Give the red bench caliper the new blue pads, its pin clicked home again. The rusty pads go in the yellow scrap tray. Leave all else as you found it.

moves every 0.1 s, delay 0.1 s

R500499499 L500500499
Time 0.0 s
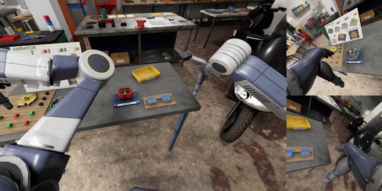C545 R562584350496599510543493590096t515488623i521606624m504606625r487607622l472604602e612564278 L390564316501599511565508424096t515512623i521394624m504394625r487393622l472396602e466546319

Rm500498500
Ri498500500m500481499r500489501l500498501
Ri496500500m500456485r500458494l502476507
Ri495500500m502444462r502436467l506446496
Rm502457456r503448447l507438468
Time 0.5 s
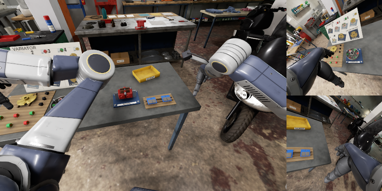C545 R562584350496599510543493590087t515488623i518605624m504574618r487579621l473591608e612564278 L390564316501599511565508424096t515512623i521394624m504394625r487393622l472396602e466546319

Ri498500500m502481468r502476454l504461454
Rm501495486r501496475l502487462
Rm500499493r500500493l500501484
Rm500500495l501500495
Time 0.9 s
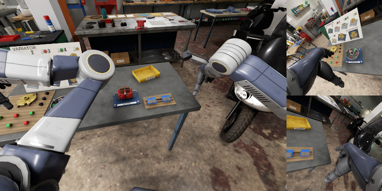C545 R562584350496599510543493590071t515488623i516605624m506544579r490540569l478539563e612563278 L390564316501599511565508424096t515512623i521394624m504394625r487393622l472396602e466546319

Rr500500498 Lm500502500
Rl501500498 Li498500500m500519499r500511501l500502501
Li496500500m500544485r500542494l502524507
Rl500500499 Li495500500m502556462r502564467l506554496
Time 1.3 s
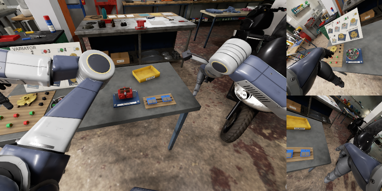C545 R562584350496599510543493590072t515488623i516605624m506544574r490540566l479539560e612563278 L390564316501599511565508424096t515512623i520394624m504405625r487399622l472397603e466546319

Lm502543456r503553448l507562468
Li498500500m502519468r502525453l504539454
Lm501505486r501504475l502513462
Lm500501494l500499483
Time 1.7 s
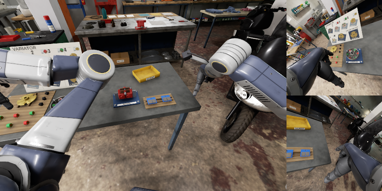C545 R562584350496599510543493590072t515488623i516605624m506544574r490540566l479539560e612564278 L390564316501599511565508424071t515512623i516396624m506456580r490460571l478462570e466546319

Lm500500495r500499497
R500497499 L500497498r500500498
R500491499e500492500 L500491498r500500499l501500499e501492500
R499483498e500484500 L499483499e501484500
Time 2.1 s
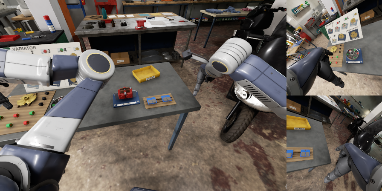C545 R562584350496599509543493590072t515488623i516605624m506544574r490540566l479539560e612564278 L391564316501599511565507424072t515512623i516395624m506456575r490460566l478461561e466546319

R499477498e499479501 L499477499e501480500
R500475499e499478502 L500475498e500479500
R500475499e499478501 L500476499e501479500
R500478499e500479501 L500478499e501479500
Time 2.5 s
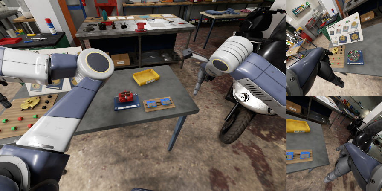C545 R562583350496599510543493590072t515488623i516605624m506544574r490540566l479539560e612564279 L390563316501599511565507424072t515512623i516395624m506456574r490460566l479461560e465546319

R500478499e500479500 L500478499e501479500
R500478499e500479500 L500478499e501479500
R500478498e500479500 L500479499e501480500
R500482498e500481500 L500483498e502482500
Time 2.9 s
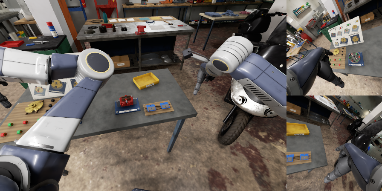C545 R562583350496599510543493590072t515488623i516605624m506544574r490540566l479539560e612564278 L390563316501599511565507424072t515512623i516395624m506456574r490460566l479461560e465546319

R500489499e500487500 L499489498e502489501
L500496499
hold
hold
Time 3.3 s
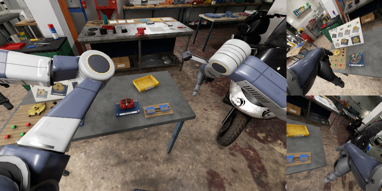C545 R562584350496599510543493590072t515488623i516605624m506544574r490540566l479539560e612564278 L391565316501599511565507424072t515512623i516395624m506456574r490460566l479461560e466546319

hold
L499499498
hold
R500501498499499500500
R501504497498496499500
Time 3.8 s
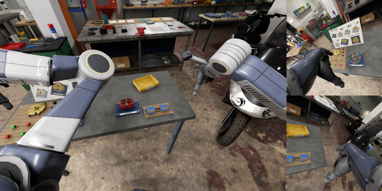C545 R562584350496599510543493590072t515488623i516605624m506544574r490540566l479539560e612564278 L390564316501599511565508424072t515512623i516395624m506456574r490460566l479461560e465546319

R503507497497494498500
R504509495495491498500
R505511494494488497500e504511494
R505513493494486497500e503514494
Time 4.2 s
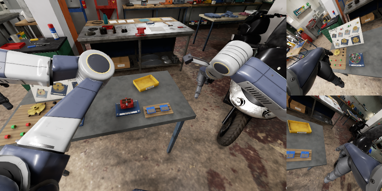C545 R563587349498600504534497594072t515488623i516605624m506544574r490540566l479539560e613565276 L390564316501599511565507424072t515512623i516395624m506456574r490460566l479461560e465546319

R506515493493484497500e503515493
R507516492493481497500e504515491
R507517491494479497500e505517488
R508518491495477498500e504517488
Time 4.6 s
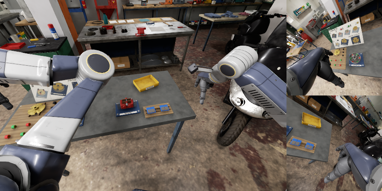C545 R566594346503600494510506599072t515488623i516605624m506544574r490540566l479539560e615571273 L390564316501599511565508424072t515512623i516395624m506456574r490460566l479461560e465546319

R508518491496476498500e504517487
R507517492498475499500e503520486
R507516493500474500500e502521485
R508516493502474500500
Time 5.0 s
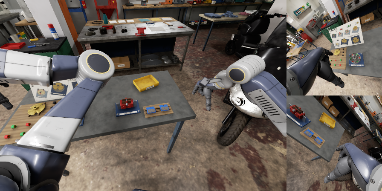C545 R569602342509599490474512596072t515488623i516605624m506544574r490540566l479539560e617579267 L390564316501599511565508424072t515512623i516395624m506456574r490460566l479461560e465546319

R507514494504474500500
R507513496506475500500
R507512497508477500500
R506510497509479501500
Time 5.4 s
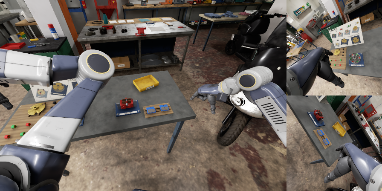C545 R573609341511599499440507579072t515488623i516605624m506544574r490540566l479539560e617588260 L390564316501599511565508424072t515512623i516395624m506456574r490460566l479461560e465546319

R505509498510480501500
R505508500511482500500
R505506501512485500500
R505504500511488500500e497511489
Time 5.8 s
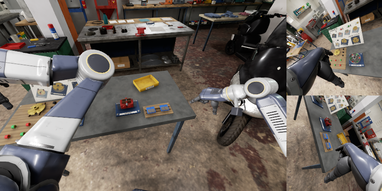C545 R575613341508598517418496558072t515488623i516605624m506544574r490540566l479539560e616596254 L390564316501599511565508424072t515512623i516395624m506456574r490460566l479461560e465546319

R504503500510490500500e498508491
R503503500509491500500e498507493
R502502501507493500500
R502501500505496500500
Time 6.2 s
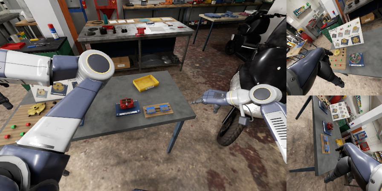C545 R577615342504594533410488542072t515488623i516605624m506544574r490540566l479539560e615600249 L390564316501599511565508424072t515512623i516395624m506456574r490460566l479461560e465546319

R501500500503498500500
hold
hold
hold
hold
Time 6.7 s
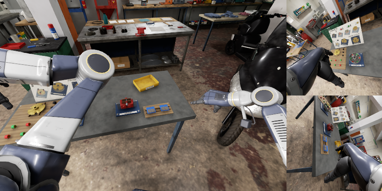C545 R578615343502592538409487538072t515488623i516605624m506544574r490540566l479539560e614601248 L390564316501599511565508424072t515512623i516395624m506456574r490460566l479461560e465546319

hold
R499499498
hold
R499499498
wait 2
L496505494491495505500t500499500i500501500e515507498
L493510488482490512500t500491502i500508502m500500499r500500499l500500499e523525498
L492508486477488518500t500497501i500502501m501500500r500499500e520546499
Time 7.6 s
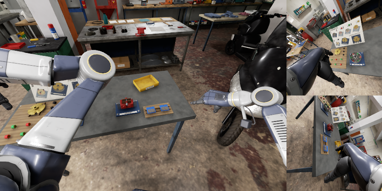C545 R578615343502592538409487538072t515488623i516605624m506544574r490540566l479539560e614602248 L390565315498600505567505426071t515512623i516395624m506456574r490460566l479461560e468547319

L492503485474488522500m501500500e517559497
L495494487473488527500m500500501e514568491
L498486489474489531500
R499498499501499500500 L505478495475492535500m499500500
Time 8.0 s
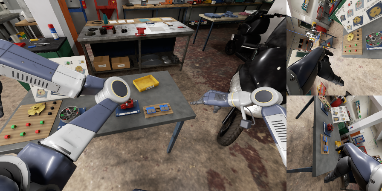C545 R578615343502593538409487538072t515488623i516605624m506544574r490540566l479539560e614602248 L385566308469589466578504438067t515509624i516397625m507456574r490459566l479461559e475571317

L513472502477495537500
L523469510479499539500e492569464
L531470517481503539500e486563461
L538474522483505537500e486553459
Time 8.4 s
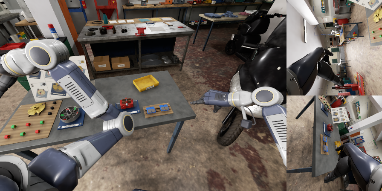C545 R577615343502592539408486537072t515488623i516605624m506544574r490540566l479539560e614602248 L390552307434543439574528439067t515509624i516397625m506456574r490459566l479461559e476601304

L544478524484508535500
L551485525486510534500
L556491525487512532500
L560498524488514530500
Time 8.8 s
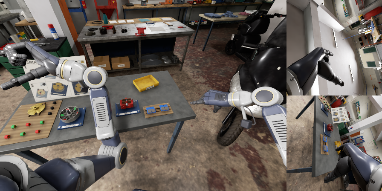C545 R577615343502592539408486537072t515488623i516605624m506544574r490540566l479539560e614602248 L409541318418487444545546423067t515509624i516397625m506456574r490459566l479461559e469622286

L561504521489514529500
L562510517489515527500
L561516514489516525500
L560521509490516523500
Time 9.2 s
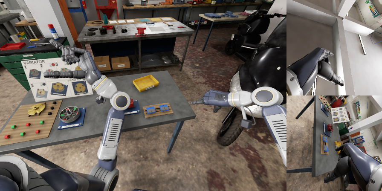C545 R577615343502592539408486537072t515488623i516605624m506544574r490540566l479539560e614602248 L437540329424443469505543410067t515509624i516397625m506456574r490459566l479461559e461632268

L558525505491515521500
L556528501491515520500
L552530498491515518500
L547531494491515516500
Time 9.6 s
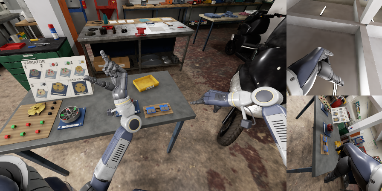C545 R577615343502592539408486537072t515488623i516605624m506544574r490540566l479539560e614602248 L465550333443418496470525408067t515509624i516397625m506456574r490459566l479461559e452636253

L544531490492514515500
L539530488493513514500
L535529487493512513500
L529527486493510511500
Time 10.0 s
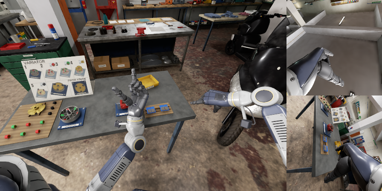C545 R577615343502592539408486537072t515488623i516605624m506544574r490540566l479539560e614602248 L486563330466408517447504415067t515509624i516397625m506456574r490459566l479461559e444636242

L524524487494509509500
L513514492497505505500
L503504497
hold
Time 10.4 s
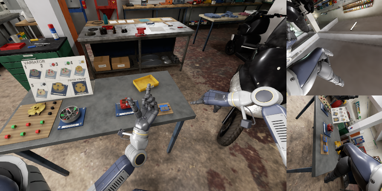C545 R577615343502592539408486537072t515488623i516605624m506544574r490540566l479539560e614602248 L498573326481406528437490423067t515509624i516397625m506456574r490459566l479461559e439635237

hold
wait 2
L498499498
L497498498
hold
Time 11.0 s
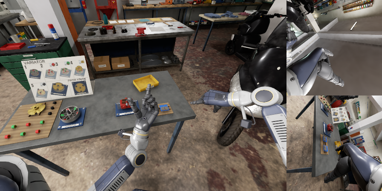C545 R577615343502592539408486537072t515488623i516605624m506544574r490540566l479539560e614602248 L497573326481406528438490422067t515509624i516397625m506456574r490459566l479461559e439635236

hold
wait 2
L500498499500500501500
L503496500501499503500
L505492501502497505500
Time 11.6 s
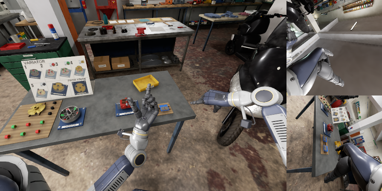C545 R577615343502592539408486537072t515488623i516605624m506544574r490540566l479539560e614602248 L498573326482406528438489422067t515509624i516397625m506456574r490459566l479461559e439635236

L508489502502496508500
L511486502503495511500
L514483502504493513500
L516480503505492515500
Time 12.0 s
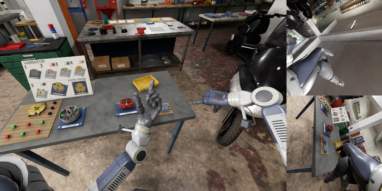C545 R577615343502592539408486537072t515488623i516605624m506544574r490540566l479539560e614602248 L503567327493403523446484418067t515509624i516397625m506456574r490459566l479461559e441635239

L518477502507492518500
L519475501509491520500
L521473499511489522500e510501521
L523473498513488525500e508500524
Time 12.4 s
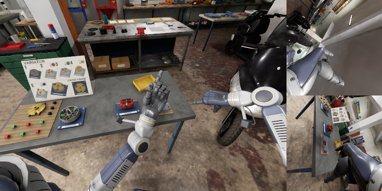C545 R577615343502592539408486537072t515488623i516605624m506544574r490540566l479539560e614602248 L513557327518402512462482409067t515509624i516397625m506456574r490459566l479461559e446636246

L523475496516488528500e506498525
L525476493518488530500e505497527
L525480492521486531500e502496529
L525485490524486532500e499495530
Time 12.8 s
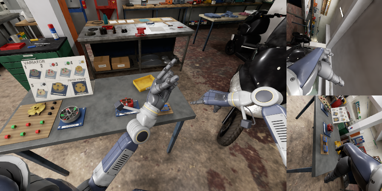C545 R577615343502592539408486537072t515488623i516605624m506544574r490540566l479539560e614602248 L525547325557418495486496401067t515509624i516397625m506456574r490459566l479461559e449635257

L523491490526486534500e496493531
L521499490527486535500e492492531
L521506488530486537500e488490531
L518515490531488538500e486488530
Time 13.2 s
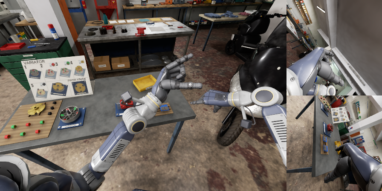C545 R577615343502592539408486537072t515488623i516605624m506544574r490540566l479539560e614602248 L537547320591461486500533406067t515509624i516397625m506456574r490459566l479461559e448633270

L516524488531492539500e483486529
L515536485530496540500e480485528
L510546483528500540500e477483526
L502552483527503540500e475482524
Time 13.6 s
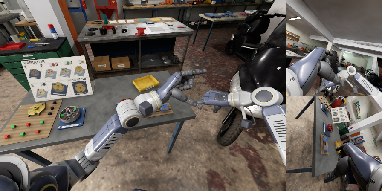C545 R577615343502592539408486537072t515488623i516605624m506544574r490540566l479539560e614602248 L545562315597524493478567430067t515509624i516397625m506456574r490459566l479461559e441627282

L493554486526505539500e475481521
L485554489524506538500e476481518
L478552491521507535500e477482515
L474547493518508532500e478483512
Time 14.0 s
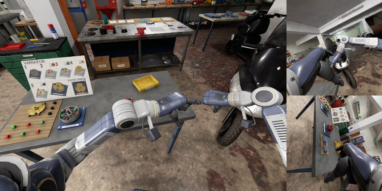C545 R577615343502592539408486537072t515488623i516605624m506544574r490540566l479539560e614602248 L541589310568573506435564459067t515509624i516397625m506456574r490459566l479461559e431620290

L473541496516509529500e481484510
L474534496513509525500
L476528497509507520500
L479521498506505515500
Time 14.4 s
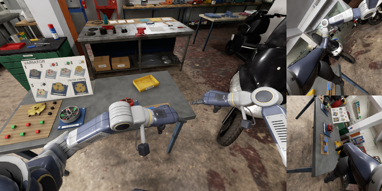C545 R577615343502592539408486537072t515488623i516605624m506544574r490540566l479539560e614602248 L528607310535592519410539481067t515509624i516397625m506456574r490459566l479461559e422614293

L484513498504504511500
L491507498503503507500
hold
hold
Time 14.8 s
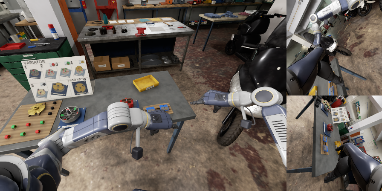C545 R578615343502592539408486537072t515488623i516605624m506544574r490540566l479539560e614602248 L522613309523594523404526488067t515509624i516397625m506456574r490459566l479461559e418610295

hold
hold
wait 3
B502503502
B507511506
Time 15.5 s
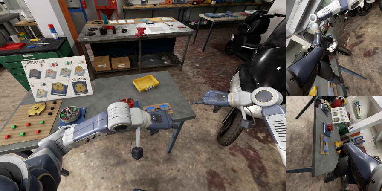C545 R577615343502592539408486537072t515488623i516605624m506544574r490540566l479539560e614602248 L522613309523594523404526488067t515509624i516397625m506456574r490459566l479461559e418610295

B513522512
R495500502 B519533519
B525542525
L496500501 B529549528
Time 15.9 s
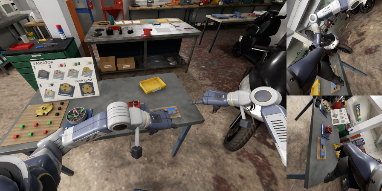C545 R576615344501592539408486537072t515488623i516605624m506544574r490540566l479539560e614602246 L521613310523594524404526488067t515509624i516397625m506456574r490459566l479461559e419610295

B531552529
B530552530
B529550529
B526545526
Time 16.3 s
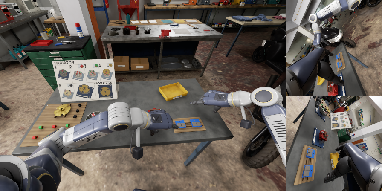C545 R578615343502592538408486537072t515488623i516605624m506544574r490540566l479539560e617602243 L522613309523595523404526488067t515509624i516397625m506456574r490459566l479461559e422610293

B522538522
B516528516
B510517510
hold
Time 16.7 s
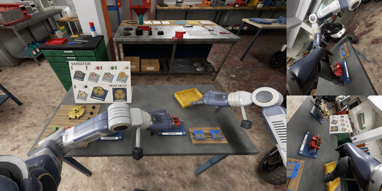C545 R578615342502592538408487537072t515488623i516605624m506544574r490540566l479539560e616602245 L523613309524594523404527488067t515509624i516397625m506456574r490459566l479461559e421610293

hold
hold
hold
hold
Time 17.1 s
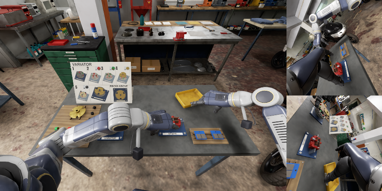C545 R577615343502592539408486537072t515488623i516605624m506544574r490540566l479539560e613602248 L522612309523594523404526488067t515509624i516397625m506456574r490459566l479461559e418610296

hold
hold
hold
hold
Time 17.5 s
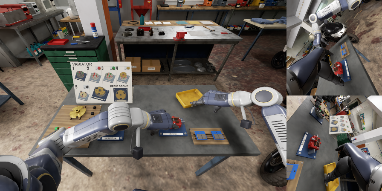C545 R578615343502592539408486537072t515488623i516605624m506544574r490540566l479539560e614602247 L522613309523594523404527488067t515509624i516397625m506456574r490459566l479461559e419610295

hold
Rt500505501i499495501 L502502502501500501500t500494501i499507501
R498500500500499500500t500512501i499489501 L505505506501501502500t500487501i499514501
R499502502500498499500i500489501 L512511512502502504500t500488500i500513500
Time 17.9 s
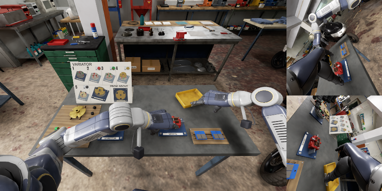C545 R578615343502592539408486537068t515490624i515602625m506544574r490540566l479539560e614602248 L523613310522595524404525488062t515506625i515401626m506456574r490459566l479461559e419610296

R500505503500496498500t500511501i500491501 L518516517503502506500t500491499i500510499
R500509505500494498500t500510501i501489501m500500499r500501499l500500499 L521518519503503507500t500492499i500510499
R500511507500492497500t500504500i500496500m501500500r500501500l501500500 L522517520504503508500t500488500i500513500
R499513509500490496500t500508500i500493500m500500499l500500499 L521517519504503508500t500488500i500513500
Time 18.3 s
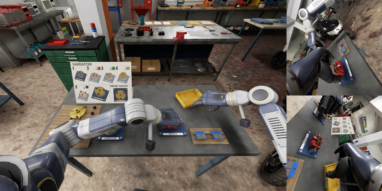C545 R578619345501592539405489530046t515505625i515588626m506544574r490540566l479539559e613602250 L531620318514595527402516493041t515493624i515417625m506456574r490459566l479461559e426607302

R499514509499489496500t501522498i501480498m500500497r500500498l500501498 L521518519504503507500t500489500i500512500
R499514509499489496500t500502500i500497500m499500500r500499500l500500501 L520518520504502507500t500491500i500510500
R499514510500489496500t500494500i500506500m500500501r500500501l500500501 L519517519504502506500t500491500i500504500
R499513509500489496500i499514500 L516516516503502505500t500492500i500504500
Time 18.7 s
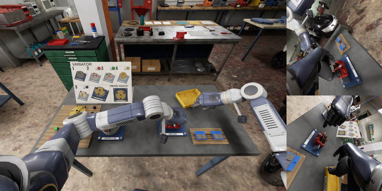C545 R578625349500593538401495514030t516516625i516578626m506544573r490540565l479539559e612600256 L540629327503595532400504498021t515479624i515431625m506457574r490459566l479461559e437602309

R499511508500491496500 L511516513502502504500t501494499i501508499m500500499r500500499e513494506
R499508506500493497500 L505514509t500499500i500502500m501500500r500501500e506497502
R499505503500495498500 L500512505t500492498i500507498r500500499
R498503501 L498509503t501482495i502515495m500500497r500500497l500500498
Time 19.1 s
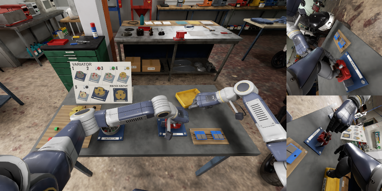C545 R578630353500593537400499501045t515506625i515588625m506544574r490540566l478539560e610598262 L545636333499594534400499500012t516473624i516435625m506457574r490460566l479461559e443599311

L498505502t500498500i500502500m499500500r499500500l500500501
L499502500t499506502i499493502r500500501l500500501
R500499499 Lt499511503m500500502
R500499499500499500500
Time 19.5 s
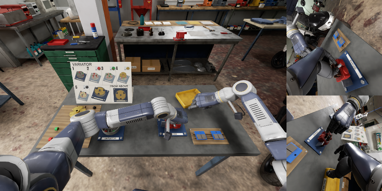C545 R578631353500593537400500500046t515505625i515589625m506544574r490540566l478539560e610597263 L545638334500594534400500500007t515469624i516438625m506457574r490460566l478461559e443601310

R499499499
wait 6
R498499499
hold
hold
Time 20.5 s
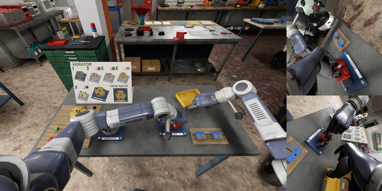C545 R578631353499593537400500499046t515505625i515589625m506544574r490540566l478539560e610597264 L545638334500594534400500500012t515472624i515434625m506457574r490460566l478461560e442601310

hold
L499502499t500497500i500502500
L499505500t501491498i501507498m500500499r500500498l501500499
L498507501t500496499i500502499m500500501r500501500l501500500
L498509501t501492498i501507498m500500498r500500498l500500498
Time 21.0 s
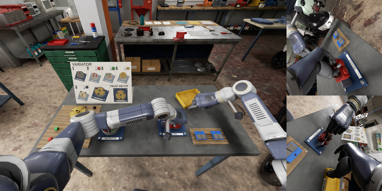C545 R578631353499593537400500499046t515505625i515589625m506544574r490540566l478539560e610597264 L545639334500594534400500500005t515468624i516438624m506457573r490460565l479461559e443601310

L498509500t499500501i499500501m500500501r500500501l500500501
L499506499
L499503499t499503502i499494502
Lt501492498i501508498m500500499r500500499l500500499
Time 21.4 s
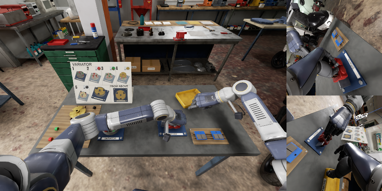C545 R578631353499593537400500499046t515505625i515589625m506544574r490540566l478539560e610597264 L545643335500594534400500500003t515466624i515438625m506457574r490460566l479461560e442603309

Lt502480493i503519493m500500497r500500497l500500497
Lt500495500i500504500m499500500r500500501l501500500
Lt500496499i500502499m500500501r500500501l500500501
Lt501486495i502512496m500500499r500500499l500500499
Lt503476489i504523490m500500497r500500497l500500497
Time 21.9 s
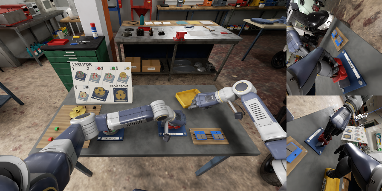C545 R578631353499593537400500499046t515505625i515589625m506544574r490540566l478539560e610597264 L545643335500594534400500500000t515464624i516440625m506457573r490460566l479461559e442603309

Lt503475488i505524489
Lt503475489i503525489m500500497r500500497l501499497
Lm500500497r500500497
L500498498m500500497l501499498
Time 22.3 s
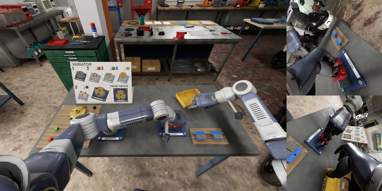C545 R578631353500593537400500499046t515505625i515589625m506544574r490540566l478539560e610597264 L545643335500594534400500500000t515462623i516442624m506457570r490460562l479461556e442603309

L499499496m500500497r500500497l500500498
L499499494
L500499493m500500497r500499497l500500498
L500499491
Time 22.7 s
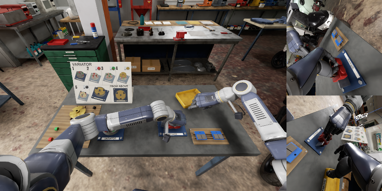C545 R578631353499593537400500499046t515505625i515589625m506544574r490540566l478539560e610597263 L544643334500594534400500499000t515462624i517442625m506457567r490460559l479460553e442603308

L500499490
L500499489t506475489i503524488m500499498r499499499l500499499
L501498488
L501498488
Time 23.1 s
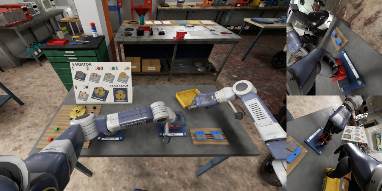C545 R578631353499593537400500499046t515505625i515589625m506544574r490540566l478539560e610597263 L544643333500594535400500499000t513462623i517441625m506456564r490459557l479460552e442604307

L500498487t508475489m500499499r500499499l500499499
L500498487
L501498487
L501498487
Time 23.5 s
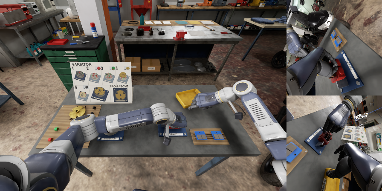C545 R578631353499593537400500499046t515505625i515589625m506544574r490540566l478539560e610597263 L544643331499594535400500499000t512462623i516441625m506455563r490458556l478458551e442604307

L501498487
L501498488t509475489r500499500
L501499488
L500499487
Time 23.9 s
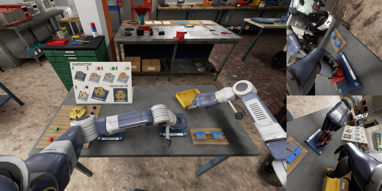C545 R578631353499593537400500499046t515505625i515589625m506544574r490540566l478539560e610597263 L544643329499594535400500499000t513462623i516441625m506455563r490458556l478458551e442605307

hold
L500499491
hold
hold
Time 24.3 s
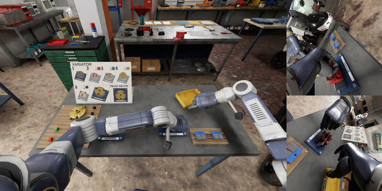C545 R578631353499593537400500499046t515505625i515589625m506544574r490540566l478539560e610597263 L544643327500594535400500499000t514462623i517442625m506455563r490457556l478458551e442606307

L499499499
hold
hold
hold
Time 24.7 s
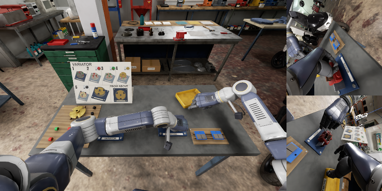C545 R578631353499593537400500499046t515505625i515589625m506544574r490540566l478539560e610597264 L545643327500594534400500500000t515462624i517442625m506455563r490457556l478458551e442606307

Lt507475489
L498499500
hold
hold
hold
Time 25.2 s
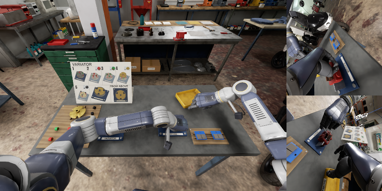C545 R578631353499593537400500499046t515505625i515589625m506544574r490540566l478539560e610597264 L544643327500594534400500500000t516462624i517442625m506455563r490457556l478458551e442605307

L498500499t504487495i501512495
L498501498t499500500i500500501
L499501498t500502500i500499500
L499501498t500503500i500498500
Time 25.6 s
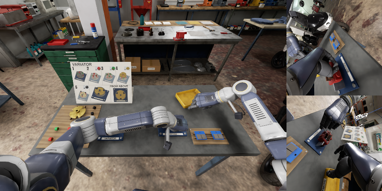C545 R578631353499593537400500499046t515505625i515589625m506544574r490540566l478539560e610597264 L544643327500594534400500500000t516463624i516441625m506455563r490457556l478458551e442606307

hold
hold
Lt500497501i499502501m500502512r500503510l501503509
hold
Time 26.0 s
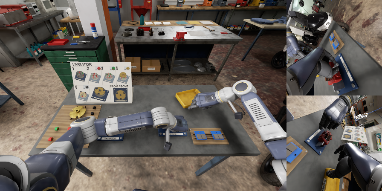C545 R578631353499593537400500499046t515505625i515589625m506544574r490540566l478539560e610597264 L544644327500594534400500500004t515466624i517439625m506455563r490457556l478458551e442606307

Lt500496500i500504500
Lt500498499i500503499
Lt500494498i501507498m500500499r500499500l500500499
Lt501490496i502511496m500500497r500500497l500500497
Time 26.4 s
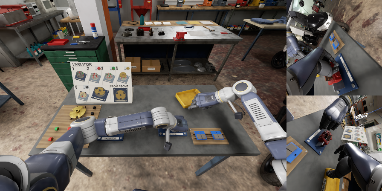C545 R578631353499593537400500499046t515505625i515589625m506544574r490540566l478539560e610597264 L544644327500594534400500500001t515464625i516440626m506457574r490460566l479461559e442606307

Lt501489496l501500497
Lm500500497r500500497
Lt501489497m500500497r500500497l501499497
Lt501490497i501510497m500500497
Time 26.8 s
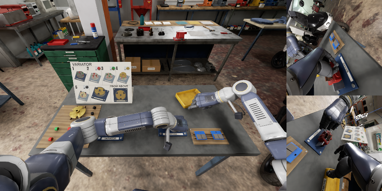C545 R578631353499593537400500499046t515505625i515589625m506544574r490540566l478539560e610597264 L544644327500594534400500500000t515463624i516441625m506457571r490460563l479461556e442606307

Lm500500497r500500497
Lm500500497r500500497l500500498
hold
Lm500500497r500499497l500500498
L499499498
L499499496
L499498491m500499498r499499499l500499499e500499501
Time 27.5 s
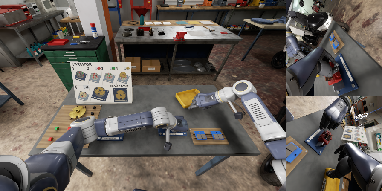C545 R578631353499593537400500499046t515505625i515589625m506544574r490540566l478539560e610597264 L544644326500594534400500500000t515463624i516441626m507456565r490459557l479460552e442606307

L499498487e500500501
L499498486
R498499499 L498498485m500499499r500498499l500499500
R491499496 L493499485501500500500
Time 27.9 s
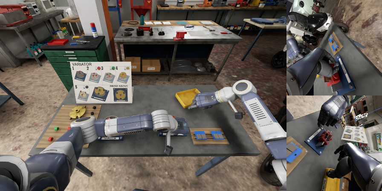C545 R578631353499593537400500499046t515505625i515589625m506544574r490540566l478539560e610597264 L544643322500594534400500500000t515463624i516441626m507455563r490458556l478459551e442606306

R483500493e500502497 L485500487502500500500
R473500488e499505495 L474501493503500500500
R465500485e497508494 L465502498503500500500
R461501484e496510496 L461504501503500500500
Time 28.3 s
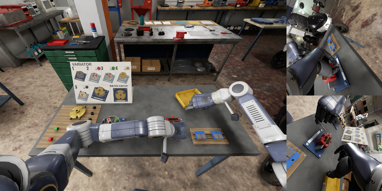C545 R571631351500593537400500499046t515505625i515589625m506544574r490540566l478539560e610599262 L538643317500593537400500500000t515463624i516441626m507455563r490457556l478458551e436609303

R460501484e495509497 L461506504503500500500
R461501484e494509499 L461511509
R463501484e494508500 L462516514501500501500
R467505486500500500500e494508501 L466519518
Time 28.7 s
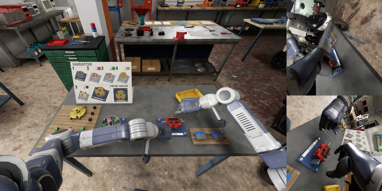C545 R554632345500593537400500499046t515505625i515589625m506544574r490540566l478539560e608603261 L522646320500592540400501500000t515463624i516441626m507455563r490457556l478458551e419611295

R475507490 L471519522e476488493
R486511494 L479517526
R495514497 L486513528
R500511499 L492509520
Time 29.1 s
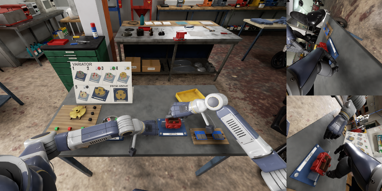C545 R544635340500593537400500500046t515505625i515589625m506544574r490540566l478539560e606606261 L509655330500591541400500500000t515463624i516441626m507455563r490457556l478458551e409607291

R501506499 L496504511
L499501504
hold
hold
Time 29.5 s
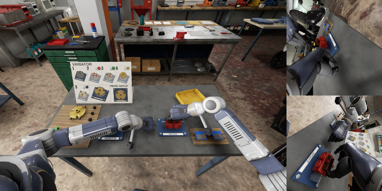C545 R543638340500593537400500500046t515505625i515589625m506544574r490540566l478539560e605608259 L507657336500591541400500500000t515463624i516441626m507455563r490457556l478458551e408605292

hold
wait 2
L500500498
R501500499 L501500498
hold
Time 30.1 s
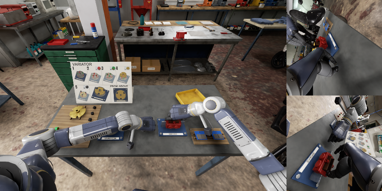C545 R543638340500593537400500499046t515505625i515589625m506544574r490540566l478539560e605608259 L507657336499591541400500500000t515463624i516441626m507455563r490457556l478458551e408605292

hold
hold
R501502499
R503505498t500503500i500495500
R502508498i500494500
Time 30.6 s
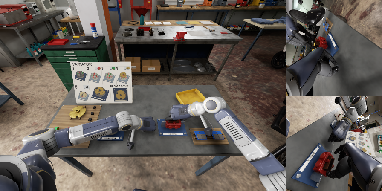C545 R544639340500593537400500499046t515505625i515589625m506544574r490540566l478539560e605608259 L507657336499591541400500500000t515463624i516441626m507455563r490457556l478458551e408605292

R501508499t500503500
R500505499t500503500i500495500
Ri500495500
Rt500503500i500495500
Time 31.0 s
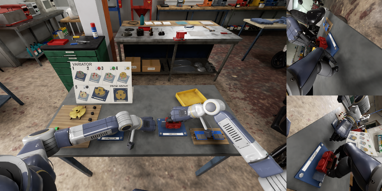C545 R545642340500593537400500499040t515508625i515582625m506544574r490540566l478539560e604609258 L507657336499591541400500500000t515463624i516441626m507455563r490457556l478458551e408605292

Ri500499500
Rt500501500i501497500
Rt500506499i501492499m500500499r500500498l501500499
Rt500512499i501486499m500500497r500500497l501500497
Rt500514499i501485498
Rt500515499i501484498m500500497r500500497
R500499499m500500497r500500497l501500497
Rm500500497
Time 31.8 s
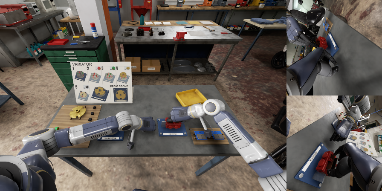C545 R545642340500593537400500499035t515511625i515579625m506544571r490540563l479539557e604609257 L507657336499591541400500500000t515463624i516441626m507455563r490457556l478458551e408605292

Rm500500497r500500497
R500498499m500500497r500500497l500500498
R500496499
R500494499m500500497r500501497l500501498
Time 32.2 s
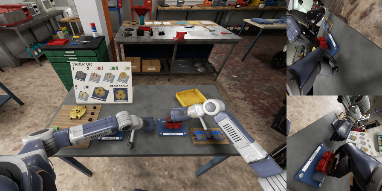C545 R545642340500593537400500499035t515511625i515579625m506544567r490540560l479539554e604609258 L507657336499591541400500500000t515463624i516441626m507455563r490457556l478458551e408605292

R500489499
R500482499
R500475499m500501498r499501499l500501499
R500470500500501500500e508485510
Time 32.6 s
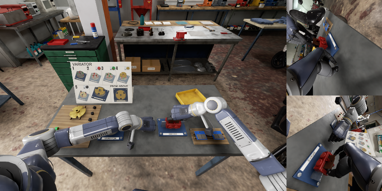C545 R545637340500593537400500499035t515511625i515579625m506544564r490541557l479540552e605608259 L507657336499591541400500500000t515463624i516441626m507455563r490457556l478458551e408605292

R505471506501505499500e507484511
R511476516502510499500r500501499l500501499e505486510
R519488530503517499500e502490510
R526499543504524498500e498493511
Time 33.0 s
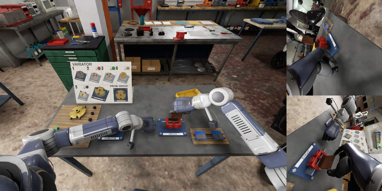C545 R547626344504592538400501507036t515511625i515579625m506545563r490542557l478541551e608602263 L507657336499591541400500500000t515463624i516441626m507455563r490457556l478458551e408605292

R530504548504527497500e495494514
R531504549505528497500e494494516
R531504550506528497500e491494519
R531504550506528497500e488493523
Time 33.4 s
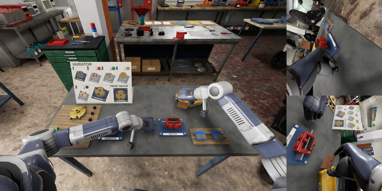C545 R561627364522590538411503545036t515511625i515579625m506545563r490542556l478542551e607598269 L507657336499591541400499500000t515463624i516441626m507455563r490457556l478458551e408605292

R531504550505528497500e484491527
R530505549505528497500e480489530
R529506547505525497500e477488530
R527509544505521497500e474488529
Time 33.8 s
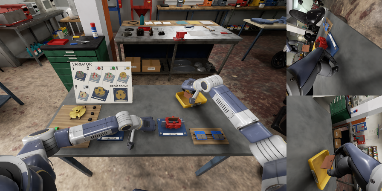C545 R575629386540586530437502578036t515511625i515579625m506545563r490542556l478542551e600594280 L507657336499591541400500500000t515463624i516441626m507455563r490457556l478458551e408605292

R523513536503513498500
R518515526502505498500
R512512516 L500499498
R507507508
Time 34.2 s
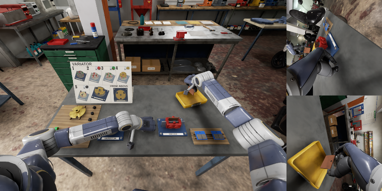C545 R586634402548584524454501589036t515511625i515579625m506545563r490542556l478542551e590589291 L507657336499591541400500500000t515463624i516441626m507455563r490457556l478458551e408605292

R503503502
R501501499
hold
hold
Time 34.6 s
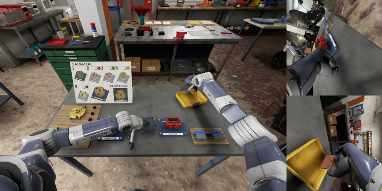C545 R588636405549584525454500589036t515511625i515579625m506545563r490542556l478542551e588589292 L507657336499591541400500500000t515463624i516441626m507455563r490457556l478458551e408605292

hold
R501505497
R503513495
R504521495500501500500
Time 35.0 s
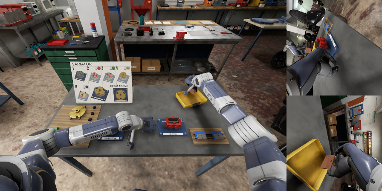C545 R588637404549584525454500589036t515511625i515579625m506545563r490542556l478542551e588589292 L507657336500591541400500500000t515463624i516441626m507455563r490457556l478458551e408605292

R502526496
R498524496
R495518496t501515499r500501500
R490513493
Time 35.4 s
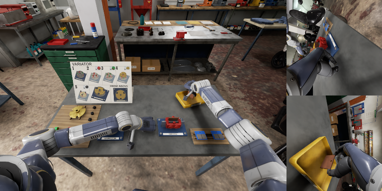C545 R589648403549584524455500589036t515511625i515579625m506545563r490542556l478542551e585593291 L507657336499591541400500500000t515463624i516441626m507455563r490457556l478458551e408605292

R486509491t501512499i501488499
R487505492t500504500i500496500
R491505493t500499500i500501500r500499500
Rt500498500i500502500
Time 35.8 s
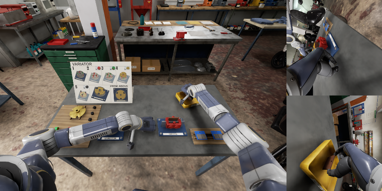C545 R584652401549584525455500589036t515511625i515579625m506545563r490543556l478542551e585597290 L507657336500591541400500500000t515463624i516441626m507455563r490457556l478458551e408605292

Rt500497500i500503500
Rt500496500i500504500
Rt500496500i500507500m500499505r500499504l500498504
Rm500499506l500499503
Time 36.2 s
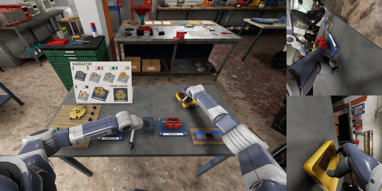C545 R583653400549584524455500589041t515508625i515582626m506545563r490542556l478542551e585597289 L507657336499591541400500500000t515463624i516441626m507455563r490457556l478458551e408605292

Rm500500506r500499507l501498506
Rm500500506r500499505l501499503
R499499498m500500505r500499504l500500502
Rm500499504r500500502l500500502
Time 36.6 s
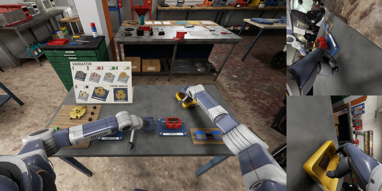C545 R583653400549584524455500589046t515505625i515588625m506544570r490541563l479539556e585597289 L507657336499591541400500500000t515463624i516441626m507455563r490457556l478458551e408605292

Rr500500502l500499502
Rm500500501l501499503
hold
R499497498
R497495497
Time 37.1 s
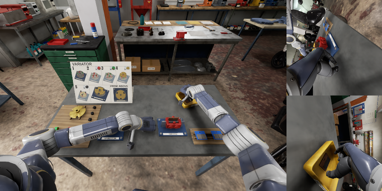C545 R583653400549584524455500589046t515505625i515588625m506544574r490540566l479539559e585597289 L507657336499591541400500500000t515463624i516441626m507455563r490457556l478458551e408605292

R493490495e504496499
R487483492
R484474487t500507500i501492500
R483467481t500510500i501489500
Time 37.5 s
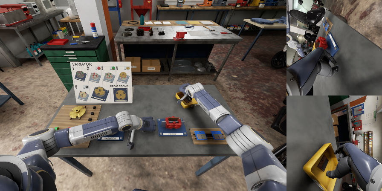C545 R579648398549584525455500589046t515505625i515588625m506544574r490540566l479539559e588597288 L507657336499591541400500500000t515463624i516441626m507455563r490457556l478458551e408605292

R484464476499501502500t500510500i500489500
R485466473498503506500t500509500i500488500
R486475470497505511500t500509500i500488500
R486487469496507516500t500509500i500489500e509507487
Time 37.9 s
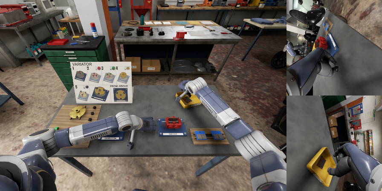C545 R572633388544587523457498590027t515517625i515573626m506544574r490540566l479539559e594598284 L507657336500591541400500500000t515463624i516441626m507455563r490457556l478458551e408605292

R486495468495509519500t500510500i500494500e507510486
R485498467494509520500t500502499i500496499
R485499467494509521500t500507498i501492498m500500499r500500499l500500499
R486499467494509521500t500501500i500499500m500500501r500500501l500501500
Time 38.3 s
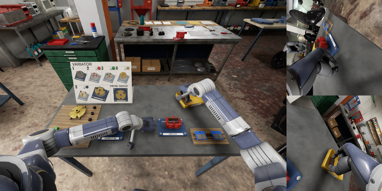C545 R565632373520597512470494595014t515525624i515564625m506544574r490540566l479539559e597603276 L507657336500591541400500500000t515463624i516441626m507455563r490457556l478458551e408605292

R486499467494509520500t500506499i500495499m500500499r500500499l500500499
R485499467495509520500t501510498i501493498m500500497r500500497l500500498
R485500467495510521500t500501500i500501500m500500501r499500500l500500501e496519477
R486500468494509520500i499506501m500500501r500500501l500500501e494519476
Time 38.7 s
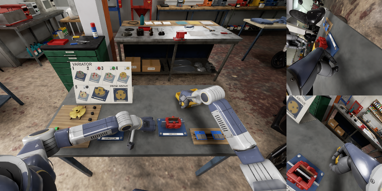C545 R557631359490599505486494599002t516533623i516557623m506544572r490540564l479539558e596612267 L507657336500591541400500500000t515463624i516441626m507455563r490457556l478458551e408605292

R487501470494508519500r500500502e490519476
R489504474496507516500t500498501e488519477
R492508481497505511500
R496513491498502505500
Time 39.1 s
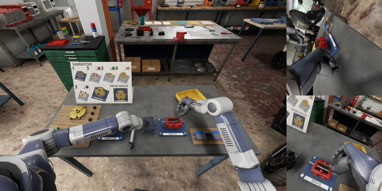C545 R551633347465594501499499600010t515529624i515564625m506544574r490540566l479539559e592621256 L507657336499591541400500500000t515463624i516441626m507455563r490457556l478458551e408605292

R499513497
R499509499
R500504499500500500500
R500501499
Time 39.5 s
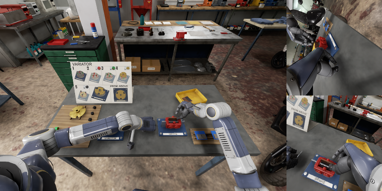C545 R550637346463593500500500600010t515529624i515564625m506544574r490540566l479539559e589624252 L507657336499591541400500500000t515463624i516441626m507455563r490457556l478458551e408605292

hold
hold
R500502499
R501504499
R502507499
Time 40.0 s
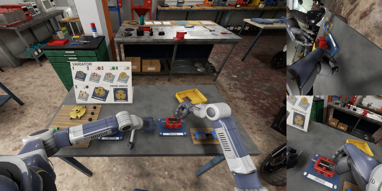C545 R550638346463593500500500600010t515529624i515564625m506544574r490540566l479539559e588624251 L507657336499591541400500500000t515463624i516441626m507455563r490457556l478458551e408605292

R502509498t500505500i500497501
R501509498t500506500
R500507499i501495500
R499504499t500505500i501493500
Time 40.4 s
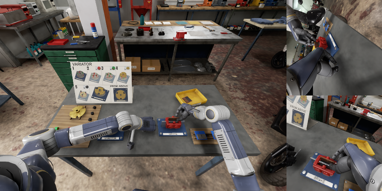C545 R551642346463593500500500600006t515532625i515563626m506544574r490540566l479539559e587626249 L507657336499591541400500500000t515463624i516441626m507455563r490457556l478458551e408605292

Rt500505500i501493500
Ri501494500
Rt500505500i501493499
Rt500503498i501495498
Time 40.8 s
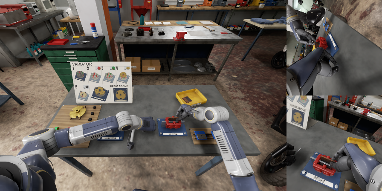C545 R551643346463593500500500600000t515537625i516555626m506544574r490540566l479539559e586626249 L507657336499591541400500500000t515463624i516441626m507455563r490457556l478458551e408605292

Rt501513495i502486494m500500498r500500498l500500498
Rt502523489i504477488m500500497r500500497l501500497
Rt503527487i505474486m500500497
Ri505475487m500500497r500500497l501501497
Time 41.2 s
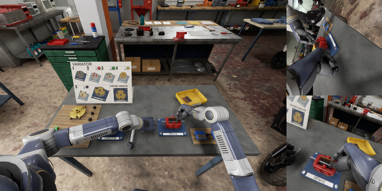C545 R551643346463593500500500600000t515539624i517552625m506544572r490540564l479539558e586626249 L507657336499591541400500500000t515463624i516441626m507455563r490457556l478458551e408605292

Rm500500497r500500497
R500498499m500500497l500500498
R500496500m500500497r500500497l500500498
R500494500
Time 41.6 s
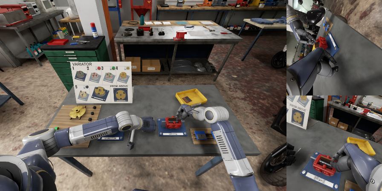C545 R551643346463593500500500600000t515540624i517552625m506544569r490540561l479540555e586626249 L507657336499591541400500500000t515463624i516441626m507455563r490457556l478458551e408605292

R500489499m500500497r500501497l500501498
R500483499
R500477499
R501473500m500501498r499501499l500501499
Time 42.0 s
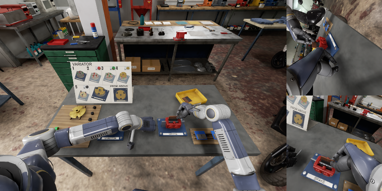C545 R551638346463593500500500600000t515540624i517552625m506544565r490541558l479540553e588625251 L507657336499591541400500500000t515463624i516441626m507455563r490457556l478458551e408605292

R505471503501501500500e513487514
R511473510503502500500e514486513
R523484523507503499500i505474486m500500499r500501499l500501499e510490509
R535496535511505499500e505494505
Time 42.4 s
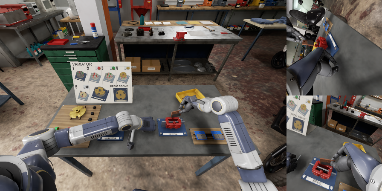C545 R553627348463593503502498600000t514540623i517553625m506545564r490541557l478541552e593620256 L507657336499591541400500500000t515463624i516441626m507455563r490457556l478458551e408605292

R541502541513506499500e503496504
R543504542514506499500e503495506
R543505542514506498500t506524489r500501500
R543504543514506498500
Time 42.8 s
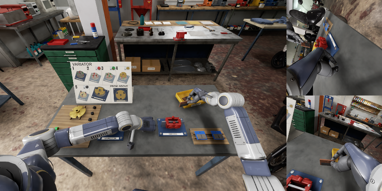C545 R570627366465591521509481598000t514540623i517553625m506545563r490542556l478542551e595617258 L507657336499591541400500500000t515463624i516441626m507455563r490457556l478458551e408605292

R542504543514506499500
R542505542513507499500
R540507540512506498500
R536509536510505498500
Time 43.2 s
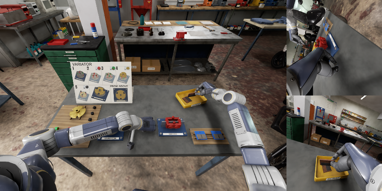C545 R589629386470586541517462591000t514540623i517552625m506545563r490543556l478542551e595613265 L507657336499591541400500500000t515463624i516441626m507455563r490457556l478458551e408605292

R530514529506504499500
R522516522503502499500
R513512514
R506507507
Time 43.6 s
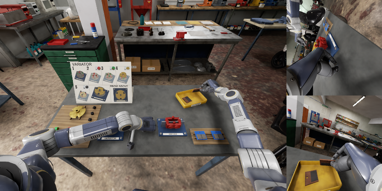C545 R603634400473582550520454586000t514540623i517552625m506545563r490543556l478542551e593606276 L507657336499591541400499500000t515463624i516441626m507455563r490457556l478458551e408605292

R502503501
hold
hold
hold
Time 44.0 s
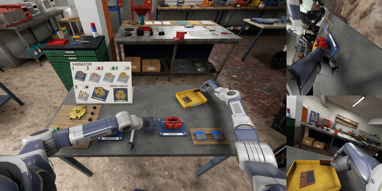C545 R605637402473582551520453586000t514540623i517552625m506545563r490543556l478542551e592604279 L507657336499591541400500500000t515463624i516441626m507455563r490457556l478458551e408605292

R500508498t507525489
R500518497
R500526497
R500529498t505519492i503480491
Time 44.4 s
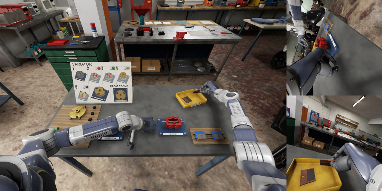C545 R605641402473582551520453586000t514540623i517552625m506545563r490543556l478542551e590605280 L507657336499591541400500500000t515463624i516441626m507455563r490457556l478458551e408605292

R499522498t502507498i501493498
R498512498t500499500i500501500
R499503498t500498500i499502500
Rt500497499i499503499
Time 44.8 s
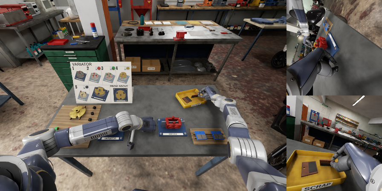C545 R605651401473582551520453586000t514539624i517554626m506545563r490543556l478542551e586604283 L507657336499591541400499500000t515463624i516441626m507455563r490457556l478458551e408605292

Rt500496499i499504499
Rt501492500i499508499m500499505r500499502l501498502
Rt501495501i499506500m500499504r500498506l500499503 Lt502490497
R501497496t501488501i499512501m500498505r500499505l501498506
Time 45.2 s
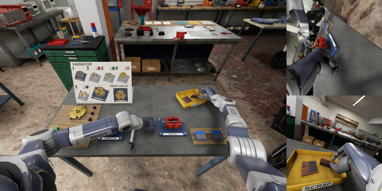C545 R605651402474582551520453586002t514534623i516558625m507544564r490543556l478542551e586604284 L507657336499591541400500500000t515463624i516441626m507455563r490457556l478458551e408605292

R502493493t500483501i499517501m500500505r500499503l500499503
R504486487t500476500i499524500m500500505r500500502l501498503
R507479481t500480500i500520500m500501505r500500502l500499503e517513475
R505472475r500500502e520513468
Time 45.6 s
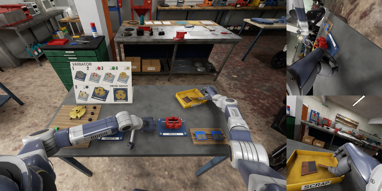C545 R607648399474582551520453586028t515517625i515577626m507543571r490541562l478540556e589607279 L507657336499591541400500500000t516463624i516441626m507455563r490457556l478458551e408605292

R500468469500501501500t500501500i500498500r500500502e518514464
R495473463498505502500t500497500i500503500r500500502l500500501
R492481459496510503500t500493500i500507500
R491493459494516504500m500500501r500499501
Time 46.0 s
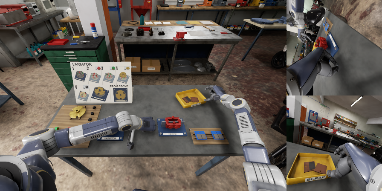C545 R607637386475582551524454586042t515507624i515586626m507544574r490541564l478539559e596614263 L507657336499591541400500500000t516463624i516441626m507455563r490457556l478458551e408605292

R491502462493520505500i500505500r500499501
R491507461492522505500
R493509456491525506500e465523480
R493510452490528506500e465519481
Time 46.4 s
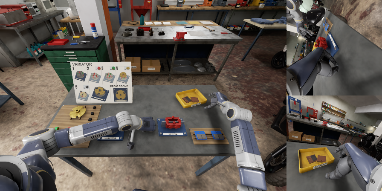C545 R604636369483586549550465579055t515499624i515595626m507544574r490540566l478539559e586626249 L507657336499591541400500500000t516463624i516441626m507455563r490457556l478458551e408605292

R493511451489529506500
R493512451489529506500
R493512451489529506500
R492512450488529507500
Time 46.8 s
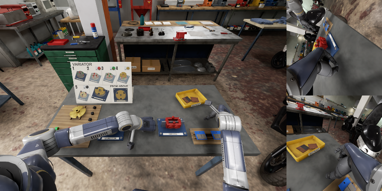C545 R601641348494591541582481555056t515499624i515595626m507544575r490540566l478539559e571633241 L507657336499591541400500500000t516463624i516441626m507455563r490457556l478458551e409605293

R492512451488528507500
R493512453489527506500
R494513458490524505500
R495515468492518504500
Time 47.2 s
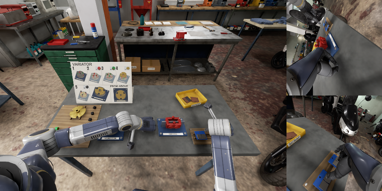C545 R598646327500596529598495517056t515499624i515595626m507544575r490540566l478539559e564635238 L507657336499591541400500500000t516463624i516441626m507455563r490457556l478458551e409605293

R497518482495510503500
R499517493
R500511498
R500506499
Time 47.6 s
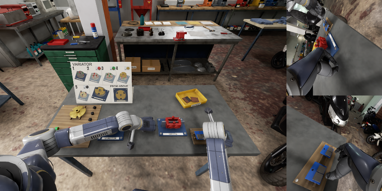C545 R596652318500598522600500500056t515499624i515595626m507544575r490540566l478539559e561636235 L507657336500591541400500500000t516463624i516441626m507455563r490457556l478458551e409605293

R500503499499500500500
hold
R499499499
hold
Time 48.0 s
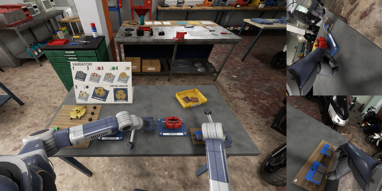C545 R596654318500598521600500500056t515499624i515595626m507544575r490540566l478539559e560636235 L507657336499591541400500500000t516463624i516441626m507455563r490457556l478458551e409605293

hold
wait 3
R501500500
hold
R500500499
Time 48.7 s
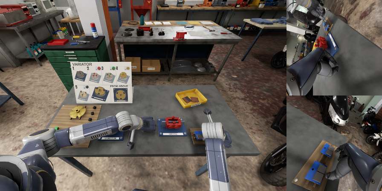C545 R596654318500598521600500500056t515499624i515595626m507544575r490540566l478539559e560636235 L507657336500591541400500500000t516463624i516441626m507455563r490457556l478458551e409605293

hold
Lt500490497
R500500498
R501501495
R502503494
R501507495
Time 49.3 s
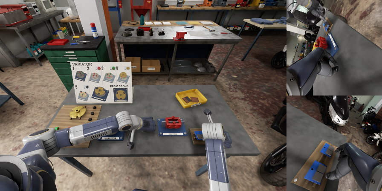C545 R596655317500598521600500500056t515499624i515595626m507544575r490540566l478539559e560636234 L507657336499591541400500500000t515463624i516441626m507455563r490457556l478458551e409605293

R501510498
R500509501
R500505504
R500501506
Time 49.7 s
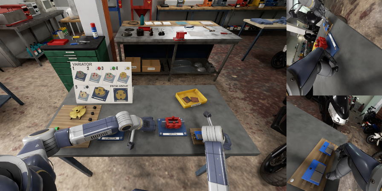C545 R597658317500598521600500500056t515499624i515595626m507544575r490540566l478539559e558636233 L507657336500591541400500500000t515463624i516441626m507455563r490457556l478458551e409605293

R500500506
R500500506
R499498505
R499495503
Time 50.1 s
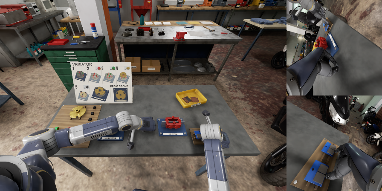C545 R597659320500598521600500500056t515499624i515595626m507544575r490540566l478539559e560636235 L507657336499591541400500500000t515463624i516441626m507455563r490457556l478458551e409605293

R501492502t500505500i500496500
R505489503e512498508
R509489507t500505500
R514494513500501500500
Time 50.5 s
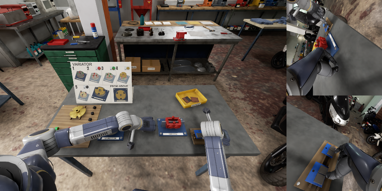C545 R598656322500598521600500500051t515502624i515592626m507544575r490540566l478539559e563635238 L507657336500591541400500500000t515463624i516441626m507455563r490457556l478458551e409605293

R517499518500502500500t501510500i501491500m500500498r500500499l501500499
R519500520t500501500i500499500m499500500r500500501l501500500
R518500518t500499500i500500499
R514500513501501500500i500503500m500500501r500500501l500500501
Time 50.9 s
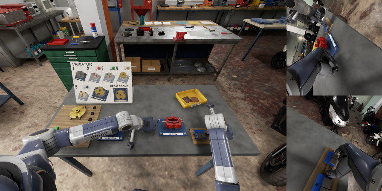C545 R605655329501598521600500498041t515509624i515586626m506544573r490540565l479539559e571633245 L507657336499591541400500500000t515463624i516441626m507455563r490457556l478458551e408605293

R509500508i500501500
R504499503
R501499500500500500500
hold
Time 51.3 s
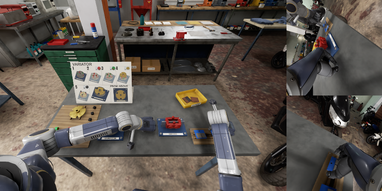C545 R609655333501598521600500497047t515505624i515589626m506544574r490540566l479539560e574631249 L507657336499591541400500500000t515463624i516441626m507455563r490457556l478458551e408605292

hold
hold
R500503498
R500507496
R500510497
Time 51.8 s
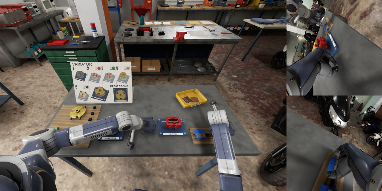C545 R610656333501598521600500497047t515505624i515589626m506544574r490540566l479539560e574631249 L507657336499591541400500500000t515463624i516441626m507455563r490457556l478458551e408605292

R499511498
R499510499
R500508499
R500505499
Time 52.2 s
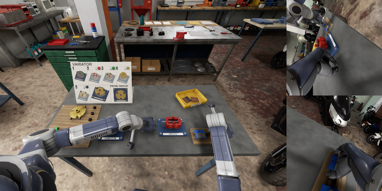C545 R609660333501598521600500497047t515505624i515589626m506544574r490540566l479539560e572632247 L507657336499591541400500500000t515463624i516441626m507455563r490457556l478458551e408605292

hold
hold
R499500499t500504500i500496500
R499497499t500505500
Rt500505500i500496500
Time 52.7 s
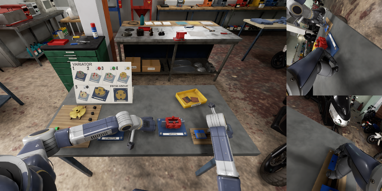C545 R610661333500598521600500497047t515504624i515589626m506544574r490540566l479539560e572632247 L507657336500591541400500500000t515463624i516441626m507455563r490457556l478458551e409605293

Rt500505500i500496500
Rt500504500i500496500
Rt500504500i500495500
Rt500504500i500495500
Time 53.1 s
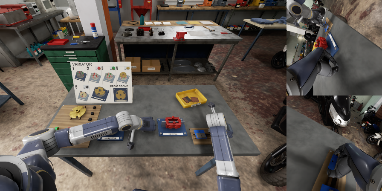C545 R609660333501598521600500497038t515510624i515583626m506544574r490540566l479539560e572632247 L507657336499591541400500500000t515463624i516441626m507455563r490457556l478458551e408605292

Rt500499500i500499500
Rt500503500i500496500m500500499r500500499l500500499
R500499499t500507500i500493500m500500497r500500497l500500497
Rl501500497
Rt500508499i500493499m500500497r500500497
Ri501493499m500500497r500500497l501501497
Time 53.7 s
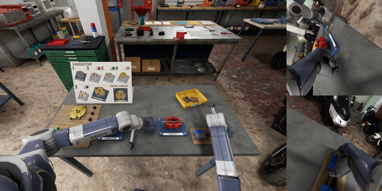C545 R609660333501598521600500497036t515512625i515581626m506544572r490540564l479539557e572632247 L507657336499591541400500500000t515463624i516441626m507455563r490457556l478458551e408605292

R500496498m500500497r500500497
R500493497m500500497r500500497
R500489496m500500497r500500497l500501498
R499486494
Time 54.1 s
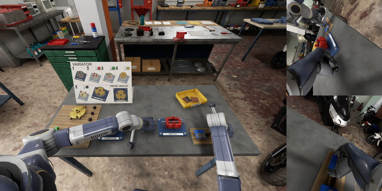C545 R609659332501598521600500497035t515512624i515581625m506544569r490540561l479540554e572632247 L507657336499591541400500500000t515463624i516441626m507455563r490457556l478458551e408605292

R499483490m500500497r500501498
R499481487
R500477486
R500474487t501508500r499501499l500501499
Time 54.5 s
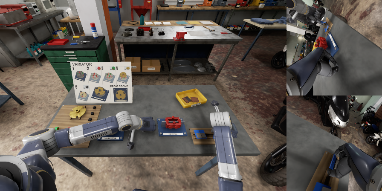C545 R609652328501598521600500497035t515512624i515581625m506544565r491541558l479541553e572632246 L507657336499591541400500500000t515463624i516441626m507455563r490457556l478458551e408605292

R500476492e509497505
R500480496e511496507
R499489498 Lt502490497
R500496499
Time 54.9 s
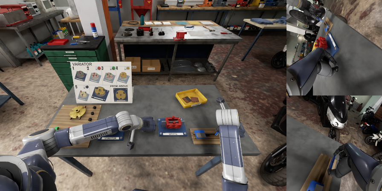C545 R609642325501598521600500497035t515512624i515581625m506544565r490541558l479542552e574631247 L507657336499591541400500500000t515463624i516441626m507455563r490457556l478458551e408605293

hold
R500499499
hold
hold
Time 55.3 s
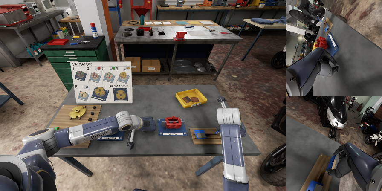C545 R609641325501598521600500497035t515512624i515581625m506544565r490541558l479542552e575631247 L507657336499591541400500500001t516464624i516441626m507455563r490457556l478458551e408605293

R498498499500497499500t501506500i500494500r500501500
R496497500501492498500t501505500i500495500m500500501l500499501
R490495501502481496500r500500501
R485492502502470494500t501504500m500500502r500500502l500499502
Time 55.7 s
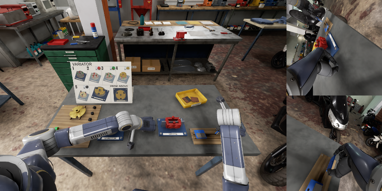C545 R609641325501598521600499503036t515512625i515581626m506544565r490542558l478541552e574632246 L507657336499591541400500500001t516464624i516441626m507455563r490457556l478458551e408605292

R482491503503463493500i500496500m500500502
R481490504504459492500t500504500m500500502r500500502
R480490504504458490500l501500501
R480489504505459490500m500500501
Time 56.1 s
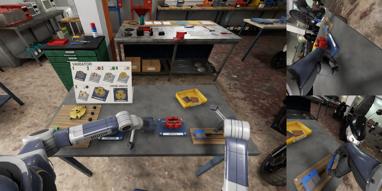C545 R601637327498597525584488553036t516511625i515581626m506544567r490542560l478540554e566635237 L507657336500591541400500500001t516464624i516441626m507455563r490457556l478458551e408605293

R481490504505460490500m500500501
R482490503505460489500
R481490503505460489500
R481490504505460489500e519497502
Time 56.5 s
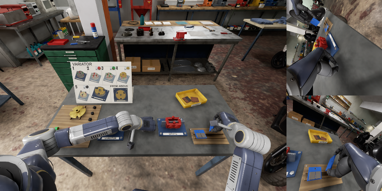C545 R593633330497596529535474590036t515511625i515581626m506544568r490542560l479540555e561636232 L507657336500591541400500500001t516464624i516441626m507455563r490457556l478458551e409605293

R482491504505460488500e527495504
R482492503505459488500e532493507
R481492503505460487500e535491510
R481493503506461487500
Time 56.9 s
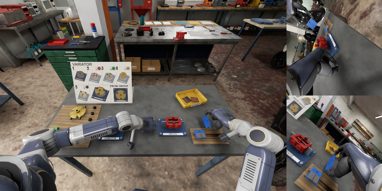C545 R585629332495594534473466590036t515511625i515581626m506544568r490542560l479540555e571634234 L507657336499591541400500500001t516464624i516441626m507455563r490457556l478458551e408605293

R481494503506461487500
R480494504506461486500
R480496504506461485500
R479498504506462486500
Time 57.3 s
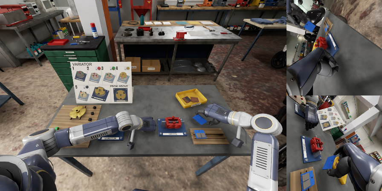C545 R576627334493592539422470555036t516511625i515581626m506544568r490542560l479540555e586628241 L507657336499591541400500500001t516464624i516441626m507455563r490457556l478458551e408605293

R477499505502468490500t499504500m500500501r500499501l500499501
R474499507497475494500
R470499509491484499500e512478534
R467499511485491503500
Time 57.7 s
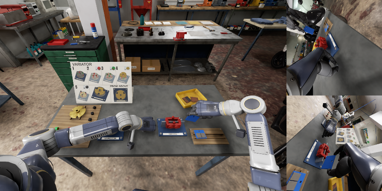C545 R566626337488592537402483510036t515511625i515581626m506544569r490541561l479540555e595619253 L507657336499591541400499500001t516464624i516441626m507455563r490457556l478458551e408605292

R466499511482495505500
R467500510482497505500
R474502508485498504500
R482503505490498503500
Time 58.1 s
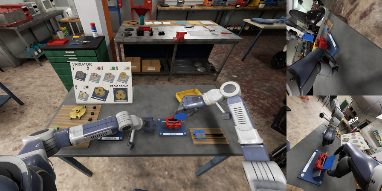C545 R551627341480597511402479504036t515511625i515581626m506544569r490541561l478539556e596611268 L507657336499591541400499500001t516464624i516441626m507455563r490457556l478458551e408605292

R490502502
R497500500499500501500
hold
hold
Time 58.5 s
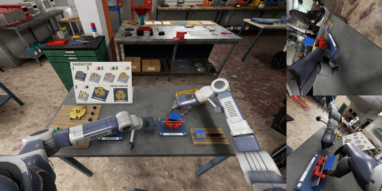C545 R546628343476597501403476505036t515511625i515581626m506544569r490541561l478539556e593609273 L507657336499591541400500500001t516464624i516441626m507455563r490457556l478458551e408605292

R500500499
Lt500490497
hold
hold
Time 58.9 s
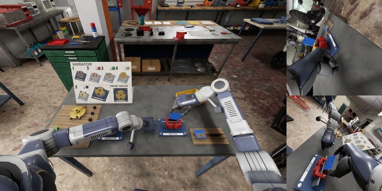C545 R546628343476597501403476505036t515511625i515581626m506544569r490541561l478539556e593609273 L507657336500591541400500500001t516464624i516441626m507455563r490457556l478458551e408605292

R499502500499499502500t500507499i501494499m500500499r500500499
R498506500499498505500t500508499i501493499m500500498r500501498l500501498
R498509500m500500497l501501498
R499512499m500500497r500501498
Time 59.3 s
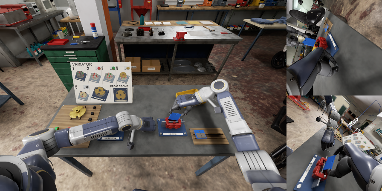C545 R546630343473596499404473503036t514512624i515581625m506544568r490541561l478540555e593609274 L507657336499591541400500500000t515463624i516441626m507455563r490457556l478458551e408605292

R500511498r500501498l500501498
R500507498500501500500
R500503497
R500502496
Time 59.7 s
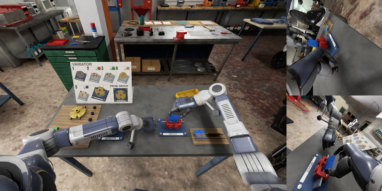C545 R546634343472596500404472504035t514513624i515581625m506544566r490542558l478541553e592611273 L507657336499591541400500500000t515463624i516441626m507455563r490457556l478458551e408605292

R501501495
R502501495t502506500i501491500m500501499r500500499
R503501497
R504501498
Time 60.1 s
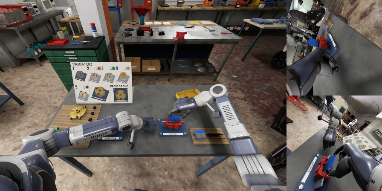C545 R546634342472596500404472504035t514513624i515582625m506544565r490542558l478541552e592612271 L507657336500591541400500500000t515463624i516441626m507455563r490457556l478458551e409605292

R504501498499499499500
R502502498500497497500
R499503499500496494500
R497504499500495492500
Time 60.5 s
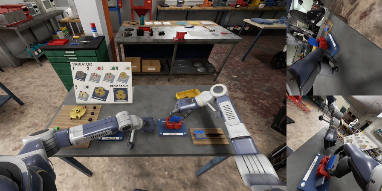C545 R547635342473596499404473502035t515513624i515582626m506545565r490542557l478541552e592611272 L507657336500591541400500500000t515463624i516441626m507455563r490457556l478458551e409605292

R496505498500496492500e502492508
R496505498500498492500
R497506498500500492500
R496506498500501492500
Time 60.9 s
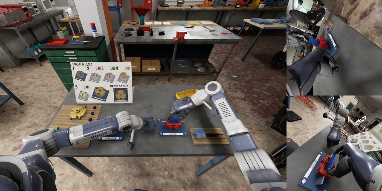C545 R546636341485599498401484497035t516513624i515582626m506545565r490542557l478541552e593609275 L507657336500591541400500500000t515463624i516441626m507455563r490457556l478458551e409605292

R496506499500501493500
R496506499500501494500
hold
hold
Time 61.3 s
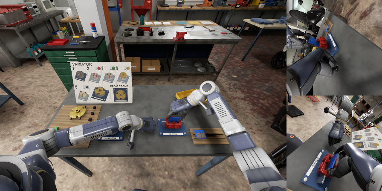C545 R545639341495600498400495499036t516512624i516581626m506545565r490542557l478541552e592608275 L507657336499591541400500500000t515463624i516441626m507455563r490457556l478458551e408605292

hold
R499501500
R499501501
R499501503
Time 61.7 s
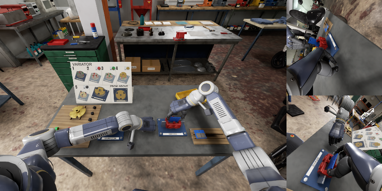C545 R544639341495600498400495499036t516511624i516580626m506545565r490542557l478541552e592608276 L507657336499591541400500500000t515463624i516441626m507455563r490457556l478458551e408605292

R499500504
R500499503500501502500
R501498501500502505500
R503496500500502508500
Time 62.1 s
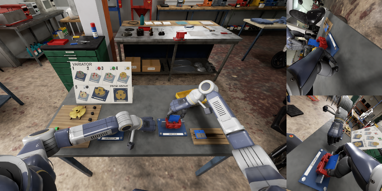C545 R545639343493600497400493500036t516511624i516580626m506545565r490542557l478541552e592607276 L507657336499591541400500500000t515463624i516441626m507455563r490457556l478458551e409605292

R503495499501502510500
R503495498501502508500
R502496498500502506500
hold
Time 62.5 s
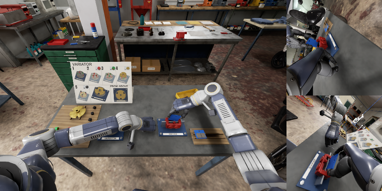C545 R545637343481598499402481503036t516511624i516580626m506545565r490542557l478541552e592610274 L507657336499591541400500500000t515463624i516441626m507455563r490457556l478458551e408605292

R500499499500500501500
hold
hold
R500499499
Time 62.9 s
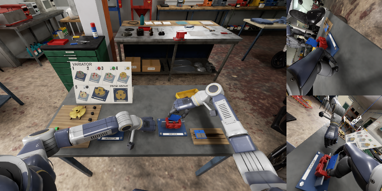C545 R545637343479598498402479503036t516511624i516580626m506545565r490542557l478541552e592610273 L507657336499591541400500500000t515463624i516441626m507455563r490457556l478458551e408605292

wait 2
R500499499498499500500
R500498499496498500500
R499497499493497501500 Lt502490497
R499497499492497501500
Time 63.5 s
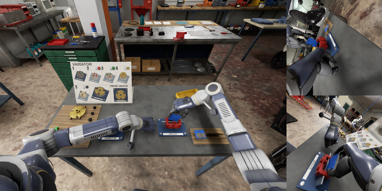C545 R546637343479598495402479502036t516511624i516580626m506545565r490542557l478541552e591609275 L507657336499591541400500500000t515463624i516441626m507455563r490457556l478458551e408605292

R500498499494497500500
R500499498496498500500
hold
hold
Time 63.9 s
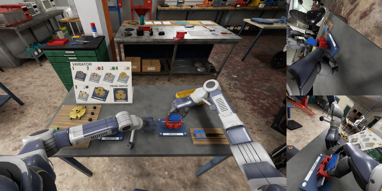C545 R546636342478596485402478500036t516511624i516580626m506545565r490542557l478541552e590606279 L507657336499591541400500500001t516464624i516441626m507455563r490457556l478458551e408605292

hold
R500500499
hold
hold
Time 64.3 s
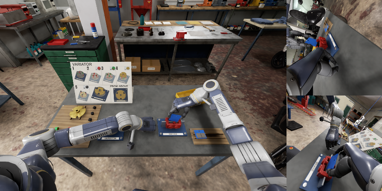C545 R546636342478596485402478500036t516511624i516580626m506545565r490542557l478541552e590606279 L507657336499591541400500500001t516464624i516441626m507455563r490457556l478458551e408605292

hold
R499500498500501500500
R499502497
R500503497
R500503498
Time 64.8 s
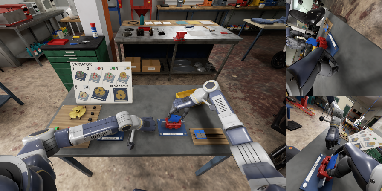C545 R545637342478596485402478501036t516511624i516580626m506545565r490542557l478541552e590606279 L507657336499591541400500500001t516464624i516441626m507455563r490457556l478458551e408605292

R500501497
R500500496
R502499496
R504499498
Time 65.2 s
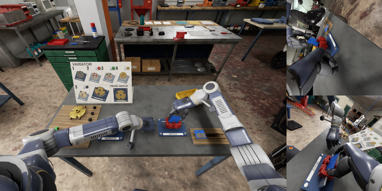C545 R545638341478596485402478501036t516511624i516580626m506545565r490542557l478541552e590607278 L507657336499591541400500500001t516464624i516441626m507455563r490457556l478458551e408605292

R504500499
R503500499500499499500
R501501498500498497500
R499501498500497495500
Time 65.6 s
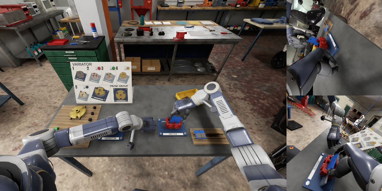C545 R547638341478596485402478501036t516512624i516581626m506545565r490542557l478541552e591607278 L507657336499591541400500500001t516464624i516441626m507455563r490457556l478458551e408605292

hold
R500500499500499499500
hold
hold
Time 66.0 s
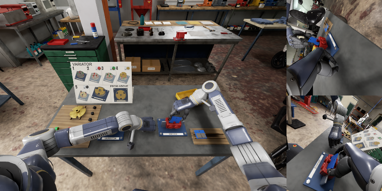C545 R547639341483597484402482498036t516512624i516581626m506545565r490542557l478541552e591606279 L507657336500591541400500500001t516464624i516441626m507455563r490457556l478458551e409605292

R500500498501498497500
R499501498501497495500
R498503499500498493500
R497504499500499492500
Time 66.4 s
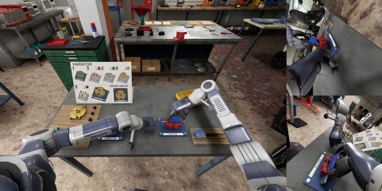C545 R547639341487598484401486495036t516513624i515582626m506545565r490542557l478541552e590605280 L507657336500591541400500500001t516464624i516441626m507455563r490457556l478458551e409605292

R497504498502500492500e502497501
R497505498504501493500
R497504497505501494500
R498503497505501496500
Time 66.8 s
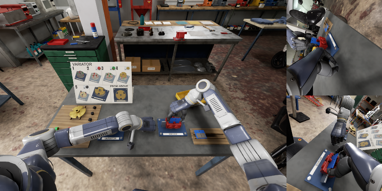C545 R546641341498599486400498495036t516513625i515582626m506545565r490542557l478541552e591605280 L507657336500591541400500500001t516464624i516441626m507455563r490457556l478458551e409605292

R498502498
hold
hold
hold
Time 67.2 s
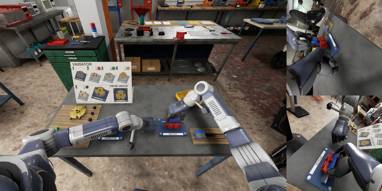C545 R545643340502600491400502496036t516512625i516581626m506545565r490542557l478541552e591606278 L507657336499591541400500500001t516464624i516441626m507455563r490457556l478458551e408605292

R500499500
R500500500t499505500i500494500 Lt500490497
R500500500500500499500t500502500i500498500
Rt500499500i500501500
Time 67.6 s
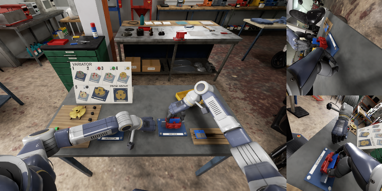C545 R545643341502600491400501496036t516512625i516581626m506545565r490542557l478541552e591606278 L507657336499591541400500500001t516464624i516441626m507455563r490457556l478458551e408605292

Rt500498500i500502500
Rt500497500i500504500
Rt500496500i500505500
Rt500495500i500506500m500499504r500499504l500500502
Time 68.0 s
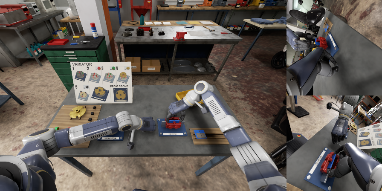C545 R545643341502600491400502496039t516510625i516583626m506545565r490542557l478541552e591606279 L507657336499591541400500500000t515463624i516441626m507455563r490457556l478458551e409605292

Rt499496500i499506500m500500506l501497503
Rt499498500m500500506l501498505
R499494499i499503499m500500505r500500502
R501488499501500500500t500499500m500499504r500499505l500500503
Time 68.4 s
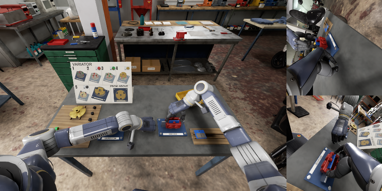C545 R545643341503600490400502496047t515505625i515589626m506545570r490541561l479539555e591606279 L507657336499591541400500500000t515463624i516441626m507455563r490457556l478458551e408605292

R507484497502500500500t500499500i500500499m500499503l500500503
R516486495503500500500l500500502
R533498491505500501500
R549512488508501501500i500499501e519510470
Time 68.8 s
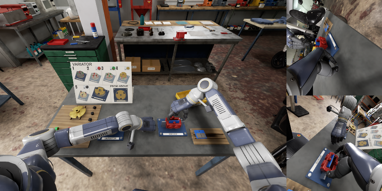C545 R549637340503600493400502496047t515504625i515590625m506543574r490540566l478539559e593605277 L507657336500591541400500500000t515463624i516441626m507455563r490457556l478458551e409605292

R557518486509501501500e519512465
R557519485509500501500e514511466
R552519487509500501500e510509471
R543519489508501501500e507506477
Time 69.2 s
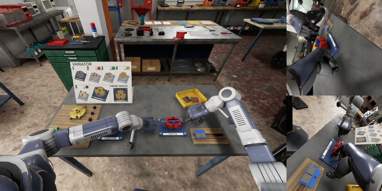C545 R571644335501600506400501497047t515504625i515589626m506543574r490540566l478539559e600610263 L507657336499591541400500500000t515463624i516441626m507455563r490457556l478458551e408605292

R526519493
R511517497
R502512499
R499507499
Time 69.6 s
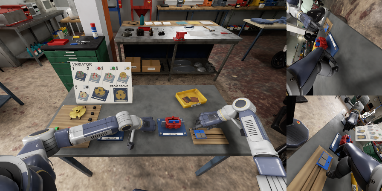C545 R584653333499599514400500498047t515504625i515589626m506543574r490540566l478539559e602613256 L507657336499591541400500500000t515463624i516441626m507455563r490457556l478458551e408605293

R499503499501500500500
R499500499
hold
hold
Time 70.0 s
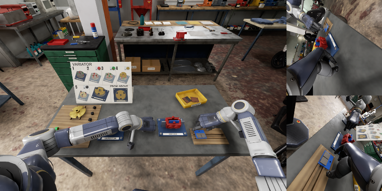C545 R584655332499599514400500498047t515504625i515589626m506543574r490540566l478539559e601614255 L507657336499591541400500500000t515463624i516441626m507455563r490457556l478458551e408605292

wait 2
R498500501
R497501503
R498504503
R499508501
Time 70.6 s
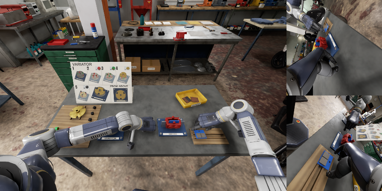C545 R584655333499599514400500498047t515504625i515589626m506543574r490540566l478539559e601613256 L507657336499591541400500500000t515463624i516441626m507455563r490457556l478458551e408605292

R499510499
R499510499
R500509499
R499507499
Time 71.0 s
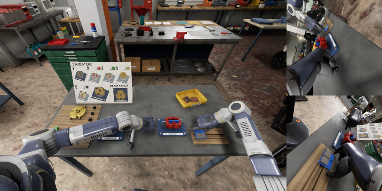C545 R584659334499599514400500498047t515504625i515589626m506543574r490540566l478539559e600614256 L507657336499591541400500500000t515463624i516441626m507455563r490457556l478458551e408605292

R499503499
hold
Lt502490497
R500501499500500500500t500501500
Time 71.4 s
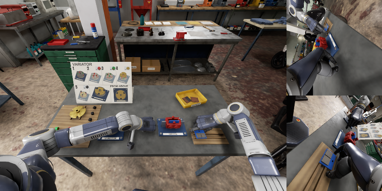C545 R584661334500599514400500498048t515503624i515589626m506543574r490540566l478539559e600615257 L507657336499591541400500500000t515463624i516441626m507455563r490457556l478458551e409605293

hold
hold
R500499499t500505500i501496500m500500499r500500499l500500499
R500497499t500507500i501494500m500500497r500500497l501500497
hold
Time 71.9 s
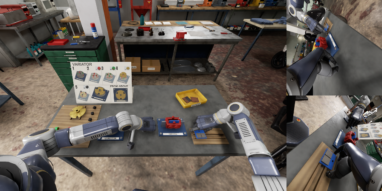C545 R584661334500599514400501498047t515504624i515589626m506543574r490540566l478539559e600614257 L507657336499591541400500500001t516464624i516441626m507455563r490457556l478458551e408605293

Rt500506500i500493500m500500497r500500497
R499498498t500507500i500493500m500500497r500500497l501501498
Rt500507500m500500497r500500497l500500498
R499499499t500507499i500494499m500500497r500500497l500500498
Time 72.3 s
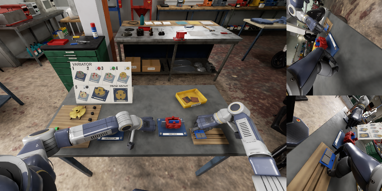C545 R584660334500599514400500498036t515511624i515582626m506544570r490540562l479539556e600614256 L507657336499591541400499500001t516464624i516441626m507455563r490457556l478458551e408605292

Rt501508499i500494499m500500497r500501497l500500498
Rt501507499r500500498
Rt500503500i500497500m500500499r499500500l500501500
R499498499t499499500i500500501m500500502r500499502l500500501
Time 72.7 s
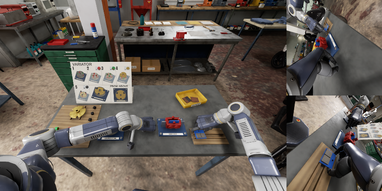C545 R584660334500599514400500498035t515513624i515581625m506544567r491541559l479540553e600614256 L507657336499591541400500500001t516464624i516441626m507455563r490457556l478458551e408605292

Rt499498500i500502500
Rt500497500i500503500
Rt501501500i500501499m500500506r500500505l500499504
Rt501506500i500495500m500500505l500500505
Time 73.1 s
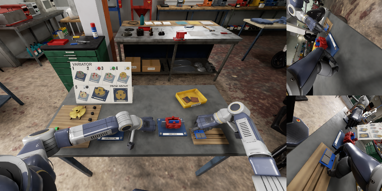C545 R583660334500599514400500498038t514510624i515583626m506544568r491540560l479540554e600614256 L507657336499591541400500500001t516464624i516441626m507455563r490457556l478458551e408605292

Rt501509500i501492500m500500501r499501501l500500501
Rt500501500i500495500m500500502r500501502l500500502
Rt500503500m500500501
Rt500507500i500493500m500500499r500501499l501500499
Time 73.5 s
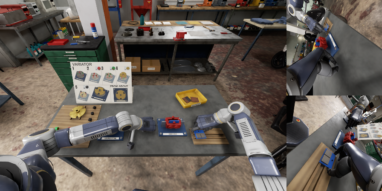C545 R583660334500599514400500498036t515512624i515582625m506543573r490540564l478539558e600614256 L507657336499591541400500500001t516464624i516441626m507455563r490457556l478458551e408605292

Rm500500497r500500497
Rt501509499m500500497
Ri501493499m500500497r500500497l501501498
Rm500500497r500500497l500500498
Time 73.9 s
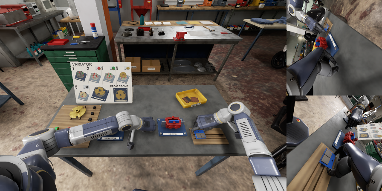C545 R583660334500599514400500498035t515513624i515581626m506543570r490540562l479539556e600614256 L507657336499591541400500500001t516464624i516441626m507455563r490457556l478458551e408605292

Rm500500497l500500498
Rt500507500m500500497r500500497l500500498
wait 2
R500496498m500501498r499501499l500501499
R500493497
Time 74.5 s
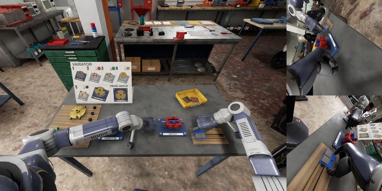C545 R583660334500599514400500498035t515512625i515581625m506544566r490540558l479540553e600614256 L507657336499591541400500500001t516464624i516441626m507455563r490457556l478458551e408605292

R500489496
R499486494
R500483490
R500480487
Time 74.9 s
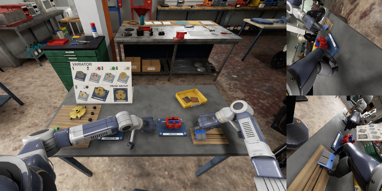C545 R583655332500599514400500498035t515512625i515581625m506545564r490541558l478541553e600614255 L507657336499591541400500500001t516464624i516441626m507455563r490457556l478458551e408605292

R500477486
R500474487 Lt500489497
R499476492
R499481496
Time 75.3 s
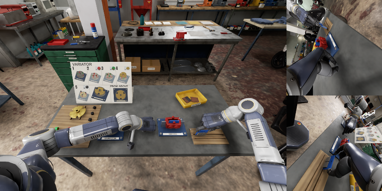C545 R584645327500599515400500498035t515512625i515581625m506545564r490541558l478541553e601615252 L507657336499591541400500500000t515463624i516441626m507455563r490457556l478458551e408605292

R499489498t500508499i500492500r500501499
Rt500506499i500494500l500501499
Rt500501500i500499500m500499510r500499508l501498507
Rt500502501i500497501
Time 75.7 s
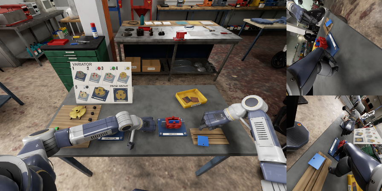C545 R584641326500599514400500498021t515522624i516572625m506544564r490542557l478541552e602614252 L507657336499591541400500500000t515463624i516441626m507455563r490457556l478458551e408605292

Rt500502501i500497501
Rt500504500l500500502
Rt500505500i500494500
Rt500505500i500494500
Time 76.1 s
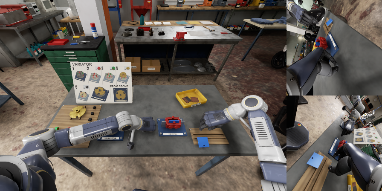C545 R584641326500599514400500498017t515524624i516569626m506543574r490540566l479539560e602614252 L507657336499591541400500500000t515463624i516441626m507455563r490457556l478458551e408605292

Rt500504500i500494500
Rt500505500i500493500
Rt499505500i500493500
Rt500504500i501493500
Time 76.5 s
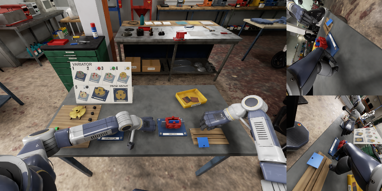C545 R584641326500599514400500498008t515530624i516561626m506543574r490540566l479539560e602613252 L507657336499591541400500500000t515463624i516441626m507455563r490457556l478458551e408605292

Rt500505500i501493500
Rt500505500i501493499
Rt500505500
Rt500503500i500499500
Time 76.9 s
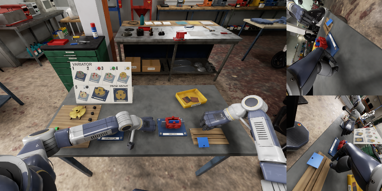C545 R584641326500599514400500498000t515535625i517553626m506544574r490540566l479539560e602614252 L507657336499591541400500500000t515463624i516441626m507455563r490457556l478458551e408605292

R499500498501500500500t500493500i498513500
Rt500483500i498521500
R500503496503500500500t500476500i499526500
R500506495506500500500t500474500i499528500
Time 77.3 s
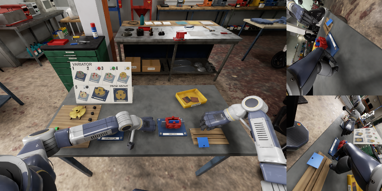C545 R584641326500599515400500498013t515527625i515566626m506544574r490540566l479539560e602614252 L507657336499591541400500500000t515463624i516441626m507455563r490457556l478458551e408605292

R500507493507500500500
R499507493507500500500
R500507493507500500500
R500508493507500500500
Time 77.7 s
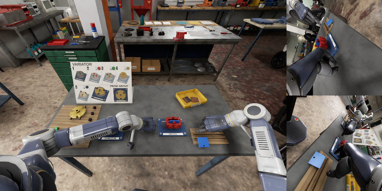C545 R584645324500597526400500498046t515505625i514589626m506544574r490540566l479539560e599618246 L507657336499591541400500500000t515463624i516441626m507455563r490457556l478458551e408605293

R499508494507500500500
R499508494507500500500
R500507493507499501500
R500507493507500501500
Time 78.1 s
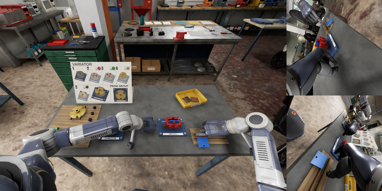C545 R584648322499593536400500498047t515505625i514589626m506544574r490540566l479539560e594623239 L507657336499591541400500500000t515463624i516441626m507455563r490457556l478458551e408605293

R500508493507500500500
R500508493507500500500
R500507494507500500500
R500507495506500500500 Lt502490497
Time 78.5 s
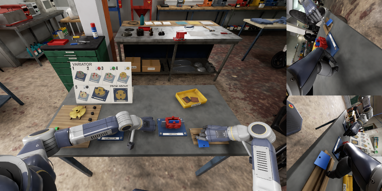C545 R584652320499589546400500498047t515505625i514589626m506544574r490540566l479539560e588627234 L507657336499591541400500500000t515463624i516441626m507455563r490457556l478458551e408605293

R499507497504500500500
R499506498
R500505498
R500505499
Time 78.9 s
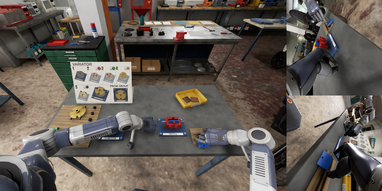C545 R584655319499586550400500498047t515505625i514589626m506544574r490540566l479539560e583630231 L507657336499591541400500500000t516463625i516441626m507455563r490457556l478458551e408605293

R499504499
hold
R500500499
hold
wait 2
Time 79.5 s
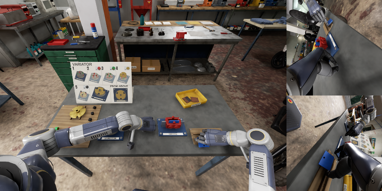C545 R584656319499587550400500498047t515505625i514589626m506544574r490540566l479539560e582630231 L507657336499591541400500500000t516463625i516441626m507455563r490457556l478458551e408605293

hold
R499502500
R498504500
R498506500500499500500
R499507500t500503500i501498500
R500507500
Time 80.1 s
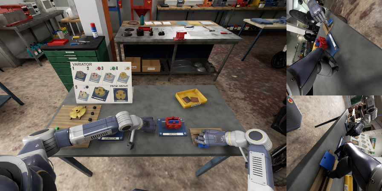C545 R584658319499587550400500497047t515505625i514589626m506544574r490540566l479539560e582630231 L507657336499591541400500500000t516463625i516441626m507455563r490457556l478458551e408605293

R499505499t500504500i501497500
R499502499t500503500i500497500
Rt500498500i500497500
Ri500497500
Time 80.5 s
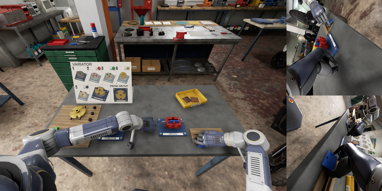C545 R584660320498587550400500497042t515508625i515586626m506544574r490540566l479539560e581630231 L507657336499591541400500500000t516463625i516441626m507455563r490457556l478458551e408605293

Ri500497500
Ri500496500
Rt500499500
Ri500496500
Rt500499500i500495500
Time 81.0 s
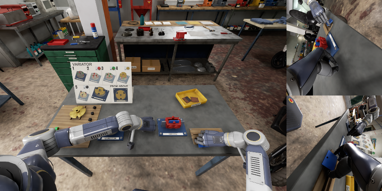C545 R584660320498587550400500497042t515505625i515581626m506544574r490540566l479539560e581630231 L507657336499591541400500500000t516463625i516441626m507455563r490457556l478458551e408605293

Rt500499500i500495500
Ri500494500
Rt500499500i500494500
Ri500498500
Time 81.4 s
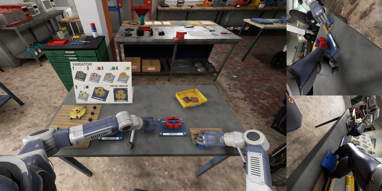C545 R584660320498587550400500497040t515504625i515576626m506544574r490540566l479539560e581630231 L507657336499591541400500500000t516463625i516441626m507455563r490457556l478458551e408605293

Rt500504500i500495499m500500499l500500499
R500498499t500510500i500492498m500500497r500500497l501500497
R500496499499500500500
R499494501494500500500t500510500i501492499m500500497r500500497
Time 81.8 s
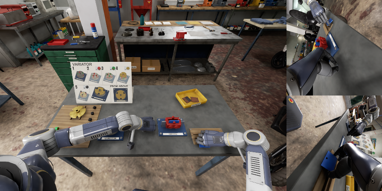C545 R584660320498587550400500497039t515505625i515573625m506544573r490540565l479539559e581630231 L507657336499591541400500500000t516463625i516441626m507455563r490457556l478458551e408605293

R499494503489501499500t500509500i501493499m500500497r500500497l501501497
R500494505486501499500i501493499m500500497
R500494506485501500500t500508499i500493499m500500497r500500497e527483521 Lt500489496
R501495509484501500500t500508499i500494499m500500497r500501497l500500498
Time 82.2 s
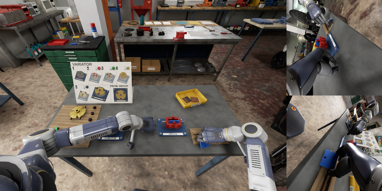C545 R584658321499593537400500498027t515513625i516566624m507544569r490540561l479540555e589627236 L507657336499591541400500500000t516463625i516441626m507455563r490457556l478458551e408605293

R501496511485501500500t500507499i500493499m500500497l500500498
R501498512488501500500t500505499i500493499m500500497r500501497l500500498
R501499512491501500500t499504501i499501502m500500508r500499507l500499506
R500500509495501500500t499503501i499502502l500499507
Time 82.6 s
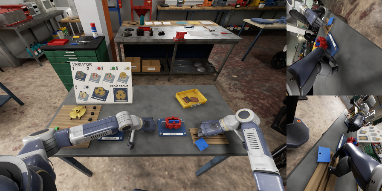C545 R584657325499599515400500499014t516521624i516558623m507544565r490541558l479540553e598619248 L507658336499591541400499500000t515463624i516441626m507455563r490457556l478458551e408605292

R499502506t500504501i500501502
R500503502t500506500i500497501
R500502500t500507500i500495500
Rt500507500i501494500
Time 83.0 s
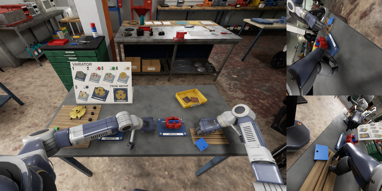C545 R585658328499599511400499500011t515525625i516559626m507543574r490540566l479539559e599617252 L507657336499591541400500500000t515463624i516441626m507455563r490457556l478458551e408605292

Rt500507500i501493500
Rt500507499
Rt500507499
Rt500507499
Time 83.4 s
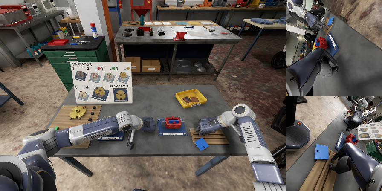C545 R585658328500599511400500500001t515531625i517552626m507544574r490540566l479539560e599617252 L507658336499591541400500500000t515463624i516441626m507455563r490457556l478458551e408605293

hold
Rt500501500i499507501
R499500499t500491500i498517501
R499498499t500480499i498524500
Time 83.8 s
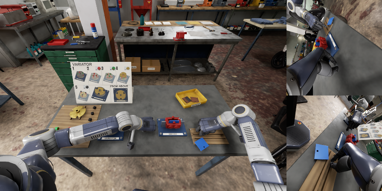C545 R585658328500599511400500500000t515536624i517550625m507544574r490540566l479539560e599617252 L507658336499591541400500500000t515463624i516441626m507455563r490457556l478458551e408605293

R499495498500499500500t500468499i499527500
R499493497501498499500i499528498
R498494494501495499500t500486500i500517499
R497496491501492499500t500497500
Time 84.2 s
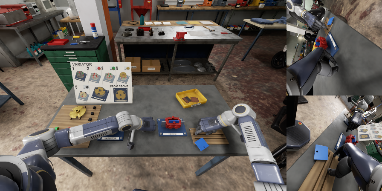C545 R585657327500599511400500499038t515509624i515580626m507544574r490540566l479539560e599617252 L507658336499591541400500500000t515463624i516441626m507455563r490457556l478458551e408605292

R497497490502491499500 Lt502490497
R497499489502490499500
R497499488502489498500
R497498489502489498500
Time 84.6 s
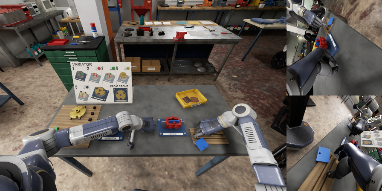C545 R583656324500599514401502485045t515506624i515588625m507544574r490540566l479539560e599617251 L507657336499591541400500500000t515463624i516441626m507455563r490457556l478458551e408605292

R497498489501489499500
R497499489501489499500
R497499488502489499500e504498496
R497498489502490499500e507496495
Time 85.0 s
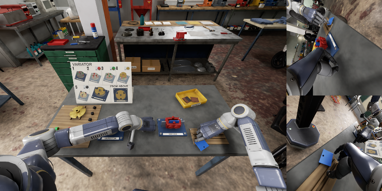C545 R582655319500599516405505469045t515506624i515588625m507544574r490540566l479539560e600617249 L507657336499591541400500500000t516463624i516441626m507455563r490457556l478458551e408605292

R497499490502491499500e508494496
R498501492501493499500e507495497
R498503495500496499500
R499504498
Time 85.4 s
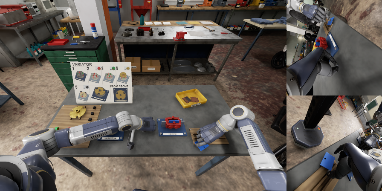C545 R581655315499598519410507456045t515506624i515588625m507544574r490540566l479539560e603615247 L507657336499591541400500500000t516463624i516441626m507455563r490457556l478458551e408605293

R499503499
hold
R500500499
hold
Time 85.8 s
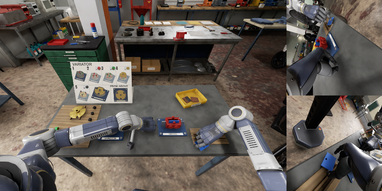C545 R581657315499598519411508455045t515506624i515588625m507544574r490540566l479539560e602615247 L507657336499591541400500500000t516463624i516441626m507455563r490457556l478458551e408605292

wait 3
R499502499
R499504498
R499506498
R500507499
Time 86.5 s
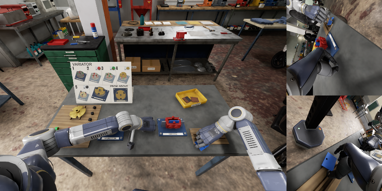C545 R581658315499598519411508455045t515506624i515588625m507544574r490540566l479539560e602616246 L507657336499591541400500500000t516463624i516441626m507455563r490457556l478458551e408605292

R500506499
R500504499
R499502499
hold
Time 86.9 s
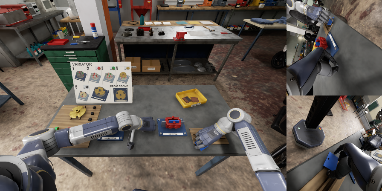C545 R581660315499598519411508456045t515506624i515588625m507544574r490540566l479539560e601616246 L507657336499591541400500500000t516463624i516441626m507455563r490457556l478458551e408605292

hold
R500499499t500506500i500494500
Rt500507500i500493500
hold
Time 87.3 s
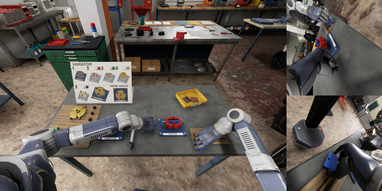C545 R581661315499598519411508455041t515508624i515585625m507544574r490540566l479539560e601617246 L507657336499591541400500500000t516463624i516441626m507455563r490457556l478458551e408605293

Rt500500501i500494500
Rt500500501i500498500
Rt500505500i500495500m500500499r500500499l500500499
Rt501511499i501493500m500500497r500500497l501500497
hold
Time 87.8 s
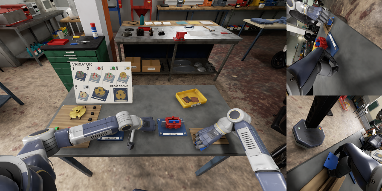C545 R581661315499598519411508456036t515511625i515581625m507544574r490540565l479539559e601616246 L507657336499591541400500500000t516463624i516441626m507455563r490457556l478458551e408605293

Ri501491499m500500497r500500497l501501497
Rt500508499i500490499m500500497r500500497l501501497
Rm500500497
Rm500500497r500500497l500500498
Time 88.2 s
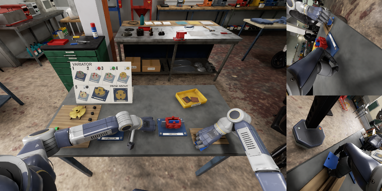C545 R581661315499598519411508455035t515512624i515580625m507544570r490540561l479540555e601616246 L507657336499591541400500500000t516463624i516441626m507455563r490457556l478458551e408605292

Rm500500497r500501497l500500498
hold
Rt500509500m500500497r500501498l500501498
hold
hold
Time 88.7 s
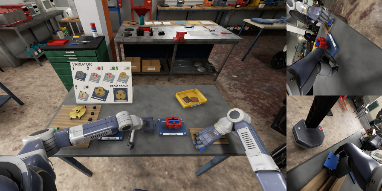C545 R581661315499598519411508455035t515512624i515580625m507544566r490541558l479540553e601616246 L507657336499591541400500500000t516463624i516441626m507455563r490457556l478458551e408605292

R499498499t500509499m500501498r499501499l500501499
R499496500500501500500
R500492501499505500500
R500490502497509501500r500501499
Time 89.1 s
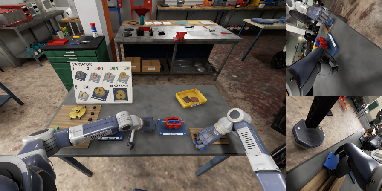C545 R581660315499598518410508456036t515512624i515580625m507545563r490542557l478541551e601616246 L507657336499591541400500500000t516463624i516441626m507455563r490457556l478458551e408605292

R501491505496513501500
R503492509496516501500
R504494512496517502500
R505497514496518502500 Lt500490497
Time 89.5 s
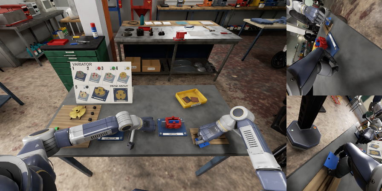C545 R582657317501599513404504473036t515512624i515580625m507545563r490542556l478541551e601616247 L507657336499591541400500500000t516463624i516441626m507455563r490457556l478458551e408605293

R506499514497516501500
R505500513498513501500
R502501509499508501500
R500503505
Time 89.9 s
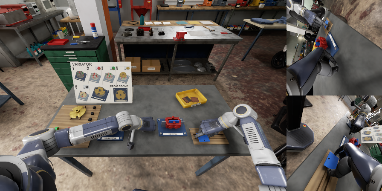C545 R585656323501600507400501496036t515512624i515580625m507545563r490542556l478541551e601615250 L507657336499591541400499500000t515463624i516441626m507455563r490457556l478458551e408605292

R500503501
R500502499
R499501499
hold
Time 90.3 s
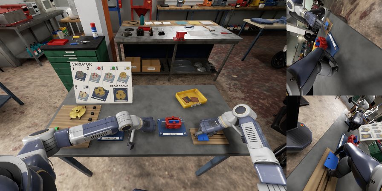C545 R585658325500600507400500499036t515512624i515580625m507545563r490542556l478541551e601615251 L507657336499591541400500500000t515463624i516441626m507455563r490457556l478458551e408605292

hold
hold
Rt500505500i501496500
Rt500501500i500501500
Rt500498500i500502500
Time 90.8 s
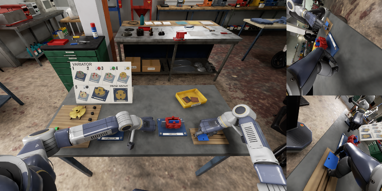C545 R585658325500600507400500499036t515511624i515580625m507545563r490542556l478541551e601615251 L507657336499591541400500500000t515463624i516441626m507455563r490457556l478458551e408605292

Rt500497500i500503500
Rt500496500i500504500
Rt500495500i500506500m500499503r500499502l500499501
Rt500497500i500507500m500500506r500497503l501497503
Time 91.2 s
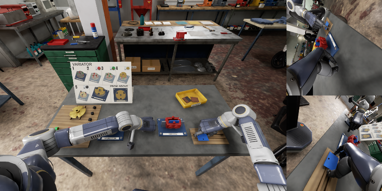C545 R585658325500600507400500499041t515508624i515584625m507545563r490542556l478541551e601615251 L507657336499591541400500500000t515463624i516441626m507455563r490457556l478458551e408605292

Rm500500506r500499506l500498505
Ri500501500m500500506r500499504l500499503
Rm500499505r500500503l500500502
Rm500499504r500500502l501500502
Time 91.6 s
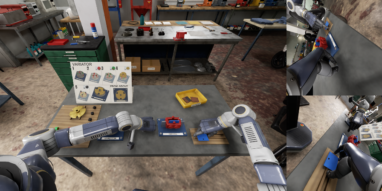C545 R585658325500600507400500499046t515505624i515589625m507544570r490540562l478539555e601615251 L507657336499591541400500500000t515463624i516441626m507455563r490457556l478458551e408605292

Ri500499500r500500502
R500498498m499500502r500500502
R500497496502500500500r500500502l500500502e502499495
R499497493504501500500r500500502
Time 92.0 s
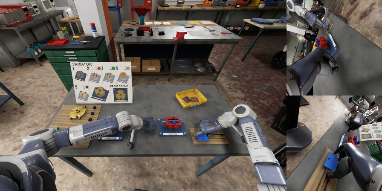C545 R585658325500600508400501499045t515505624i515588625m506543574r490540564l479539557e601616251 L507657336499591541400500500000t515463624i516441626m507455563r490457556l478458551e408605292

R499498489506501500500r500500502l500500502
R499500488506500500500 Lt502489497
R499501491505500501500
R499502494t500505500i500494500
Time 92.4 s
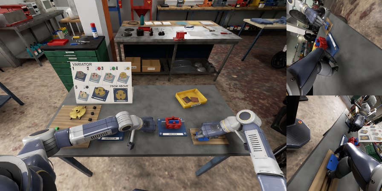C545 R585658321500599516400500500045t515505624i515588625m506543575r490540566l478539559e599619244 L507657336499591541400500500000t515463624i516441626m507455563r490457556l478458551e408605293

R500502496
Ri500494500
Rt500504500i500494500
R499500499t500504500i500495500
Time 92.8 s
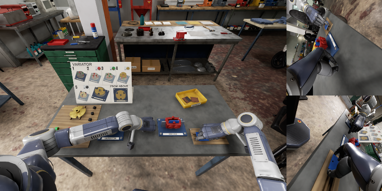C545 R585658320500599517400500500037t515510624i515581625m506543575r490540566l479539559e598620242 L507658336499591541400500500000t516463625i516441626m507455563r490457556l478458551e408605292

Rt500499500i500499500
Rt501504500i501495500m501500499r500500499l500500499
Rt501507500i501493500m501500497r500500497l501500497
hold
Rt500508500i500493500m500500497r500500497
Rm500500497r500500497l501500497
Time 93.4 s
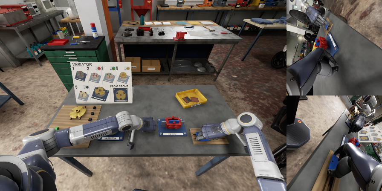C545 R585659320500599517400500500036t515511625i515580625m507543572r490540563l479539557e598620242 L507658336499591541400500500000t516463625i516441626m507455563r490457556l478458551e408605292

Rm500500497
Rm500500497r500500497
Ri501492499m500500497r500501497l500501498
hold
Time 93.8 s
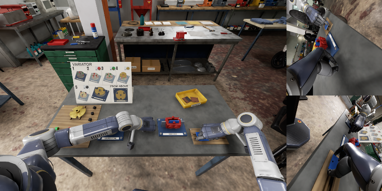C545 R585659320500599517400500500036t515511625i515580626m507543568r490540560l479539554e598620242 L507658336499591541400500500000t516463625i516441626m507455563r490457556l478458551e408605293

R500498499m500500497
R500495500
R499491501i501493499m500501498r499501499l500501499
R499488503
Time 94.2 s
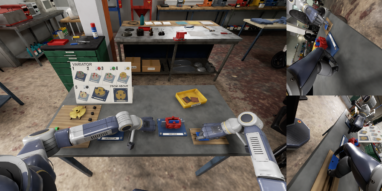C545 R585657320500599517400500500036t515511625i515579625m507544565r490541558l479540553e598620242 L507658336499591541400500500000t516463625i516441626m507455563r490457556l478458551e408605292

R499484506
R499481510
R499479512
R500476512
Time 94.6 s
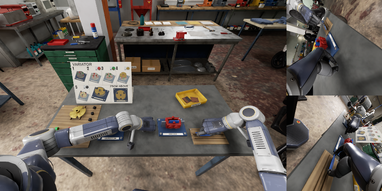C545 R585650324500599517400500500036t515511625i515579625m507544564r490541558l479541552e601617246 L507658336499591541400500500000t516463625i516441626m507455563r490457556l478458551e408605292

R499475508
R499477504
R499484501e507493504
R499492499
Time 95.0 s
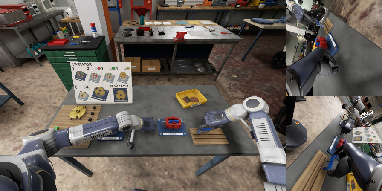C545 R585641327500599517400500500036t515511625i515579625m507544564r490541558l479541552e604613251 L507657336499591541400500500000t516463625i516441626m507455563r490457556l478458551e408605292

hold
hold
hold
R497498500t501508499r500501499
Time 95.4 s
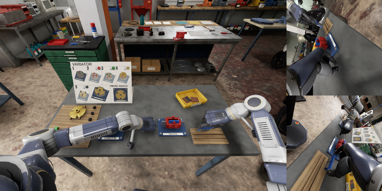C545 R585639327500599517400500500036t515511625i515579625m507544564r490541558l479541552e605612251 L507657336499591541400500500000t516463625i516441626m507455563r490457556l478458551e408605292

R493495501500500501500
R485488505500500502500
R476482508500500504500
R470479510500499505500
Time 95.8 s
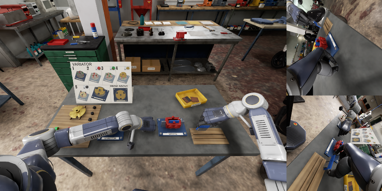C545 R580636329497599517400497500036t515511624i515579625m507544564r490542557l479541552e604611253 L507657336499591541400499500000t516463625i516441626m507455563r490457556l478458551e408605293

R468480510499499505500
R467482511499500506500
R466484511499500506500
R465487512500499506500e493495517
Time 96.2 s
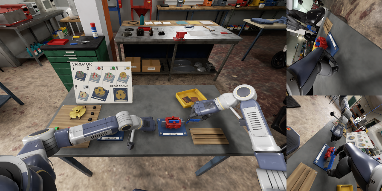C545 R566628334489598515401489499036t515511624i515579625m507544564r490542557l479541552e602610260 L507657336499591541400499500000t516463625i516441626m507455563r490457556l478458551e408605292

R464491512500499507500e492496516
R465496512499499507500
R468500511499499506500
R478504507500500504500
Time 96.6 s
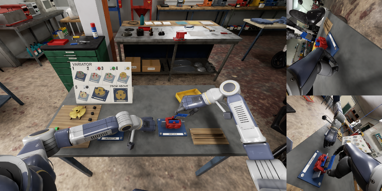C545 R550626340480597514402480498036t515511624i515579625m507544564r490542557l479541552e599609267 L507657336499591541400500500000t516463625i516441626m507455563r490457556l478458551e408605292

R489506502 Lt500489496
R496505499
R499502499
hold
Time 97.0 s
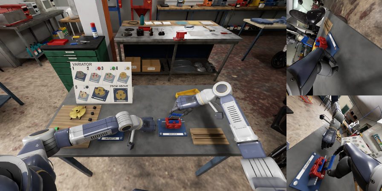C545 R546628342477596514403477498036t515511624i515579625m507544564r490542557l479541552e596610269 L507657336499591541400500500000t515463624i516441626m507455563r490457556l478458551e408605292

hold
hold
hold
hold
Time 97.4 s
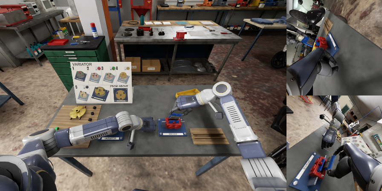C545 R546628342477596514403477498036t515511624i515579625m507544564r490542557l479541552e596611269 L507657336499591541400500500000t515463624i516441626m507455563r490457556l478458551e408605292

hold
R501501500500498502500
R501503502500497504500
R501506502500498503500
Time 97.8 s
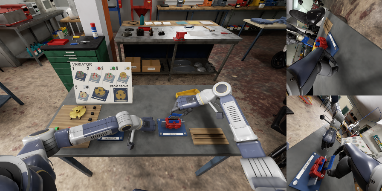C545 R546629342475596513403475496036t515511624i515579625m507544564r490542557l479541552e596610269 L507657336499591541400500500000t515463624i516441626m507455563r490457556l478458551e408605292

R500509501
R499510500500499500500
R499508499
R500504500
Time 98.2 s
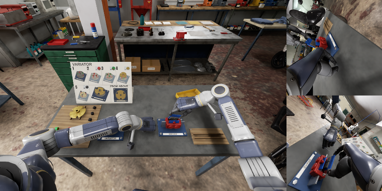C545 R546633343473595513404473494036t515511624i515579625m507544564r490542557l479541552e594611269 L507657336499591541400500500000t515463624i516441626m507455563r490457556l478458551e408605292

R500502501
R500500502
R501499502
R502499501
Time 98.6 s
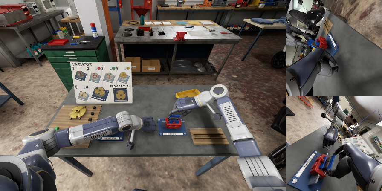C545 R546634344473595513404474494036t515511624i515579625m507544564r490542557l479541552e594611270 L507657336499591541400500500000t515463624i516441626m507455563r490457556l478458551e408605292

R503500500
R504500499
R503500499500501499500
R500500499500503497500 Lt502490497i501510497
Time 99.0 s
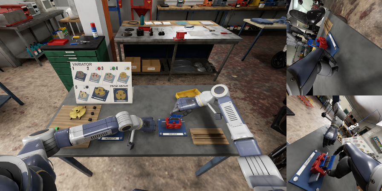C545 R548634345473595513404474495036t516511624i515579625m507544564r490542557l479541552e594611270 L507657336499591541400500500000t515463624i516441626m507455563r490457556l478458551e408605292

R498500499500504495500
R498500499
hold
hold
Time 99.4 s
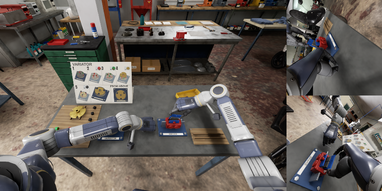C545 R547635345478597513402478498036t516511624i515580625m507544564r490542557l479541552e595611270 L507657336500591541400500500000t516463624i516441626m507455563r490457556l478458551e409605292

R500499499501500500500
hold
hold
R499501499500501497500
R497502500500502494500
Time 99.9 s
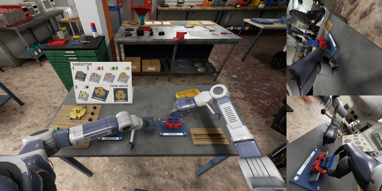C545 R547635345478597514402478498036t516511624i515580625m507544564r490542557l479541552e594611269 L507657336499591541400500500000t516463624i516441626m507455563r490457556l478458551e408605292

R496503500500502493500
R496503499500501492500e503495505
R496504499498500492500e502492508
R496504500496499493500e499491511
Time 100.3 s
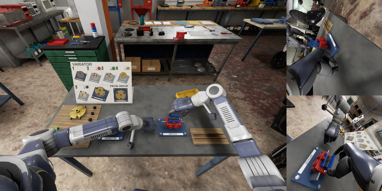C545 R546636345488598514401488501036t516511624i515580625m507544564r490542557l479541552e595610270 L507657336499591541400500500000t516463624i516441626m507455563r490457556l478458551e409605292

R496504500495499495500
R497503500496499496500
R498501499498500497500
R499500499499500499500
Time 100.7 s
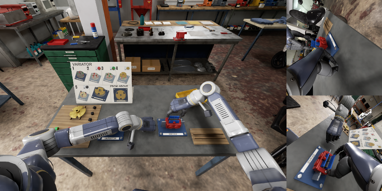C545 R545638345496600508400496500036t516511624i515580625m507544564r490542557l479541552e594607274 L507657336499591541400500500000t516463624i516441626m507455563r490457556l478458551e408605292

hold
hold
R500500498 L501498496
R500502497t500505500i500494500 L502495492
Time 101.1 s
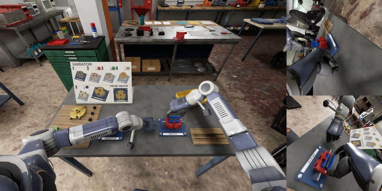C545 R545639345497600507400497500036t516511624i515580625m507544564r490542557l479541552e594607275 L507657336499591541400500500000t516463624i516441626m507455563r490457556l478458551e408605292

R500502497t500502500i500498500 L506490483
Rt500499500i500501500 L511484473
R500497498t500498500i500502500 L518481471
R501493498t500497500i500503500 L525480474
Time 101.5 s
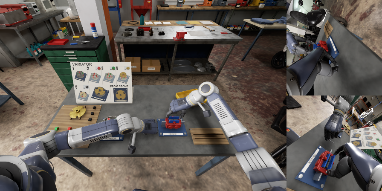C545 R545639345497600507400497500037t515510624i515581625m507544564r490542557l479541552e594607274 L510653329500591541400500500000t516463624i516441626m507455563r490457556l478458551e409607291

R507488503t500495500i500506500m500500501r500500501l500500501 L531481478
R515485508i500506500m500499505r500499504l500499504 L536482481
R525485514m500500506l500499503 L537486487499500500500
R533489517501500501500m500500506 L535491493498500500500
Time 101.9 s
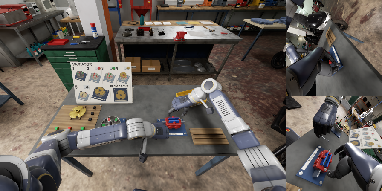C545 R548635347497600507400497500044t515506624i515586625m507544566r490542558l478541553e595605276 L523645319500591541400500500000t516463624i516441626m507455563r490457556l478458551e421611296

R536495516504500503500m500500505r500498504l501498503 L534494497497500500500e534494519
R536500512507501507500 L533496498497500500500t500490496e532492517
R534510505514503513500m500500502l501499503 L529497500497500499500e528493512
R531518498520504517500m500500501r500500502 L523498501498500499500
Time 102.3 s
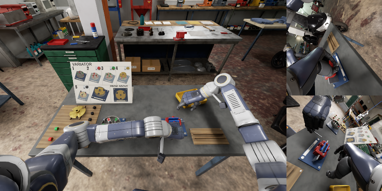C545 R563632354492599512400492500046t515505624i515588625m507544573r490540563l479538557e598600277 L538642317499593537400499500000t515463624i516441626m507455563r490457556l478458551e437609304

R524517496518503515500 L512499503499500499500
R515511497512502510500l500501501 L503500504
R505506499506501505500r500501501 L498501505
hold
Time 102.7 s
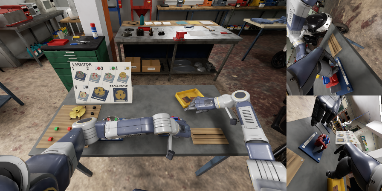C545 R573639354472589536405470500046t515505624i515588625m507544574r490540565l479539559e597611266 L545642319499594534400499500000t515463624i516441626m507455563r490457556l478458551e442607306

L499500501
hold
hold
hold
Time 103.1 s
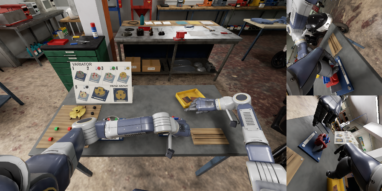C545 R574639354471588538405469500046t515505624i515588625m507544574r490540566l479539559e598611265 L545643320500594534400500500000t515463624i516441626m507455563r490457556l478458551e443607306

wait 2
R499499499
hold
R499498498 L498499499
hold
R498499499
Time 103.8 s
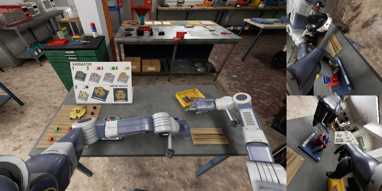C545 R574639354471588538405469500046t515505624i515588625m507544574r490540566l479539559e597611265 L545642320500594534400500500000t515463624i516441626m507455563r490457556l478458551e442607306

hold
hold
R497497500500500496500
R494494501500500491500e505494502
R489490504500500483500
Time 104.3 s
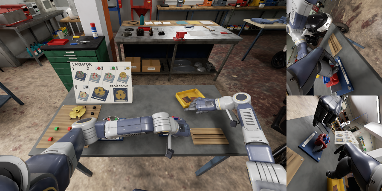C545 R573639354473589538404471500046t515505624i515588625m507544574r490540566l479539559e597611265 L545642320500594534400500500000t515463624i516441626m507455563r490457556l478458551e442607306

R486486507500500475500
R483484508500500471500
R483484508501500470500
R484486508501500471500
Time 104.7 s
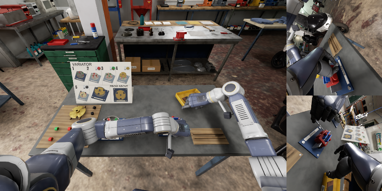C545 R569634358504593537400505500046t515505624i515588625m507544574r490540566l479539559e600605270 L545643320500594534400500500000t515463624i516441626m507455563r490457556l478458551e442607306

R485487507501500473500
R488490504500500480500
R493494502500500488500e497485514 Lt502491497i502511496
R497497500500500494500
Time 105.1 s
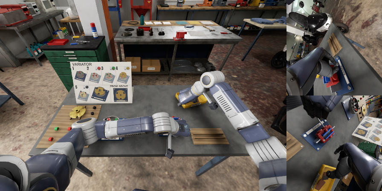C545 R565629361539584537409542500046t515505624i515588625m507544574r490540566l479539559e599596279 L545643320500594534400500500000t515463624i516441626m507455563r490457556l478458551e443607306

R499498499
hold
hold
hold
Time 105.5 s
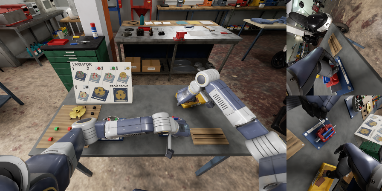C545 R564628361544582537412547500046t515505624i515588625m507544574r490540566l479539559e599594281 L545643320500594534400500500000t515463624i516442625m507455563r490457556l478458551e442607306

L499500499
L499501500
L499502501
L499502502
L499501502
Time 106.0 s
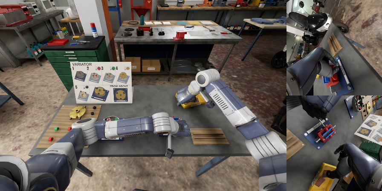C545 R565628361544582537412547500046t515505624i515588625m507544574r490540566l479539559e599594281 L545643320500594534400500500000t515463624i516442625m507455563r490457556l478458551e442607306

L498500503
L499500504
L499500504
L499499503
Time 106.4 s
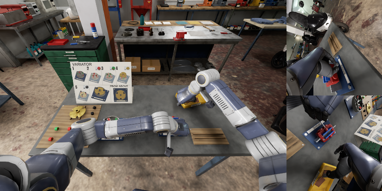C545 R565628361544582537412547500046t515505624i515588625m507544574r490540566l479539559e599594281 L545644322500594534400500500000t515463624i516442625m507455563r490457556l478458551e442607306

L499499502
hold
L499499500
hold
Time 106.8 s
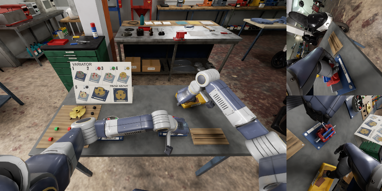C545 R565628361544582537412547500046t515505624i515588625m507544574r490540566l479539559e599594281 L544644323500594534400500500000t515463624i516442625m507455563r490457556l478458551e442607306

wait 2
L500499499
L500498500
L499497501
L499496502
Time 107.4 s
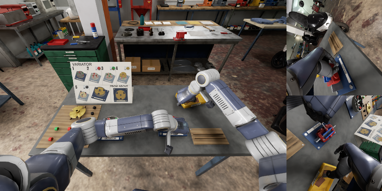C545 R565628361544582537412547500046t515505624i515588625m507544574r490540566l479539559e599594281 L545643323500594534400500500000t515463624i516442625m507455563r490457556l478458551e442607306

L499496503
L499498504
L499499505
L499499505
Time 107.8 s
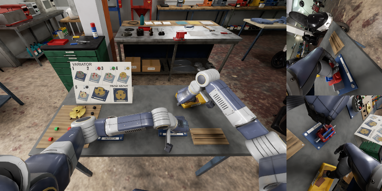C545 R565628361544582537412547500046t515505624i515588625m507544574r490540566l479539559e599594281 L545642325500594534400500500000t515463624i516442625m507455563r490457556l478458551e442606307

L499499504
L499500502
L499500501
hold
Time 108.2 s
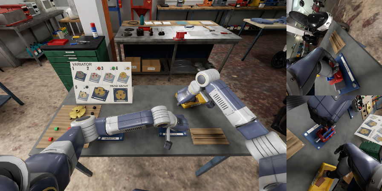C545 R564628361544582537412547500046t515505624i515588625m507544574r490540566l479539559e599594281 L545642327500594534400500500000t516463624i516442625m507455563r490457556l478458551e442605307

L499499501
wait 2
Lt500495499i501505499
Lt499500500i500500501
Lt500502500i500499500
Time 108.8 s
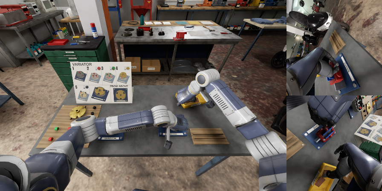C545 R565628361544582537412547500046t515505624i515588625m507544574r490540566l479539559e599594281 L545642327500594534400500500001t516464624i516441626m507455563r490457556l478458551e442605307

Lt500503500i499498500
Lt500504500i499496499
Lt500505500i499495499m500500502r500501502l500501501
Lm500502506r500503503l500500503
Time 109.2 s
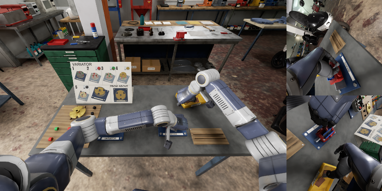C545 R564628361544582537412547500046t515505624i515588625m507544574r490540566l479539559e599594281 L545642328500594534400500500006t516467624i516438626m507455563r490457556l478458551e442605307

Lm500501504r500501505l500501503
Lt500501500m500501507r500501503l501502506
Lt499501500m500499504r500499505
Lr500501505l500500503
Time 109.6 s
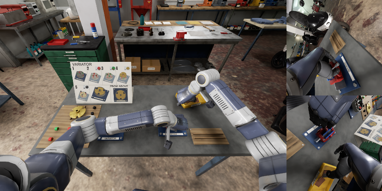C545 R565628361544582537412547500046t515505624i515588625m507544574r490540566l479539559e599594281 L545642328500594534400500500010t516470624i515435625m507456569r490459561l478460556e442605307

Lm500500502r500501505l500500502
L499500497501500500500m499500502
L499500495502500500500
L499500491505500500500m500500502l501500501
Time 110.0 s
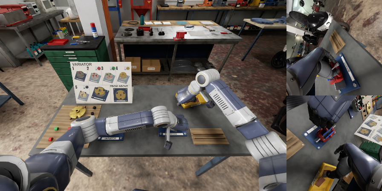C545 R565628361544582537412547500046t515505624i515588625m507544574r490540566l479539559e599594281 L544643327500594535400500500010t515471624i515435625m506456572r490460566l478461559e442605307

L499501486509500500500
L499501485509500500500t500496500i500504500
L499501489506500500500
L498500495503500500500t500496500
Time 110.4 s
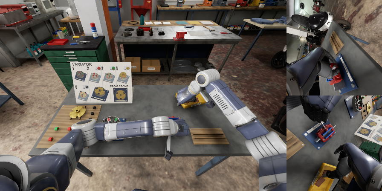C545 R565628361544582537412547500046t515505624i515588625m507544574r490540566l479539559e599594281 L544643323500589545400500500008t515470624i515436625m507456574r490460566l479461560e442608305

Lt500496500i500504500
L498500501t500496500i500504500e499496503
L498500504t500496500
L499499505t500496500i501504500
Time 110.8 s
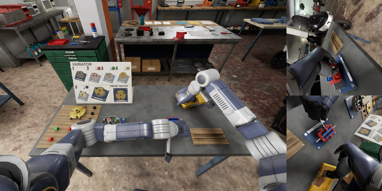C545 R565628361544582537412547500046t515505624i515588625m507544574r490540566l479539559e599594281 L544643323500588547400500500001t515465624i516441625m507456574r490460566l479461560e442609305

L499498506t500496500i501504500
L499498508501500500500t500496500i500499500
L498499510t500496499i500503499
L498499510t501486494i502514494m500500498r500500497l500500498
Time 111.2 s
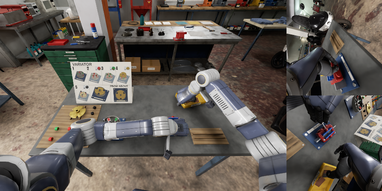C545 R565628361544582537412547500046t515505624i515588625m507544574r490540566l479539559e599594282 L544643325500588547400500500000t516462625i517443625m507456574r490460566l479461560e441608306

L498499510t502477489i504524489m500500497
L498499511t502474487i504526487m500500497r500500497l501500497
L498499513t501478489i504522489m500500497r500500497l501500497
L497499516m500500497r500500497
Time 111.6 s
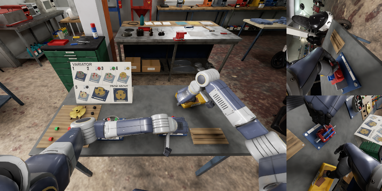C545 R565628362544582537412547500046t515505624i515588625m507544574r490540566l479539559e599594282 L544643327500589546400500501000t518457622i518448624m507456571r490460563l479461557e441607307

L497499516m500500497r500500497l500500498
L497499515t497501502i499494502m500501505r500500504l500500504
L497498514
L496498513t497500502
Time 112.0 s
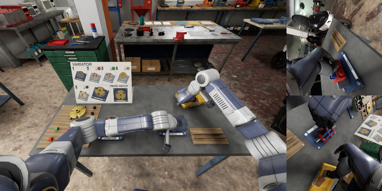C545 R564628362544582537412547500046t515505624i515588625m507544574r490540566l479539559e599594282 L544643331500589546400500500000t518457624i517446624m507457571r490460563l479461557e441606307

L497499511t499492496i501508497m500499500r500499500l500500501
L498499511t500481491i503519492m500500497r500500497l500500497
Lt501474486i504526487
Lm500500497r500500497
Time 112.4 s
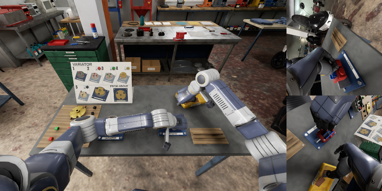C545 R565628362544582537412547500046t515505624i515588625m507544574r490540566l479539559e599594282 L545643332500589546400500501000t518456623i516447624m507457572r490460564l479461558e441605308

Lm500500497r500500497l501499498
Lt500476488m500500497l501499498
L496499508m500500497r500500497l501499498
R500499499500500502500 L496499505m500500497r500500497l500500498
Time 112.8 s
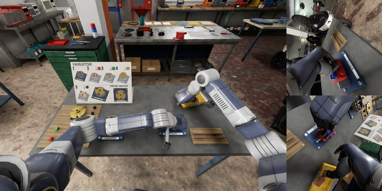C545 R565628362544582537412547500046t515505624i515588625m507544574r490540566l479539559e599594282 L545643332500589546400500501000t519456623i518447624m507457569r491460560l479460555e441605308

R502498496501500505500 L496498498m500500497l500500498
R504496491501500509500 L495497488m500500497r499499498l500500498
R505494487501499513500 L493490479499499500500t500481491i504521490m500500499
R506492484502499515500 L489478476497500500500t499500498i501504497m500500502r500500502l500500502e494495503
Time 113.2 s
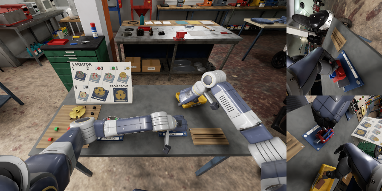C545 R566627359535586538407538500046t515505624i515588625m507544574r490540566l479539559e600596277 L543642328500589546400500500000t518455623i517446625m507457565r490460558l479460552e441606305

R507492483502499516500 L482473478497500500500t497521502i499484501m500500505r500501506l500501504e488492504
R508493484501499516500 L472475479497500500500t497528502i498476501
R508494486501500516500 L464479480t498524501l501502503
R506494487501500514500 L458482480m500501504r500500502l501501503
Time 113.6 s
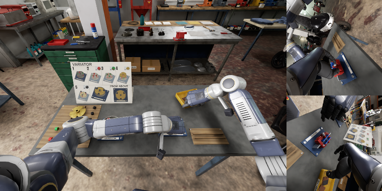C545 R568624352513590541401514499046t515505624i515588625m507544574r490540566l479539559e603603269 L534631319500590543400500500017t515476625i515430626m507457570r490460563l478460556e435605306

R504496490501499511500 L462486482i500497500m499500505r500500502
R502498493500499506500 L473490487t500501500
R501499497500500502500 L485495493r500499502l500500501
R500499499 L494498497
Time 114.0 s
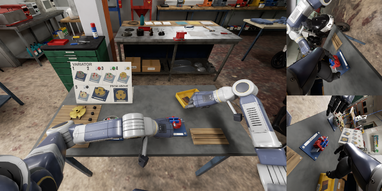C545 R570623349500591542400500499046t515505624i515588625m507544574r490540566l479539559e603607263 L520626313500590543400501500028t515483624i515423626m506457574r490460565l479461559e423606301

hold
R499499499500500500500
hold
hold
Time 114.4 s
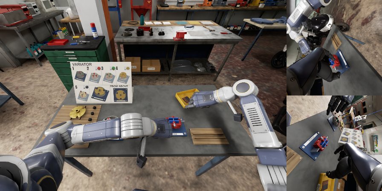C545 R570623349500591542400500499046t515505624i515588625m507544574r490540566l479539559e603607263 L520626312500591542400500500028t515483624i515423626m506457574r490460566l479461559e422606301

hold
hold
R500500499
hold
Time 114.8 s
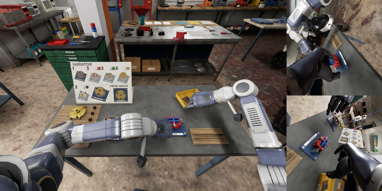C545 R570623349500591542400500499046t515505624i515588625m507544574r490540566l479539559e603608263 L520626312500591542400500500028t515483624i515423626m506457574r490460566l479461559e422606301

hold
hold
hold
hold
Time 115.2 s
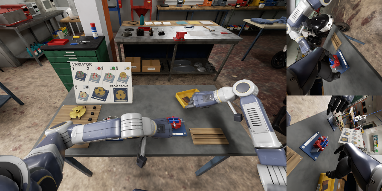C545 R570623349500591542400500499046t515505624i515588625m507544574r490540566l479539559e603608263 L520626312500591542400500500028t515483624i515423626m506457574r490460566l479461559e422606301

done
